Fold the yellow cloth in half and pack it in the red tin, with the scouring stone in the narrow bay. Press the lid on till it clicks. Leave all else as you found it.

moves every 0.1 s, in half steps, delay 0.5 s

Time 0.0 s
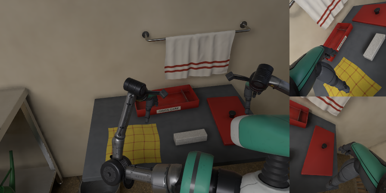C535 R596654444500600500532500595096t515488623i521606624m504606625r487607622l472604602e659642388 L495659444500600500467500406096t515512623i521394624m504394625r487393622l472396602e461683388

hold
B500502504
B500506514
L497500499 B501512528
B501518543
B500523555
B500527564
R498496497 B500530571
B500532575
B500532576
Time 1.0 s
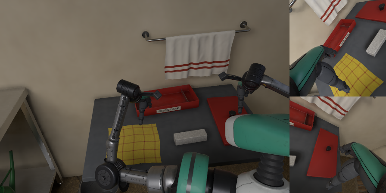C535 R583654448499600500525500597096t515488623i521606624m504606625r487607622l472604602e649642396 L481659440499600500475500403096t515512623i521394624m504394625r487393622l472396602e451682381

B500531574
B500528568
B500525559
B500521549
B500515536
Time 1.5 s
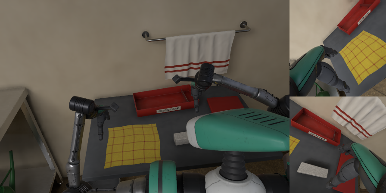C535 R533654451500600500500500600096t515488623i521606624m504606625r487607622l472604602e610642418 L436659418500600500500500400096t515512623i521394624m504394625r487393622l472396602e423683353

B501509522
hold
hold
hold
hold
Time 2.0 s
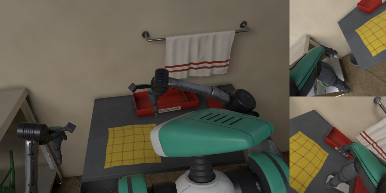C535 R494654444500600500480500598096t515488623i521606624m504606625r487607622l472604602e577642427 L406659393500600500520500402096t515512623i521394624m504394625r487393622l472396602e407683327

hold
hold
hold
hold
hold
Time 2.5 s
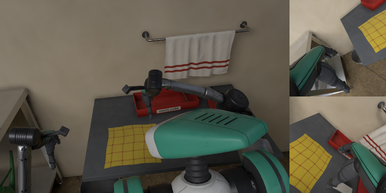C535 R492654444500600500478500598096t515488623i521606624m504606625r487607622l472604602e575642428 L405659391500600500521500402096t515512623i521394624m504394625r487393622l472396602e405683325

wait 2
L502500503
L502504511501502497500
L503508517e500504512
L504510526501502497500e499508514
L508512535501504494500e499506517
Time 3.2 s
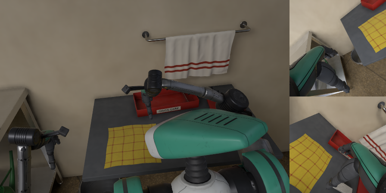C535 R492654444500600500478500598096t515488623i521606624m504606625r487607622l472604602e575642428 L405659391500600500521500402096t515512623i521394624m504394625r487393622l472396602e405683325

L512516542500506493500e499508522
L513520548503506493500e501510528
L518520557503508493500e501512528
L522522562503508493500e501510532
L526522566501508494500e501506537
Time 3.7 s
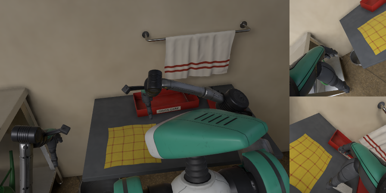C535 R492654444500600500478500598096t515488623i521606624m504606625r487607622l472604602e575642428 L406661396503600500519499402096t515512623i521394624m504394625r487393622l472396602e405683327

L533526569501510494500e501504539
L539524572502510496500e502502541
L542526573501510497500e503500543
L546522571502510499500
L546524568503510501500
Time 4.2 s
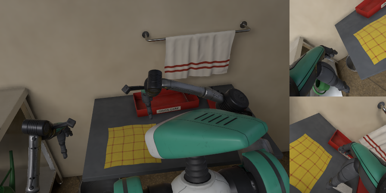C535 R492654444500600500478500598096t515488623i521606624m504606625r487607622l472604602e575642428 L411667412509600500513499401096t515512623i521394624m504394625r487393622l472396602e405685335

L547522565502510503500e503492540
L547522561500510504500e502484538
L545522554500508504500e503482531
L541520548500506504500e502484527
L537518541501506506500e503484524
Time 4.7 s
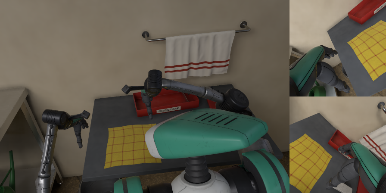C535 R492654444500600500478500598096t515488623i521606624m504606625r487607622l472604602e575642428 L422674430510600499503499400096t515512623i521394624m504394625r487393622l472396602e406684347

L531518535501506506500e503486520
L525514529501506506500e502484515
L521512522e501486513
L516508518502502503500e502490511
L510506513502502503500e501494506
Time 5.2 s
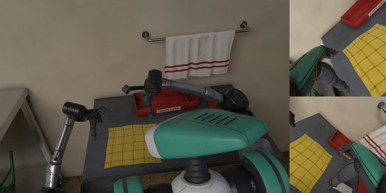C535 R492654444500600500478500598096t515488623i521606624m504606625r487607622l472604602e575642428 L433680444505600497496498400096t515512623i521394624m504394625r487393622l472396602e407679356

L506502506e500494504
hold
hold
L500498500500500500500
hold
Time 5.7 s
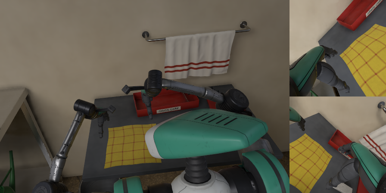C535 R492654444500600500478500598096t515488623i521606624m504606625r487607622l472604602e575642428 L437683450500600498493498400096t515512623i521394624m504394625r487393622l472396602e407676359

hold
R497502499
R494506499497498502500
R489512497493496504500e504508502
R483520496490492506500e504506502
R476524491486492511500e505512504
R469528484479492515500e508514505
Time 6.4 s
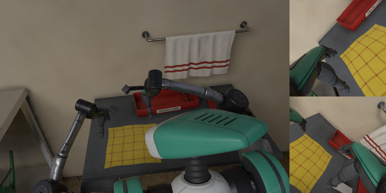C535 R492654444500600500478500598096t515488623i521606624m504606625r487607622l472604602e575642428 L437683450500600498493498400096t515512623i521394624m504394625r487393622l472396602e407676359

R464526475473490521500e508514505 L500498500
R461522463466492525500e510516505
R458516451459494530500e510518505
R456508443453496534500e513520506
R452496438446498538500e513520506
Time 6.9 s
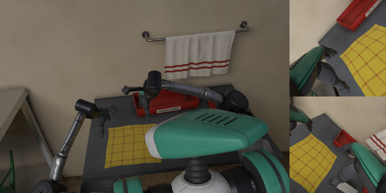C535 R487659442494599491473507596096t515488623i521606624m504606625r487607622l472604602e575644429 L437683450500600498493498400096t515512623i521394624m504394625r487393622l472396602e407676359

R455486434437502539500e516524507
R456472436431504540500e513524506
R458454439422508541500e518526506
R462438450415514541500e518526506
R467424466406518539500e519530505
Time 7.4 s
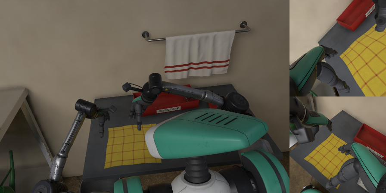C535 R475663429471585456462532587096t515488623i521606624m504606625r487607622l472604602e578649430 L437683451500600498493498400096t515512623i521394624m504394625r487393622l472396602e407676359

R475410490398522537500e521530504
R480404517392526534500e518532503
R488406550385528531500e518534503
R497414584379530528500e520536502
R505434615374534524500e522536501
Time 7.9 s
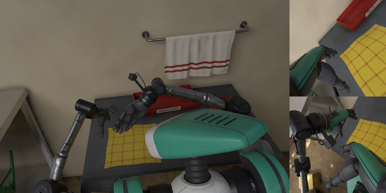C535 R463650412445526420450566556096t515488623i521606624m504606625r487607622l472604602e582655432 L437683450500600498493498400096t515512623i521394624m504394625r487393622l472396602e407676360

R512456631365532517500e519534500
R516476617354522510500e518526498
R514490580353506506500e513516499
R507500542358492505500
R504512521363486507500
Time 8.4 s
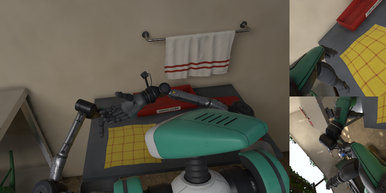C535 R459623425433438458435576492096t515488623i521606624m504606625r487607622l472604602e587663432 L437683451500600498493498400096t515512623i521394624m504394625r487393622l472396602e407676359

R502524511368484506500
R501536502368484503500e504504500
R502544492368486503500e504500500
R502548480371488504500e504500500
R503552470373490503500e504502500
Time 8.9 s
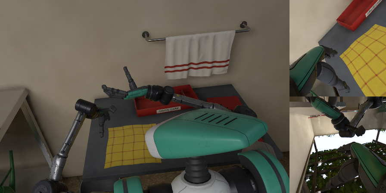C535 R462619451435445552430516430096t515488623i521606624m504606625r487607622l472604602e590666432 L437683450500600498493498400096t515512623i521394624m504394625r487393622l472396602e407676359

R503556463374492502500e504502500
R508560463377500498500e504500500
R514570480388514489500e502498499
R525576510412530479500e500494500
R534578533437542470500
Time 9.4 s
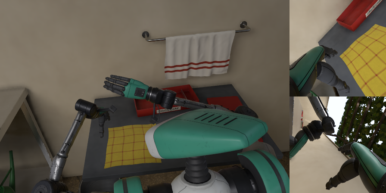C535 R462633450427522565440435454096t515488623i521606624m504606625r487607622l472604602e591667432 L437683450500600498493498400096t515512623i521394624m504394625r487393622l472396602e407676359

R544576541452546468500
R548568536460544469500
R553562529465544470500
R557554521468542470500
R559548516472540473500e493496500
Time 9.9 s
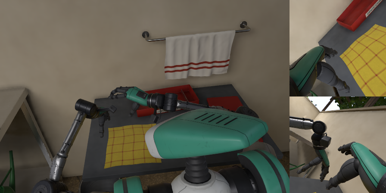C535 R466653446437573526435432534096t515488623i521606624m504606625r487607622l472604602e591667432 L437683450500600498493498400096t515512623i521394624m504394625r487393622l472396602e407676359

R558542511475538475500e491500501
R556536508480536475500
R553530505483534475500
R548522501485530479500
R544518499487526482500
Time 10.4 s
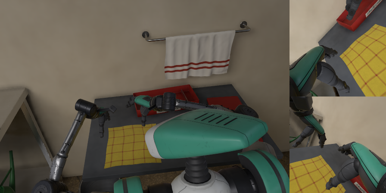C535 R481671453468593514445469577096t515488623i521606624m504606625r487607622l472604602e590666432 L437683450500600498493498400096t515512623i521394624m504394625r487393622l472396602e407676359

R539514499491522485500
R534510498493518485500
R527506498494516487500
R520504497495512491500e493504500
R512502497497508495500
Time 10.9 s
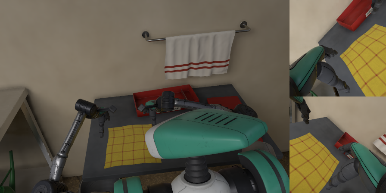C535 R496680454489599503468493594096t515488623i521606624m504606625r487607622l472604602e589664432 L437683450500600498493498400096t515512623i521394624m504394625r487393622l472396602e407676359

R508502498
hold
hold
R500498500
hold
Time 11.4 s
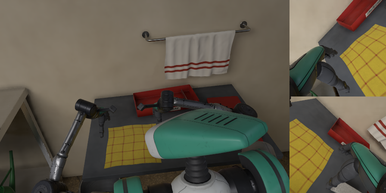C535 R503683453499600498482502598096t515488623i521606624m504606625r487607622l472604602e589664432 L437683450500600498493498400096t515512623i521394624m504394625r487393622l472396602e407676359

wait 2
Lm500503500
Li498500500m500520498r500513502l500503502
Li496500500m500547483r501546492l502524507
Li495500500m502556459r502561468l506556494
Lm503539454r502549450l507561465
Li498500500m502515467r501520457l504538454
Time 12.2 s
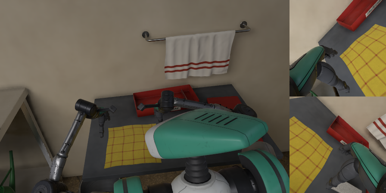C535 R504683453500600498483502598096t515488623i521606624m504606625r487607622l472604602e589664432 L437683451500600498493498400096t515512623i521394624m504394625r487393622l472396602e407676359

Lr501504476l501509465
Ll500499488
Lr501500496l501500497
Rm500497500 Lr500500498l501500498
Ri498500500m500480498r500487501l500497502
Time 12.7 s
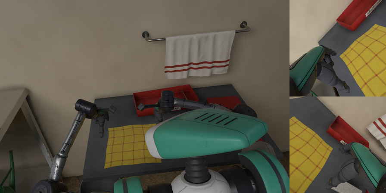C535 R504683453500600498483502598096t515488623i521606624m504606625r487607622l472604602e589664432 L437683450500600498493498400071t515512623i516396624m506456578r490460576l479463575e407676359

Ri496500500m500453483r500460494l502476507
Ri495500500m502444459r502439468l506444494 Ll500499499
Rm502461454r503449451l507439465
Ri498500500m502485467r502476453l504462454
Rr501496474l501491465
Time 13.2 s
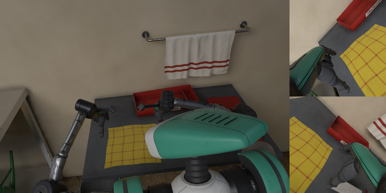C535 R504683453500600498483502598096t515488623i521606624m504600625r488604622l472604603e589664432 L437683450500600498493498400072t515512623i515394624m506456574r490460566l479461561e407676359

Rl500500488
R499500498t500501500i500499500l501501495 Lt500499500i500501500
R486528497t500506502i500493502e496494500 L514526496t500494502i500506502
R468566494t500512501i500489501e487502501 L532564495t500488501i500511501
R464586494499502498500t500515501i500486501e482520502 L537586496t500485501i500514501
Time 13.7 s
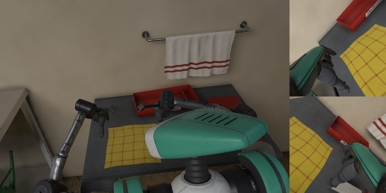C535 R504683453500600498483502598072t515488623i516605624m506544575r490540568l478538565e589664432 L437683450500600498493498400072t515512623i515394624m506456574r490460566l479461560e407676359

R471584494t500507501i500494501m500500499r500500499l500500499e481532500 L531584497t500494501i500506501m500500499r500500499l500500499
R482556494t500499500i499500500m500499500r500499500 L521556496t500501500i499500500m500500499r500500499l500501500
R493524497t500502500i500498500m500499500 L510522496t500498500i500502500m500500501r501500500
Rt500509500i500491500m500500499r500500499 Lt500499499i500502499m500500501r500500501
Rt500523500i501478500m500500497r500500497l501501498 Lt500498499i500502499
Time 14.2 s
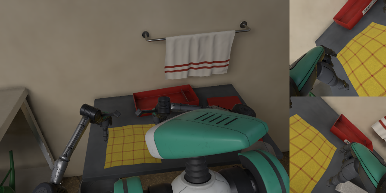C535 R499694452501600498483502599054t515499625i516593626m506544574r490540566l479539560e587666432 L442694450499600498493498400054t515501625i516407626m506456574r490460566l479461560e407679357

Rt500498499i500501499m500501500r500501500l500500501 L500500500499500498500
R498504497500498500500t500494499r500500501l500500501 L495508496499498498500t500486500i500514500m500500498r500500498l501499498
R496516490500496500500m500500502 L485522488500496500500t500498500i500501500m500500499r500500499l500499500
R495526489500496500500i500504500 L482532485i500498500
R499530494 L489532490500498500500m500500501r500500501l500500501
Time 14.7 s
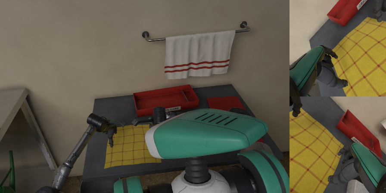C535 R497702452501600498483502599038t515510625i515582626m506543573r490540565l479539559e585669432 L445701450499600498493498400050t515498624i515410625m506456575r490460566l478462560e407681355

R499528498 L498528497
R500524500 L502524499
R500516500 L500516500
R502510499 L499514498
hold
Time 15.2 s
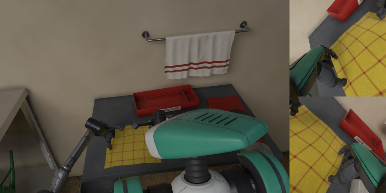C535 R496706450501600498481502598047t515504624i515590625m506543574r490540566l479539560e585672432 L442707447500600498495498400046t516495624i515411625m506456574r490460566l478461560e406681350

Ri500499500
Ri500498500
hold
R501506502 L500508500i501500501
Rt500503500i500495500 L500504500496498500500t499498500i500502501
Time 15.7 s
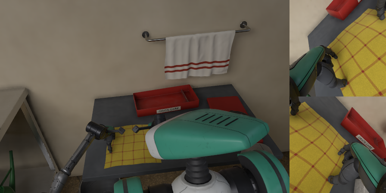C535 R496709450500600499481501598048t515504624i515590625m506543574r490540566l479539560e586673432 L442709447500600500495500400047t515496624i515411625m506456574r490460566l479461560e406681349

R501506502497502499500t500510500i500489500m500500498r500500499l500500499 Li501502501
Rt500519500i501480500m500500497r500500497l501500497 L498506501t500498500i501500500
R502506499497502499500t501529497i502469497m500500497 L499506498497498499500t501488500i501511500m500500499r500500499l500500499
Rt502528495i503470495m500500497r500500497l501501497 Lt501498500i500500499m500501500r500499500l501500500
R501508497496502498500t501518496i502478496m500500497r500500497l501501497 Lt500498500i500504500m500500501
Rt500505498i500492498l500500498 L499506498496498500500t500490499i500512500m500500499r500500499l500500499
R501502502500502500500t499493502i499508503m500500501r500500501l501500501 Lt501476497i501526498m500500497r500500497l500500497
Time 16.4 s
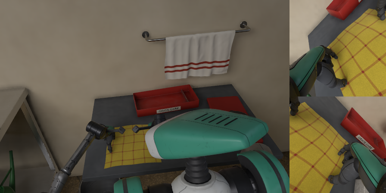C535 R496709450500600499482501598043t515508624i515588625m506543573r490540565l478539559e586673432 L442709447500600499496499400045t515494624i515412626m506456574r490460566l479461560e406681349

R501502502500502500500t499486503i498515503m500500502r500501504l500500503 L499508498498498501500t503466492i503537493
Rt498480503i498521503m500501504r500500504l500500503 Lt502472492i503534492m500500497r500500497l501500497
R500504500499502498500t499486503i498515503m500500502r500500503l500500503 L501506497497498499500t499516503i499491502m500500502r500500502l500500502
R500506500t499486501i498516502m500500502l500500502 Lt497527506i497475505r500500502l500500502
R501508502500502500500t499493501i498512502m500500502 L498502501498498501500i498475504m500500502
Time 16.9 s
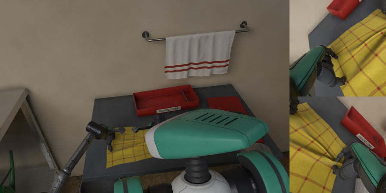C535 R496710450500600498483502599001t516535621i517558622m506543569r490540561l479540555e585673432 L442709448500600499497499400034t515484624i515414625m506457574r490459565l479461559e406681349

Rt500495500i499512501m500500502 L499506503498498501500t499513502i498479502m500500501r500500502l500500501
R500508504499502498500t500504500i498510501 Lt500504500i499486501
Rt501507500i500502501 Lt500497500i498488501
R500510504497504499500t501516498i501491499m500500498r500500499l500500499 L498510504497498499500t501492499i500496500
Rt502525494i503479494m500500497r500500497l500500497 Lt501485498i501507499m500500499r500500499
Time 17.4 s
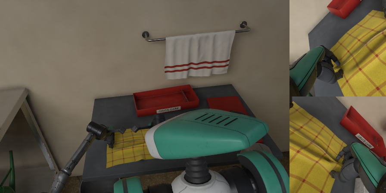C535 R496709450500600498484502599026t515516624i516571625m506544573r490540566l479540559e585673432 L442709447500600498499498400019t515478624i516431624m506457573r490460565l479461558e406681349

Rt503534488i504468488m500500497 L499510503498498501500t502476495i502519496m500500497r500500497l500500498
Rt502524491i503473490m500500497r500500497 L500510500498498501500t503469490i504529491l501500497
R500502500500502500500t501515495i500487495m500500497r500500497l501501498 Lt503473490i504530489m500500497r500500497
Rt501511497i499491497m500500497l501501498 Lt501484494i502519493m500500497r500500497l501499498
R500504500499502498500t502511497i501491497m500500497r500500497l501501498 L500504500499498498500m500500497l501500498
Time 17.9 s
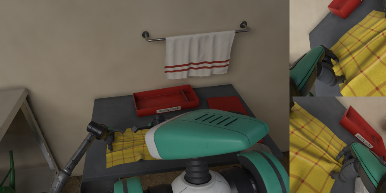C535 R496709450500600499487501599017t515524624i516570625m506544573r490540565l479540559e584673432 L442709447500600498500498400024t515481624i516427625m506457574r490460566l479461559e406682350

R500504500499502498500t502507499i501493499m500500497r500500497l500500498 Lt501488496i502514495m500500497r500500497l500500498
Ri501494499m500500497l500500498 L497506499498498501500t502487496i503515495m500500497r500500497l500500498
Rt501504500i500496500m500500497r499501498l500500498 L498506501498498501500t501490497i502512496m500500497l500500498
R502506499500502500500t501505499i500495499m500500497l500501498 Lt500488496i500515494m500500497r500499497l500499498
Rt501503500i500497500m500501498 L500508500498498501500t500489496i500513495m500499498l500499498
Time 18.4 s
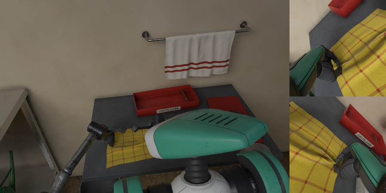C535 R496710450500600498488502599000t515539621i517554621m506544568r491540561l479541555e584674432 L442710447500600498501498400000t516458620i517443622m506457569r490460562l479460556e406682350

Rt501501500i500499500r500501499 Lt500492498i501510497m500499498r499499498
Rt501500501i500501501r500502499 Lt500494499i501508498m500499499r499499499l500499499
Rt501499501i500502501m500500502r500501501l500500501 Lt500496499i501506498m500499499
Rt500498501m500499503r500500502l500499502 Lt500498500i500503499r500498499
R500510500t500497501i499503501m500499504r500499504l500499503 Lt500500501i500501500
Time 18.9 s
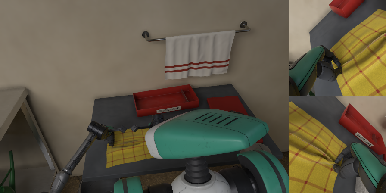C535 R496709450500600498489502599000t515538622i517554623m507544564r490541557l479541552e584674432 L442710447500600498503498400000t516458621i516444623m506457564r491459558l479460552e406682350

R500508500t501500500i500499500m500499504l501499503 L498506501t500498500i500503499m500500501r500499500
R500502500t501504499i500495499m500500501r500500501l501500501 L497502499t500497499i500504499
R500500500t501505499m500501498r500501498l500501498 L497500499t501496499i501505499
Rm500500497 L497498499m500500499
R501496497t501507498i501495498m500500497r500501497 L500496500
R501490497i501494498m500501497l500500498e498488501 L500490500t500495498
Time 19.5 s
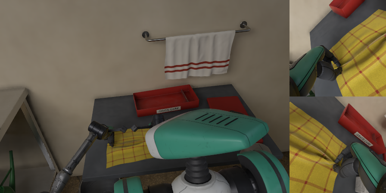C535 R496709450499600498489502599000t515538623i517554624m507544567r490541560l478541554e584674432 L442710447500600498503498400000t516459623i516444624m507455563r490457556l478459551e406682350

R500480500m500501498r500501498 L500480500t500494498i500506498r500500499
R500470500 L500470500
R500472500 L500472500
R500484500 L500484500
hold
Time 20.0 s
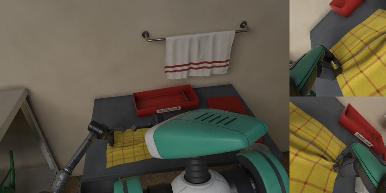C535 R496709450500600498489502599000t515538623i517554624m507544565r490542558l478541552e584673432 L442709447500600497504497400000t516460623i517444624m507455563r490457556l478459551e406682350

hold
R500484500 L500484500
R500466500 L500466500
R502452499 L500452500
R502446499m500500499e494468501 L500446500
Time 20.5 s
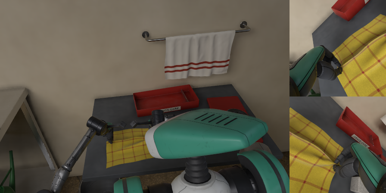C535 R496703450500600498489502599000t515538623i517553624m507545563r490543556l478541551e583670432 L442704447500600498504498400000t516460623i516444624m507455562r490457556l478459551e406681352

R501438502e497446499 L501438502
R500430504e499438498 L500432504
R502424511e501430494 L502426508
R504424514500498500500e505438492 L504426510500498500500
R506424522 L505424516
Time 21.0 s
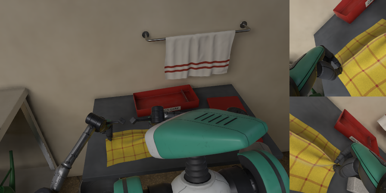C535 R496696450500600498489502599000t515538623i517553624m507545563r490543556l478541551e582666432 L442696447500600498504498400000t516460623i516444624m507455562r490457556l478459551e407680355

R508430528500496500500 L509430523501496502500
R513436548500494500500 L515436540501494502500
R519440573503490501500 L521442557501494502500
R524460589503490501500 L526460569503492501500
R525480595503488501500e513496499 L527482575503492501500
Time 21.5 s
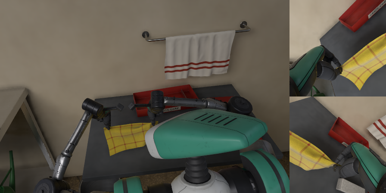C535 R496677453500600498489502599000t515538623i517553624m507545562r490543556l478541551e582650431 L443678449501600498504498400000t516460623i516444624m507455562r490457556l478459551e409675365

R524498593503488501500 L526496573503492501500
R523504584504490502500 L524502565503492501500e536482539
R516504553 L515504540503494501500
R507500519503498501500 L505502516
hold
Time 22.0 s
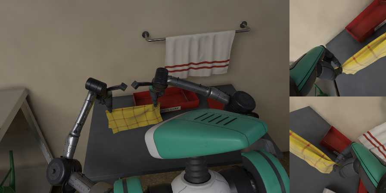C535 R501663469501600498482502598000t515538623i517553624m507545562r490543556l478541551e584646430 L448664463500600498510498401000t516460623i516444624m507455562r490457556l478459551e420668383

hold
R500502500
B502497500
B507490499
B514481498
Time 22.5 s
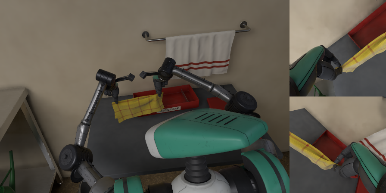C535 R505663484500600500475500597000t515538623i517553624m507545562r490543556l478541551e585647430 L451664474500600499514499401000t516460623i516444624m507455562r490457556l478459551e425665388

B520473498
B525467497
B528462497
L502498499 B529460497
B529460497
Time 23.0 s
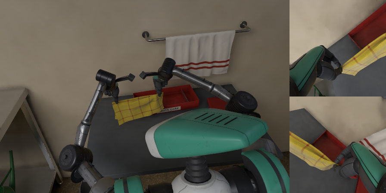C535 R506663486500600501476500597000t515538623i517553624m507545562r490543556l478541551e588647434 L453664476500600500514500401000t516460623i516444624m507455562r490457556l478459551e428666392

B528463496
B524467497
B519474497
B513482498
B507491499
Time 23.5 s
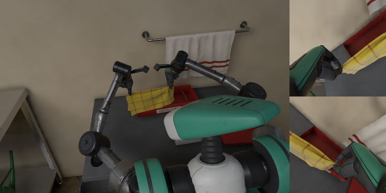C535 R524664504500600500477500597000t515538623i517553624m507545562r490543556l478541551e606647451 L471664495500600500513500401000t516460623i516444624m507455562r490457556l478459551e445666411

hold
hold
hold
hold
hold
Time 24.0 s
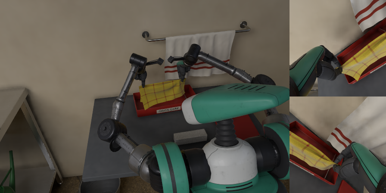C535 R538664517500600500478500597000t515538623i517553624m507545562r490543556l478541551e616647462 L484664508500600499512499401000t515460623i516444624m507455562r490457556l478459551e456665423

hold
hold
hold
hold
Li501506498
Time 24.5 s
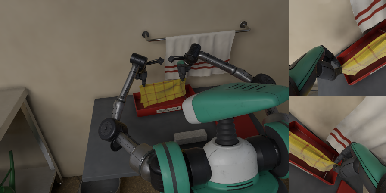C535 R538664517500600500478500597000t515538623i517553624m507545562r490543556l478541551e616647462 L484664508500600500512500401000t515460623i516444624m507455562r490457556l478459551e456666423

hold
hold
hold
hold
hold
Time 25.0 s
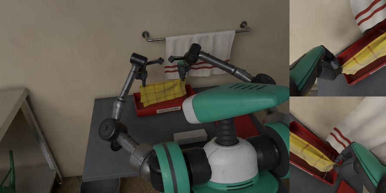C535 R537664517500600500478500597000t515538623i517553624m507545562r490543556l478541551e616647462 L484664508500600500512500401000t515460623i516444624m507455562r490457556l478459551e456666423

hold
hold
hold
hold
hold
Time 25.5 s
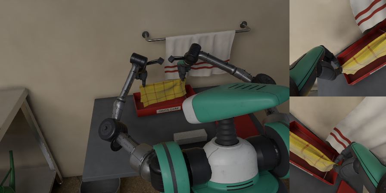C535 R537664517500600500478500597000t515538623i517553624m507545562r490543556l478541551e616647462 L484664508500600500512500401000t516460623i516444624m507455562r490457556l478459551e456666423

hold
hold
hold
hold
hold
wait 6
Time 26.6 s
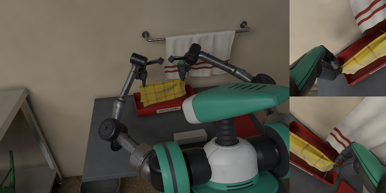C535 R537664517500600500478500597000t515538623i517553624m507545562r490543556l478541551e616647462 L484664508500600500512500401000t516460623i516444624m507455562r490457556l478459551e456666423

hold
hold
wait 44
R499502498 L499502498
R498524497 L498524497
R499548494 L499548494
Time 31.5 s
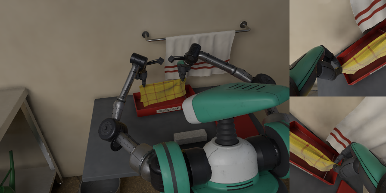C535 R537664517500600500478500597000t515538623i517553624m507545562r490543556l478541551e616647462 L484664508500600500512500401000t516459623i516444624m507455562r490457556l478459551e456666423

R498568492 L496568493
R496574493 L496574493
R494568501 L494568501
R497554514 L494554513
R496544528e494514501 L494544529502498499500
R494540539e487510501 L495540541
R492536547503498501500 L493536546504500500500
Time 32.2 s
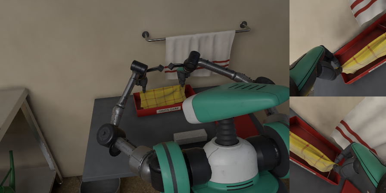C535 R537677516500600500478500597000t515538623i517553624m507545562r490543556l478541551e619654463 L483677507500600500512500401000t516459623i516444624m507455562r490457556l478459551e452673419

R492536547507498503500 L493534549507500500500
R493532546509500504500 L492532547508500502500
R492532545511500503500 L494532544510500501500
R493530542511500503500 L493532542510500501500
R494532539511500503500 L494532539512500500500
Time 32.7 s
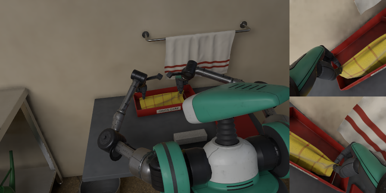C535 R535689524500600500477500597000t515538623i517553624m507545562r490543556l478541551e617659464 L482689515500600501513501401000t515459623i516444624m507455562r490457556l478459551e454678420

R493532535511500503500 L495532534513500502500e503510501
R494532529511500503500 L496532528513500502500
R497530523511500503500 L496528524512500500500
R497526518511500503500 L497526518510500501500
R499516510 L499516510
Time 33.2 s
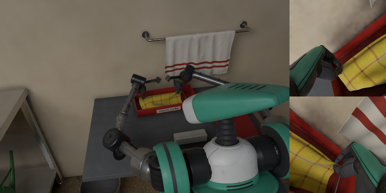C535 R533698536498600508477491597000t515538623i517553624m507545562r490543556l478541551e613664464 L479698527499600508512508401000t515459623i516444624m507455562r490457556l478459551e458681423

R499506503
hold
hold
hold
hold
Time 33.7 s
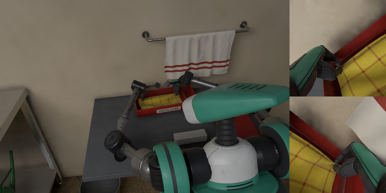C535 R532705542496599516477483596000t515538623i517553624m507545562r490543556l478541551e612668464 L478706533498599516512517402000t515459623i516444624m507455562r490457556l478459551e458684422

Li501505498
Rt501502499i500500499m500500502r500499502l501500501 Lt500501500i500500499m500500502r500501502l500501501
R501498497t501492501i499509501m500499504r500499504l501498505 Lt500510501i499492501m500501507r500501503l501502506
Rt500487501i498515501m499499510r500498505l501497506 Lt500516501i499487501m500503508r500501506l501502507
Rt500487501i499514501m499499506l500498506 Lm500501508r500501505l500501506
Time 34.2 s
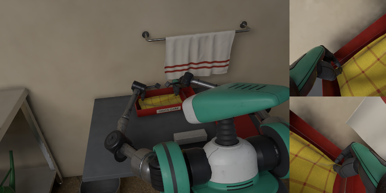C535 R532705542496599517477483596000t515538623i517553624m507545562r490543556l478541551e612668464 L478706533498599517512517402000t515459623i516444624m507455562r490457556l478459551e458684422

Rm500500503l500500504 Ll500500504
Rt500497500m500500502r500500502 Lm499499504r500500502l500500502
Lr500500502
Rm500500502r500500502 Lr500500502
Rm500500502r500500502 L501498497r500500502
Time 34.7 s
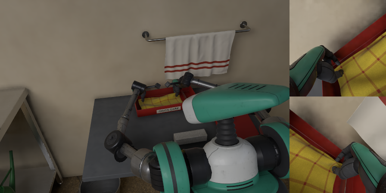C535 R532705542496599517477483596013t515527624i515566625m506544571r490541561l479539557e612668464 L478706533498599517512517402012t515473624i516433625m507458571r490459561l479461558e458684422

hold
R501498497r500500502 L500500496r500501501
Re503492501 Lr500501501
R500500496 L501498497
R501496494 L501496497
R501486494 L501484494
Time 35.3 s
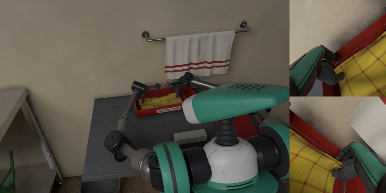C535 R532705542496599517477483596018t515524624i515570625m506543574r490541565l479539559e612668464 L478705533498599517512517402017t515475624i516431625m506457574r490459565l478461560e458684422

R501468494 L502468492
R502450487 L502448487
R503436475497502499500 L501436476497500499500
R506426449490500499500 L506428452490500499500
R513430429486498497500t500496500i500504500e527462498 L513430429486500499500t500505500i500495500
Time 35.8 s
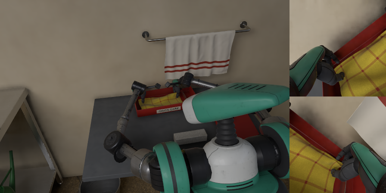C535 R532704541496599517477483596018t515524624i515570625m506543574r490541566l479539559e613667464 L479705532498599517512517402017t515475624i516431625m506457574r490460566l479461560e458684422

R526450428488496496500t500490500i500510500 L523452418487500501500t500511500i500490500
R537474435491488496500t500485500i499515500 L531474417489498502500t500515500i500485500
R553490441492474498500t500484500i499515500 L543490417490498504500t500516500i500485500e479496478
R564494444494462499500i500510500 L555492417493498507500e482494483
R576494444496450498500 L564494414495498510500
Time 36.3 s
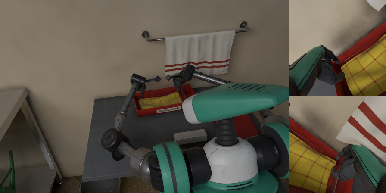C535 R533688531497599512477488597019t515523624i515570625m506543574r490541566l479539559e617660464 L480689522498599512512512401018t515476624i516430625m506457574r490460566l479461560e455679421

R582498443496440498500 L569496410495496510500
R586496445496436498500 L573496413493496511500
R587498447494434499500 L574498415494496513500e515488521
R585498450497436499500 L571500417494498513500e512466519
R581500453497438499500 L566502420493498511500i499500500e509446518
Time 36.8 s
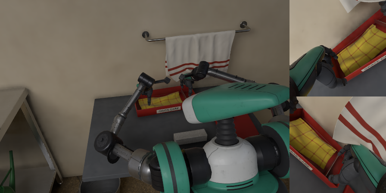C535 R548685515497600506453493588046t515505624i515589625m506544574r490541566l479539559e638661460 L492685501493600506514507401046t515495624i516411625m506457575r490460566l479461560e450678416

R581504453496440498500 L564504421492500510500e512436519
R582514454496440498500 L564508421492500510500e516434523
R583520456498440497500 L562512422493500511500e525430525
R583524456498440497500 L562516422493500511500e536428527
R580524458498444497500 L557516425494500509500e542434526
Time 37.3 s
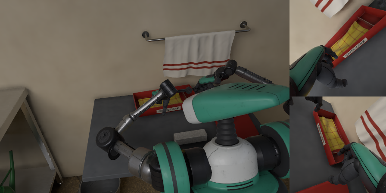C535 R569684501496600503413495548047t515504624i515589625m506544574r490541566l479539559e660666448 L510684479483598502517505402047t515496624i515411625m506457575r490460566l479461560e452671419

R575528461498448497500 L552516433494502509500e546442526
R565526467499454498500 L545514444494502509500e547446523
R550518474499464498500 L534512456494500506500e540454515
R527510486499480498500 L518506475
R509504495
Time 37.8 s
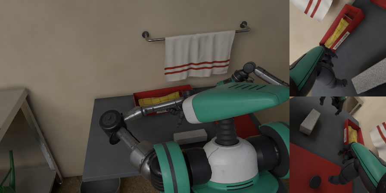C535 R591689490499600501400499498047t515504624i515589625m506544574r490541566l479539559e671668437 L526687459474596498516502401047t515496624i515411625m506457575r490460566l479461560e459654425

L500498500500500500500
L500500500
hold
Lt500501501i501498501m500500502
Lt500505501i502493501m500497518r500502507l500500502
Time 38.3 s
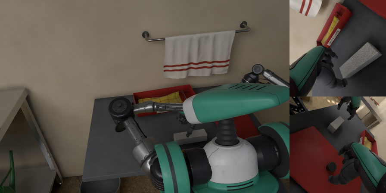C535 R601693484500600501404500472047t515504624i515589625m506544574r490541566l479539559e674669433 L533689450470595495516500401047t515496624i515411625m506457575r490460566l479461560e467645429

Lt500511500i504491500m498477540r499495533l502503519
Lt500514498i505487498m498456544r497460554l498483543
Lt500511498m499447531r499441546l493447543
Lm500459511r500440520l490437523
Li501498500m500478502r498471502l495458502
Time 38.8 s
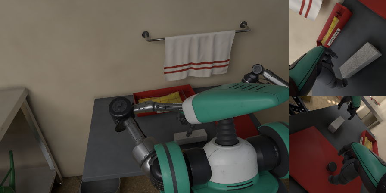C535 R601693484500600500404500472047t515504624i515589625m506544574r490541566l479539559e674669433 L533689450469595495516500401050t515498625i516408626m506457580r490461568l479461560e467645429

Lm500490499r499486498l500483495
Ll501492496
Rt500499500i500502500m500500501
Rt500496501i501506501m499501514r500499505l500500502 Ll500496498
Rt500490500i503510500m498514535r499503529l502496514 Lr500499500
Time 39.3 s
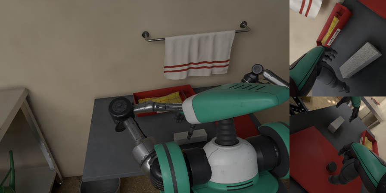C535 R601693484500600500404500472047t515504624i515589625m506544574r490541566l479539559e674669433 L533689450469595495516500401096t515512623i521394624m504397626r489399623l471404607e467645429

Rt500487499i505510500m498545547r496529551l499512540
Rt500488498i505510498m499553535r495559548l493545546
Rm500543515r497556526l492566526
Ri501504499m500524502r501533506l492553503
Rm500512500r502515498l499522495
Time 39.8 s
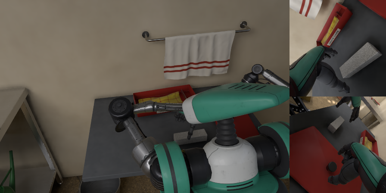C535 R601693484500600500404500472056t515499625i516595626m505545590r491539575l479538563e674669433 L533689450469595495516500401096t515512623i521394624m504393625r488394622l472396602e467645429

Rr501509498l501507496
Rt500501500i500495501m500500499r500504498l502499500 Lt500495501i500501500m500502500r500501500l500501501
Rt500506501i500490501m500493499r500495499l500495502 L503502501t500488501i500506501m500507500r500507500l500505503
Rt500512502i500488501m500489500r500488500l500491504 L506506501t500483501i500511501m500512500r500512500l500509504e504490500
Rt500515501i500487500m500487500r500487500l499489503 L507512503t500491500i500514500m500513500r500511500l500508504e508482498
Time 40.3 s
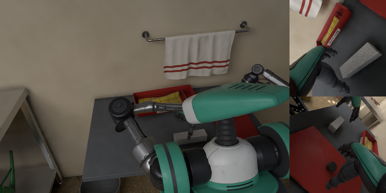C535 R601693484500600500404500472096t515488623i521606624m504604626r487600623l471602604e674669433 L533689450469595495516500401096t515512623i521394624m504393625r488393622l472396602e467645429

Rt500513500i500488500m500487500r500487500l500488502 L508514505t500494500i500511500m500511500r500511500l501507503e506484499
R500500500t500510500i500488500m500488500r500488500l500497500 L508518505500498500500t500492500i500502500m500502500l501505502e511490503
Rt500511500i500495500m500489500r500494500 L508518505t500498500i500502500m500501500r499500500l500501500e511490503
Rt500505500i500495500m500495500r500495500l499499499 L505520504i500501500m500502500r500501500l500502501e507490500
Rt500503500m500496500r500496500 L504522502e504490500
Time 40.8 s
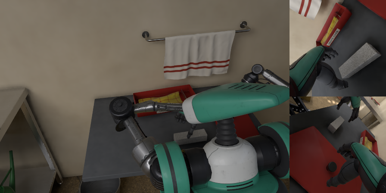C535 R601693484500600500404500472080t515499625i521592625m504595625r487594621l473589609e674669433 L534691450469595495516500401076t515497624i521406625m504405625r488404622l472404606e468643429

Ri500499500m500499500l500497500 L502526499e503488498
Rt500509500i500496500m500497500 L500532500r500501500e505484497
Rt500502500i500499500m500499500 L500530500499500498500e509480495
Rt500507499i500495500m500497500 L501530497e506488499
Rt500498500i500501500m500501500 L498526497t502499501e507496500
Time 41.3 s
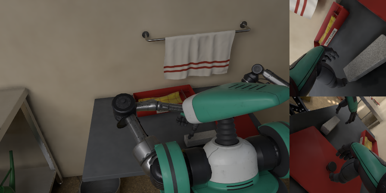C535 R601693484500600500404500472054t515512624i521580625m504581625r487582621l472582609e674669433 L536696451469595495517501401068t516494624i521411625m504411625r488410622l472408608e470641429

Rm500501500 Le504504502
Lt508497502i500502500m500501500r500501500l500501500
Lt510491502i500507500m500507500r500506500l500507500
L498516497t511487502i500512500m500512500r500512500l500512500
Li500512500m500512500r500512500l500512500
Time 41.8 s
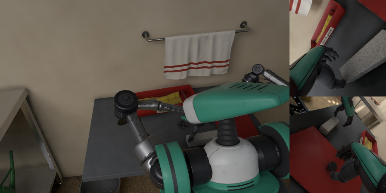C535 R602693484500600500404500472045t515518624i521577625m504578625r487580621l473582609e674668433 L537701452470595494517499401067t508494623i521412625m504411625r488411622l473409609e472636428

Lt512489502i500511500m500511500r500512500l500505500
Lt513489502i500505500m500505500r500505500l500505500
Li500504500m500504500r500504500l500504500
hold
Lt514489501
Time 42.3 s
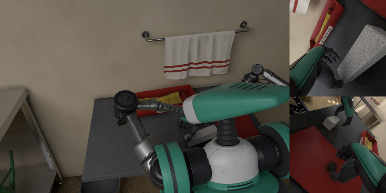C535 R601693484500600500404500472049t515515625i521579625m504579625r487580621l473582609e674668433 L536702451470595493517498401055t502492623i521423625m504422625r488421622l473421609e471637428

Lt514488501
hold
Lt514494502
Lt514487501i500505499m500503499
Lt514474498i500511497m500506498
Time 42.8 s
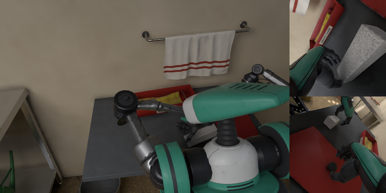C535 R601693484500600500404500472049t515515625i521579625m504579625r487580621l473582609e674668433 L536702451470595493516498401047t501491623i521430625m504429625r488428622l473427609e471637428

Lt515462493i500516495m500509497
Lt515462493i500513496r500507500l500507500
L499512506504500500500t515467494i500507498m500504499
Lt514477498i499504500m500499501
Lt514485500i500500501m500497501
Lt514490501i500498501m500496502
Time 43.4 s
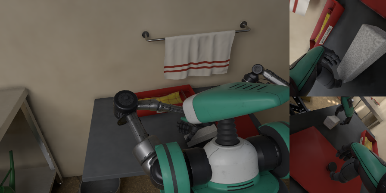C535 R601693484500600500404500472049t515515625i521579625m504579625r487580621l473582609e674668433 L536702451469595493516498401039t501489622i521437623m504433624r488428622l473427609e471637428

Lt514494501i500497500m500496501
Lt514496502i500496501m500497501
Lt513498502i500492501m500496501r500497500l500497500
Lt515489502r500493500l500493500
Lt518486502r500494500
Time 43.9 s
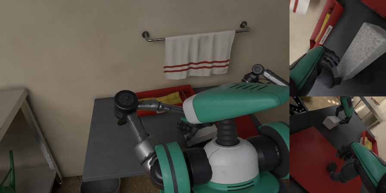C535 R601693484500600500404500472049t515515625i521579625m504579625r487580621l473582609e674668433 L536702450469595493517499401033t501485622i521438624m504436623r488435622l472434609e471637428

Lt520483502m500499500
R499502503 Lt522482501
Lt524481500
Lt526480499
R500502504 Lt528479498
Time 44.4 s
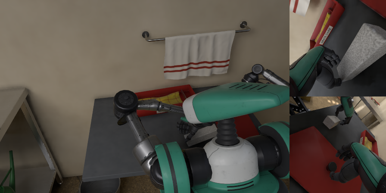C535 R601693484500600500404500472049t515515625i521579625m504579625r487580621l473582609e674668433 L536702451469595493516499401042t501487623i521430625m504430625r488431622l472429609e471637428

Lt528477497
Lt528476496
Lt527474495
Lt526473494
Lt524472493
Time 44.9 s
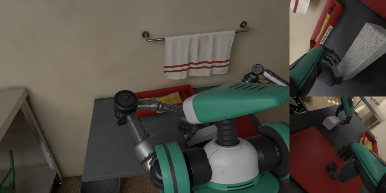C535 R601693484500600501404500472049t515515625i521579625m504579625r487580621l473582609e674668433 L536701450469595493516498401040t505484624i521429625m504429625r488429622l472427609e471636428

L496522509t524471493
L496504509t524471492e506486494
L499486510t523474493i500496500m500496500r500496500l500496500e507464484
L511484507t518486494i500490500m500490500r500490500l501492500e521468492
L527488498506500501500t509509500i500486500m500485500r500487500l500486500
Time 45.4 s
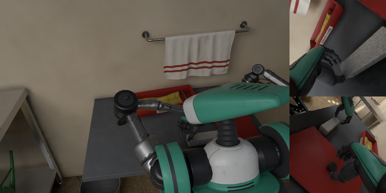C535 R601693484500600501404500472049t515515625i521579625m504579625r487580621l473582609e674668433 L536700450469595492516497401039t513483625i521429625m504429625r488429622l472427609e471636428

L545494489503502501500t499524504i500487500m500486500r500487500l500487500
L555498487t486529505m500492500
L555502490500502500500t482523503
L547502492500504500500t485514501m500499500l500499500
L529500494t489506500
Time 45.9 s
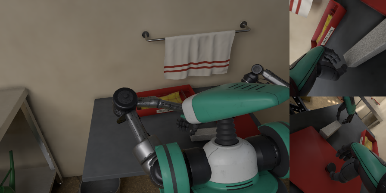C535 R601693485500600500404500472049t515515625i521579625m504579625r487580621l473582609e674669433 L537698452470595494516499401023t536461619i521422625m504423625r488422622l473421609e474631427

hold
hold
hold
L512502516500504500500
L526502531500510500500
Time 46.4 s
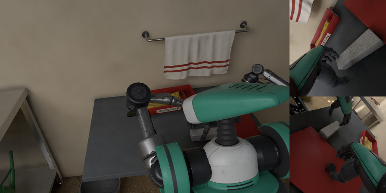C535 R601693484500600500404500472049t515515625i521579625m504579625r487580621l473582609e674669433 L550697449469595495514500401066t520493624i521412625m504412625r488412622l472409609e486630432

L531502535500510500500e518500506
L525502529502508499500
L514512515
L505522504
L500528500
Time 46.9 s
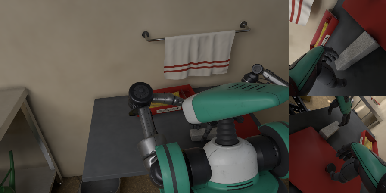C535 R601693484500600500404500472049t515515625i521579625m504579625r487580621l473582609e674669433 L552697451469595496512500401068t515495624i521412625m504412625r488412622l472409609e488631432

L499526498
L500516500
hold
hold
L499500498t500496500i500503500m500503500r500502500l500503500
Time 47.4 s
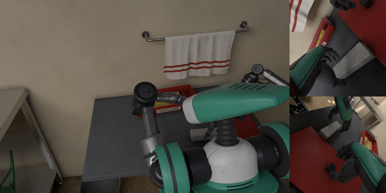C535 R601693484500600500404500472049t515515625i521579625m504579625r487580621l473582609e674669433 L557700456469595498507500400068t515495624i521412625m504412625r488412622l472409609e491633434

Lt500490500i500509500m500508500r500508500l500508500
Lt500487500i500513500m500512500r500512500l500511500
Lt500488500i500512500m500512500r500512500
Lt501500500i500501500m500501500r500506500l500504499
Lt501494499i500503499m500500499r500503500l500503500
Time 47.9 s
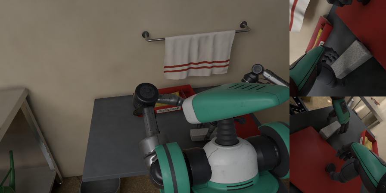C535 R601693484500600500404500472049t515515625i521579625m504579625r487580621l473582609e674669433 L557703456469595498507500400068t515495624i521412625m504412625r488412622l472409609e491633434

Lt501480496i500509499m500503499r500503499
Lt502467491i499518497m500510498r500505499l500504500
Lt503468490i499518496r500506499
Lt503467490i499520495m500510498l500504500
hold
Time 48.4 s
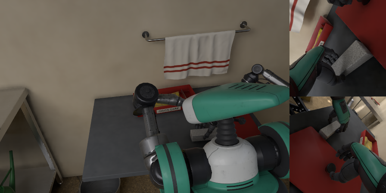C535 R601693484500600500404500472049t515515625i521579625m504579625r487580621l473582609e674669433 L556703456469595498507500400046t515484624i521423625m504423625r488424622l472422609e491633434

hold
Lt502468490i500519496m501509498
L500496500t502470491i500518496m501508498
L498478501500502500500t502471492i500517496
L494456506500504500500t502472492
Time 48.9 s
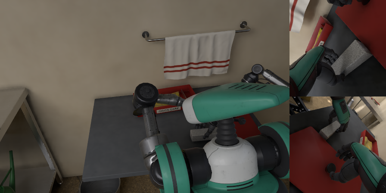C535 R601693484500600500404500472049t515515625i521579625m504579625r487580621l473582609e674669433 L556703456469595498507500400040t516480624i520425625m503425625r487425622l472428609e491633434

L487438513498506501500t501473492e476474480
L481430523499512503500t500473493i500516497
L475430543500524504500m500507499
L469438564502534508500t500474493
L473456575502540508500m500507498
L483474576502542508500t500475493i500515497e462510488
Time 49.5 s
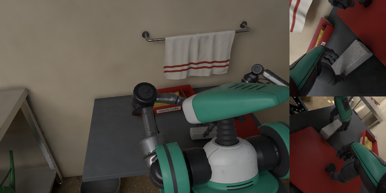C535 R601693484500600500404500472049t515515625i521579625m504579625r487580621l473582609e674669433 L556698457469595499505500400040t516480624i521425625m504425625r487426622l472428609e488631432

L493484580502546508500e471516494
L497486586505548509500e478518499
L500490592507550507500e483522503
L502492595507552507500
L506494597509554506500
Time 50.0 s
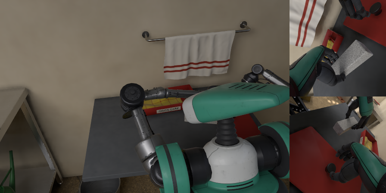C535 R601693484500600500404500472049t515515625i521579625m504579625r487580621l473582609e674669433 L549682472464593508478500402040t516481624i521425625m504425625r487426622l472428609e476630427

L508494601510554505500
L507496599510552505500e509530518
L509498598510552505500
L509498595512552504500t499475494
L509504595513552502500
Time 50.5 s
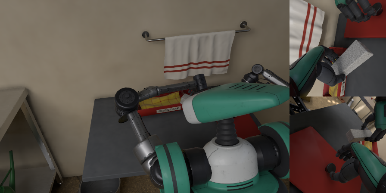C535 R601693484500600500404500472049t515515625i521579625m504579625r487580621l473582609e674669433 L547679496463589527438499421040t516481624i521425625m504425625r487426622l472428609e473636429

L507506592512548500500
L507508580512542500500
L508506547507526500500
L505502516504510500500
hold
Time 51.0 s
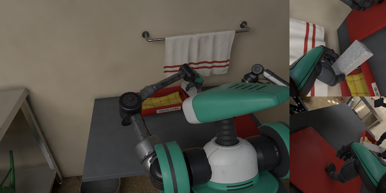C535 R601693484500600500404500472049t515515625i521579625m504579625r487580621l473582609e674669433 L549679523476584549409499458040t516481624i521425625m504425625r487426622l472428609e478647435

hold
hold
hold
L494516501498502501500
L487532506e496512500
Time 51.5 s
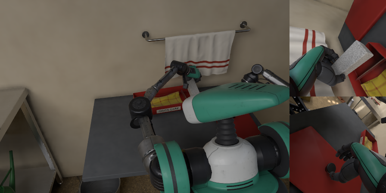C535 R601693484500600500404500472049t515515625i521579625m504579625r487580621l473582609e674669433 L550680537488580558402500481040t515481624i521426625m504425625r487426622l472428609e485654439

L488538507497502499500e498514501
L493530507t502473493i499515497m501508499r500504499l500502500
L504522502
L509516499498500501500
L507514500m500508498l500501500
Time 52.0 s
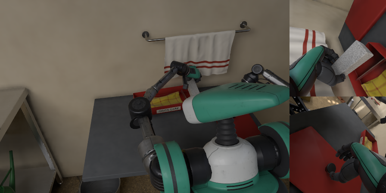C535 R601693484500600500404500472049t515515625i521579625m504579625r487580621l473582609e674669433 L550682537489581558402499482040t515481624i521426625m504425625r487426622l472428609e484655439

L502518499t501474493
L501520497t501474494
L499520498t501475494
L500520500
L500518500i500514497m500507498
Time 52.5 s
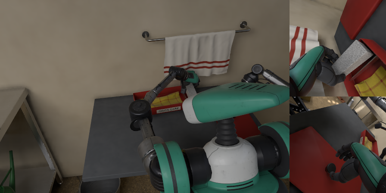C535 R601693484500600500404500472049t515515625i521579625m504579625r487580621l473582609e674669433 L549689538489581557402499482040t516481624i521426626m504426625r487426622l472430609e485658440

L499512498
L499504498t501476494r501503500
hold
hold
Lt500480496i500511498m501506499r500503499
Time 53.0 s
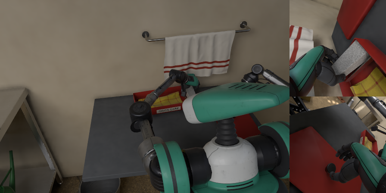C535 R601693484500600500404500472049t515515625i521579625m504579625r487580621l473582609e674669433 L549695538489581557402499483040t516481624i520426626m504426625r487426622l472430609e485661440

Lt500492499i500504500m500502500r500501500
Lt500501500i500499500m500499500r500499500
Lt500501500r500498500l500498500
Lt500501500i500498500m500498500r500498500l500497500
Lt500501500i500497500m500497500r500497500l500496500
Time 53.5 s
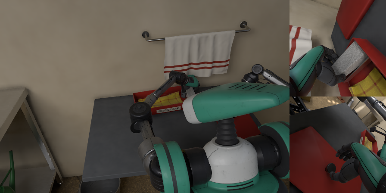C535 R601693484500600500404500472049t515515625i521579625m504579625r487580621l473582609e674669433 L549696538489581557402499483041t516482624i520426625m504426625r488426622l472430609e484661440

Lt500504500i500494500m500495500r500495500l500494500
Lt499507500i501489500m500493500r500492500l501489500
Lt499505500i501489500
Li501494500
L499496498i500501500l500496500
L501480494i500503500
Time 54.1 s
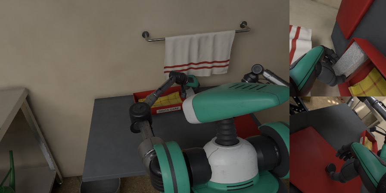C535 R601693484500600500404500472049t515515625i521579625m504579625r487580621l473582609e674669433 L549696538489581557402499482046t516485625i520425625m504423626r488423622l472427609e484661440

L503462489
L499452479500498500500e484468493
L488450472497492499500
L458456458489476497500
L429464442481460495500
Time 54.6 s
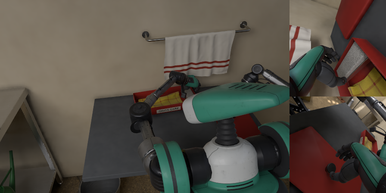C535 R601693484500600500404500472049t515515625i521579625m504579625r487580621l473582609e674669433 L549696538489581557402499483059t516490625i521415625m504417626r487416622l473415609e484660440

L416476432477452493500
L418484428479452492500e429464450
L422492426480452491500
L422492423482454490500
L423494421483454487500
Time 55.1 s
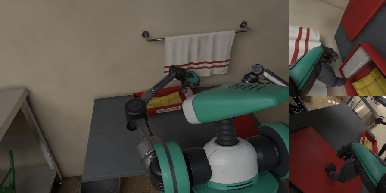C535 R601693485500600500404500472049t515515625i521579625m504579625r487580621l473582609e674669433 L544684530484584552404499471059t515490625i521416625m504417626r487416622l473414609e474651435

L422494419483454487500e439488434
L421494417484454486500
L422494414486454485500
L422496414487454482500
L422496414487454482500
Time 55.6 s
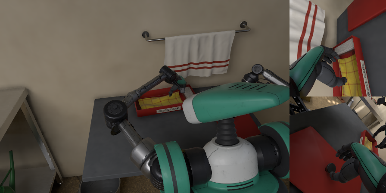C535 R601693484500600500404500472049t515515625i521579625m504579625r487580621l473582609e674669433 L523681510476593528425500434059t515490625i521416625m504417626r487416622l473414609e456645420

L420496415490456483500
L420498415491456482500
L421498417493454481500
L423498421496456482500
L449498447497472488500
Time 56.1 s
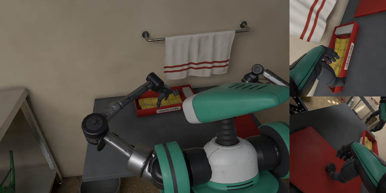C535 R601693484500600500404500472049t515515625i521579625m504579625r487580621l473582609e674669433 L503680487483598509458501409059t515490625i521416625m504417626r487416622l473414609e440647399

hold
L499500498
hold
R500500500 L500500500498498501500
R503512505500496500500
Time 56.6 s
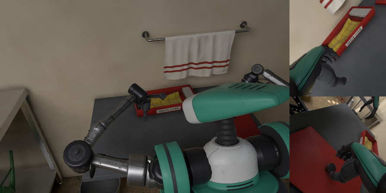C535 R601693484500600500404500472049t515515625i521579625m504579625r487580621l473582609e674669433 L483680465499600501496501400059t515490625i521416625m504417626r487416622l473414609e433656374

R509526511500492500500 L499500498500500500500
R508534509500492500500 L500500500
R504532502
R500526500
R500520500
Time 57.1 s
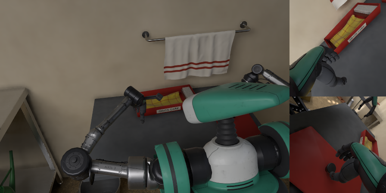C535 R601693485500600500404500472049t515515625i521579625m504580625r487580621l473582609e674669433 L483680464500600500499500400059t515490625i521416625m504417626r487416622l473414609e433656375

R500514500
hold
hold
Rt500502500i500498500m500498500r500498500l500498500
Rt500505500i500495500m500495500r500495500l500495500
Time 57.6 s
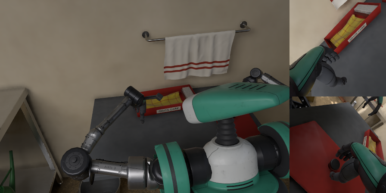C535 R602701486500600500405500468049t515515625i521579625m504580625r487580621l473582609e673671433 L483680464500600500498500400059t515490625i521416625m504417626r487416622l473414609e433656375

hold
Rt500505500i500495500m500495500r500495500l500495500
Rt500505500i500495500m500495500r500495500l500495500
Ri500495500m500495500r500495500
Rt500504500i500495500m500495500r500495500l500495500
Rt500505500i500495500m500495500r500495500l500495500
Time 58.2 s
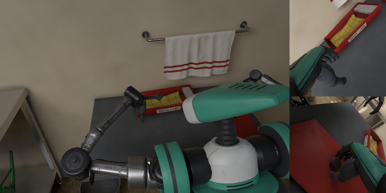C535 R602702486500600500405500468043t515518625i521576625m504576625r487577621l473578609e674671433 L483680464500600500498500400059t515490625i521416625m504417626r487416622l473414609e433656375

Rt500500499i500499500m500495500r500495500l500495500
Rm500495500r500495500l500495500
Rt500507499i500495499m500500499r500496500l500496500
Rt501515497i500492498m500500499r500497500
Rm500500499
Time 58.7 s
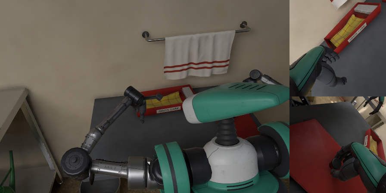C535 R602702486500600500405500468031t515523625i521570626m504569625r487569621l472571609e674671433 L483680464500600500498500400059t515490625i521416625m504417626r487416622l473414609e433656375

Rm500497499
hold
Ri499492498
hold
hold
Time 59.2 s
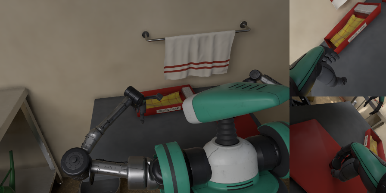C535 R603703486500600500405500468028t515525624i521569626m504568625r487563621l472565609e674671433 L483680464500600500498500400059t515490625i521416625m504417626r487416622l473414609e433656375

Rt501512497i500491498
R501496497
R501494497t501513497m500496499
hold
hold
Rt501514497i499490498
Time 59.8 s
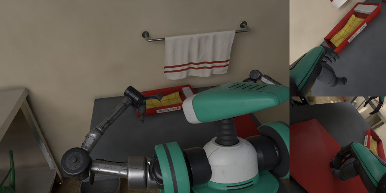C535 R602703486500600500405500468028t515525624i521569625m504567625r487562621l472565609e674671433 L483680464500600500498500400059t515490625i521416625m504417626r487416622l473414609e433656375

hold
R499490498
R497474499t502515497
R497458499
R496444500t502515496i500489497
R487436501
R471430506e476482534
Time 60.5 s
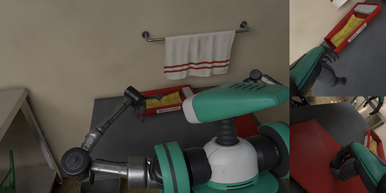C535 R603702486500600500405500468027t515526624i521569626m504567625r487562621l472565609e674671433 L483680464500600500498500400059t515490625i521416625m504417626r487416622l473414609e433656375

R454440509500502500500 Le502498496
R444464511500506500500
R439486512500514500500
R433494513500524500500
R425494515500532500500
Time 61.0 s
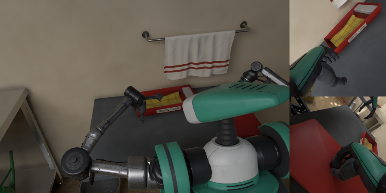C535 R599687487500600500405500468027t515526624i522569625m504567625r487562621l472565609e670668437 L483680464500600500498500400059t515490625i521416625m504417626r487416622l473414609e433656375

R418496515500540500500
R416496516501546502500
R412496517501550502500
R410496518501556502500e465482526
R406498518503558501500e457476529
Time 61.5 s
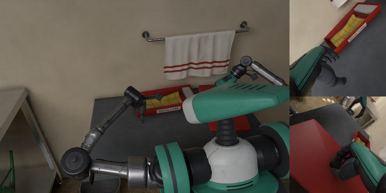C535 R583682490500600500401500484027t515526624i522569625m504567625r487562621l472565609e662667446 L483680464500600500498500400059t515490625i521416625m504417626r487416622l473414609e433655374

R406496518503558501500e446476531
R406496518501558502500e434476534
R406496518501556502500e426474532
R408500519502554499500e417474530
R407498520503552501500e408472526
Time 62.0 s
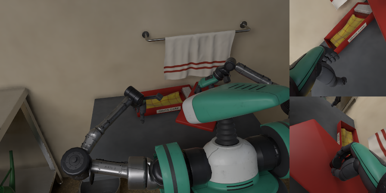C535 R559682495500600499405501530027t515526624i522569625m504567625r487562621l472565609e652664453 L483680464500600500498500400059t515490625i521416625m504417626r487416622l473414609e433656375

R402500520503550501500e393472521
R402498520503548501500e388474512
R412496517503542501500e390476504
R435500512503532501500e419484498
R467500508
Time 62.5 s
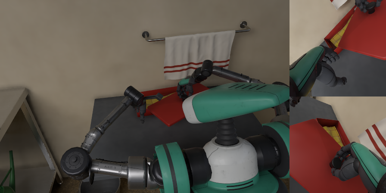C535 R535682500500600499430501572026t515526624i522569625m504567625r487562621l472565609e631657461 L483680464500600500498500400059t515490625i521416625m504417626r487416622l473414609e433655374

R492498502500506500500
hold
hold
R506502536505502504500
R511508571507504507500
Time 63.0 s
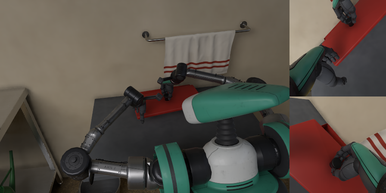C535 R515682504500600500456500590026t515526624i522569625m504567625r487562621l472565609e609652463 L482680464500600500498500400059t515490625i521416625m504417626r487416622l473414609e433655374

R510514585504504507500
R504514580503502505500
R499514564503502505500
R495516545
R494518525503500501500t501516496m500496499l500499500
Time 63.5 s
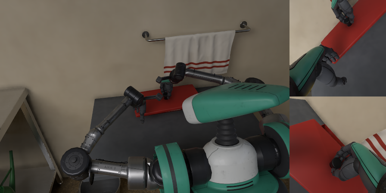C535 R516683511498600502458497591026t515526624i522569625m504567625r487562621l472565609e608653463 L483680464500600500498500400059t515490625i521416625m504417626r487416622l473414609e433655374

R496518509
R496514505
R493510507
R490508506497500499500
R491510505496500498500
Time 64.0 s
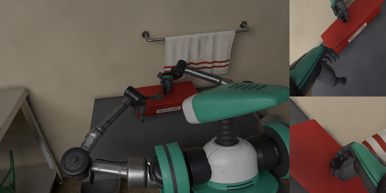C535 R516688526495600503459495591026t515526624i522569625m504567625r487562621l472565609e603657463 L483680464500600500498500400059t515490625i521416625m504417626r487416622l473414609e433655374

R495510503495500496500
R497510502494500494500
R497506502
R497502502
hold
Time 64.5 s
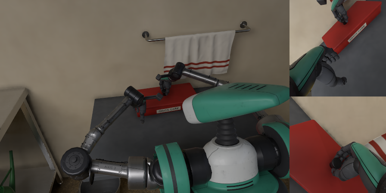C535 R514691527496600502459497591026t514526624i522569625m504566625r487562621l472564609e600658462 L483680464500600500498500400059t515490625i521416625m504417626r487416622l473414609e433655374

hold
R498506501e500496500
R498512501e503498501
R498518501
R498524501t502516496i499494499r500499500
R499526503
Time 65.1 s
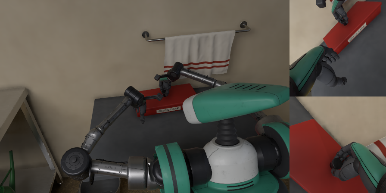C535 R514693527499600499459500591025t514526624i521567625m504565625r487562621l472564609e597658462 L483680464500600500498500400059t515490625i521416625m504417626r487416622l473414609e433655374

R500530504
R500536504i500495499
R500540504i500494499
hold
hold
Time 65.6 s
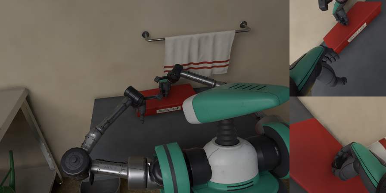C535 R514695527498600500459499591020t514529623i521564625m504564624r487562621l472564609e598659462 L483680464500600500498500400059t515490625i521416625m504417626r487416622l473414609e433655374

R500532507
R500524507
R500514507
R500504504
R500496504
R500490504
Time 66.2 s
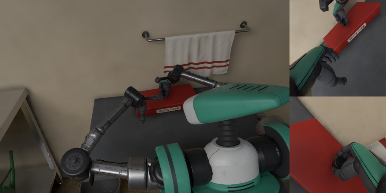C535 R514695527497600500459499591019t514530623i521564625m504564624r487561621l472564609e598659462 L483680463500600500498500400059t515490625i521416625m504417626r487416622l473414609e433655374

hold
hold
hold
hold
R501496502
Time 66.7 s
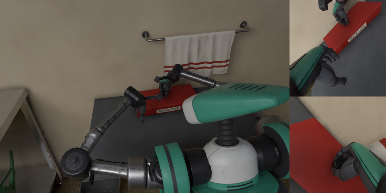C535 R514695527498600499459500591020t514528624i521563625m504564624r487561621l472564609e597659462 L483680464500600500498500400059t515490625i521416625m504417626r487416622l473414609e433655374

R501498502t501510497i500496498
Rt500504500i500499500m500499500
R501498502t500499500i500501500m500501500r500501500l500501500
Rt500499500i500501500m500502500r500502500l500502500
Rt500499500i500502500m500503500r500503500l500503500
R502500499t500498499i500503500m500503500r500503500l500503500
Rt500495499i500507500m500506500r500507500l500507500
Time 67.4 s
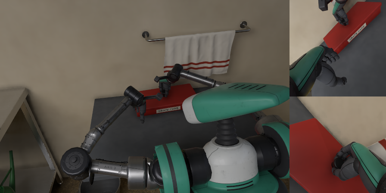C535 R514695528498600499459500591021t514528624i521564625m504564625r487561621l472564609e597659462 L483680464500600500498500400059t515490625i521416625m504417626r487416622l473414609e433655374

Rt500489500i500512500m500511500r500511500l500513500
Ri500511500m500511500r500511500l500514500
Rr500510500
hold
hold
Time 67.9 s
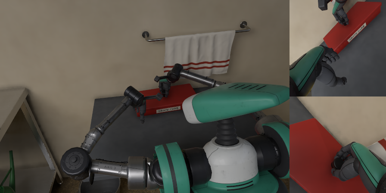C535 R514695528498600499459500591029t514524624i521568625m504568625r487566621l472568609e597659462 L483680464500600500498500400059t515490625i521416625m504417626r487416622l473414609e433655374

R500498500t501498500i500502500m500502500r500502500l500501500
R500488500t501493500i499507500m500507500r500507500l500507500
R500474500t500488500i499512500m500512500r500512500l500511498
R501456497t500489500m500510501r500511500
R502446492i500506500
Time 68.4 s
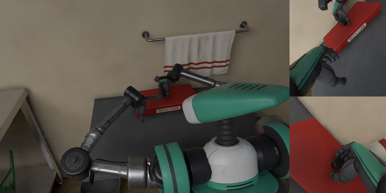C535 R514695528498600499459500591049t514515624i522579625m504579625r487579621l472582609e597659462 L483680464500600500498500400059t515490625i521416625m504417626r487416622l473414609e433655374

R505436481e505464497
R507432465
R512434443
R514444423
R519456404
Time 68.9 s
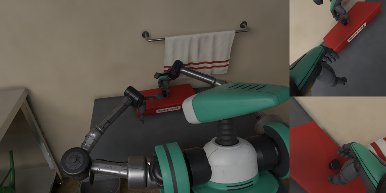C535 R514687527498600499459500591073t515503624i521591625m504591625r487592622l473590609e597655461 L483680464500600500498500400059t515490625i521416625m504417626r487416622l473414609e433655374

R520466391499500498500e548476501
R519476397
R517482412498500497500
R510490447
R504496479499498498500
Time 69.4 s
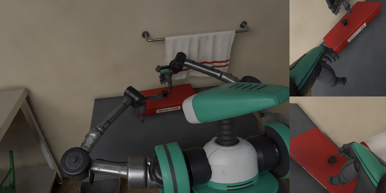C535 R517672511498600500459499591075t515502624i521592625m504591626r487592622l473590609e606648462 L483680464500600500498500400059t515490625i521416625m504417626r487416622l473414609e433655374

hold
hold
hold
hold
hold
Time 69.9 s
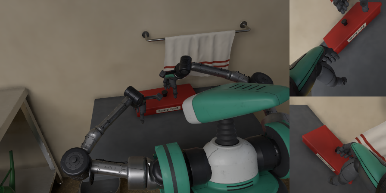C535 R521668493499600500459499591075t515502624i521592625m504591626r487592622l473590609e613645461 L483680464500600500498500400059t515490625i521416625m504417626r487416622l473414609e433655374

hold
hold
hold
hold
hold
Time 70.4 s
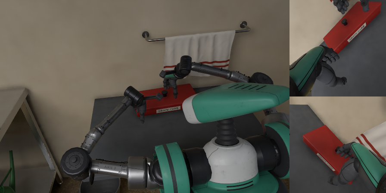C535 R521668493500600500459500591075t515502624i521592625m504591626r487592622l473590609e613645461 L483680464500600500498500400059t515490625i521416625m504417626r487416622l473414609e433655374

hold
hold
hold
hold
hold
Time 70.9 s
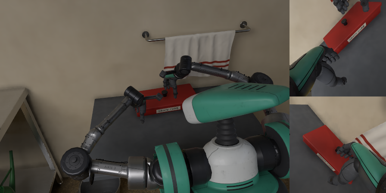C535 R521668493500600500459500591075t515502624i521592625m504591626r487592622l473590609e613645461 L483680464500600500498500400059t515490625i521416625m504417626r487416622l473414609e433655374

hold
hold
hold
hold
hold
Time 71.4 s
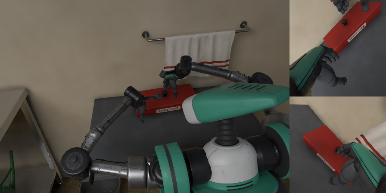C535 R521668493500600500459500591075t515502624i521592625m504591626r487592622l473590609e613645461 L483680464500600500498500400059t515490625i521416625m504417626r487416622l473414609e433655374

hold
hold
hold
hold
hold
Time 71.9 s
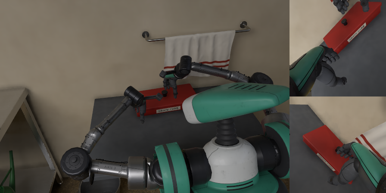C535 R521668493500600500459500591075t515502624i521592625m504591626r487592622l473590609e613645461 L483680464500600500498500400059t515490625i521416625m504417626r487416622l473414609e433655374

done
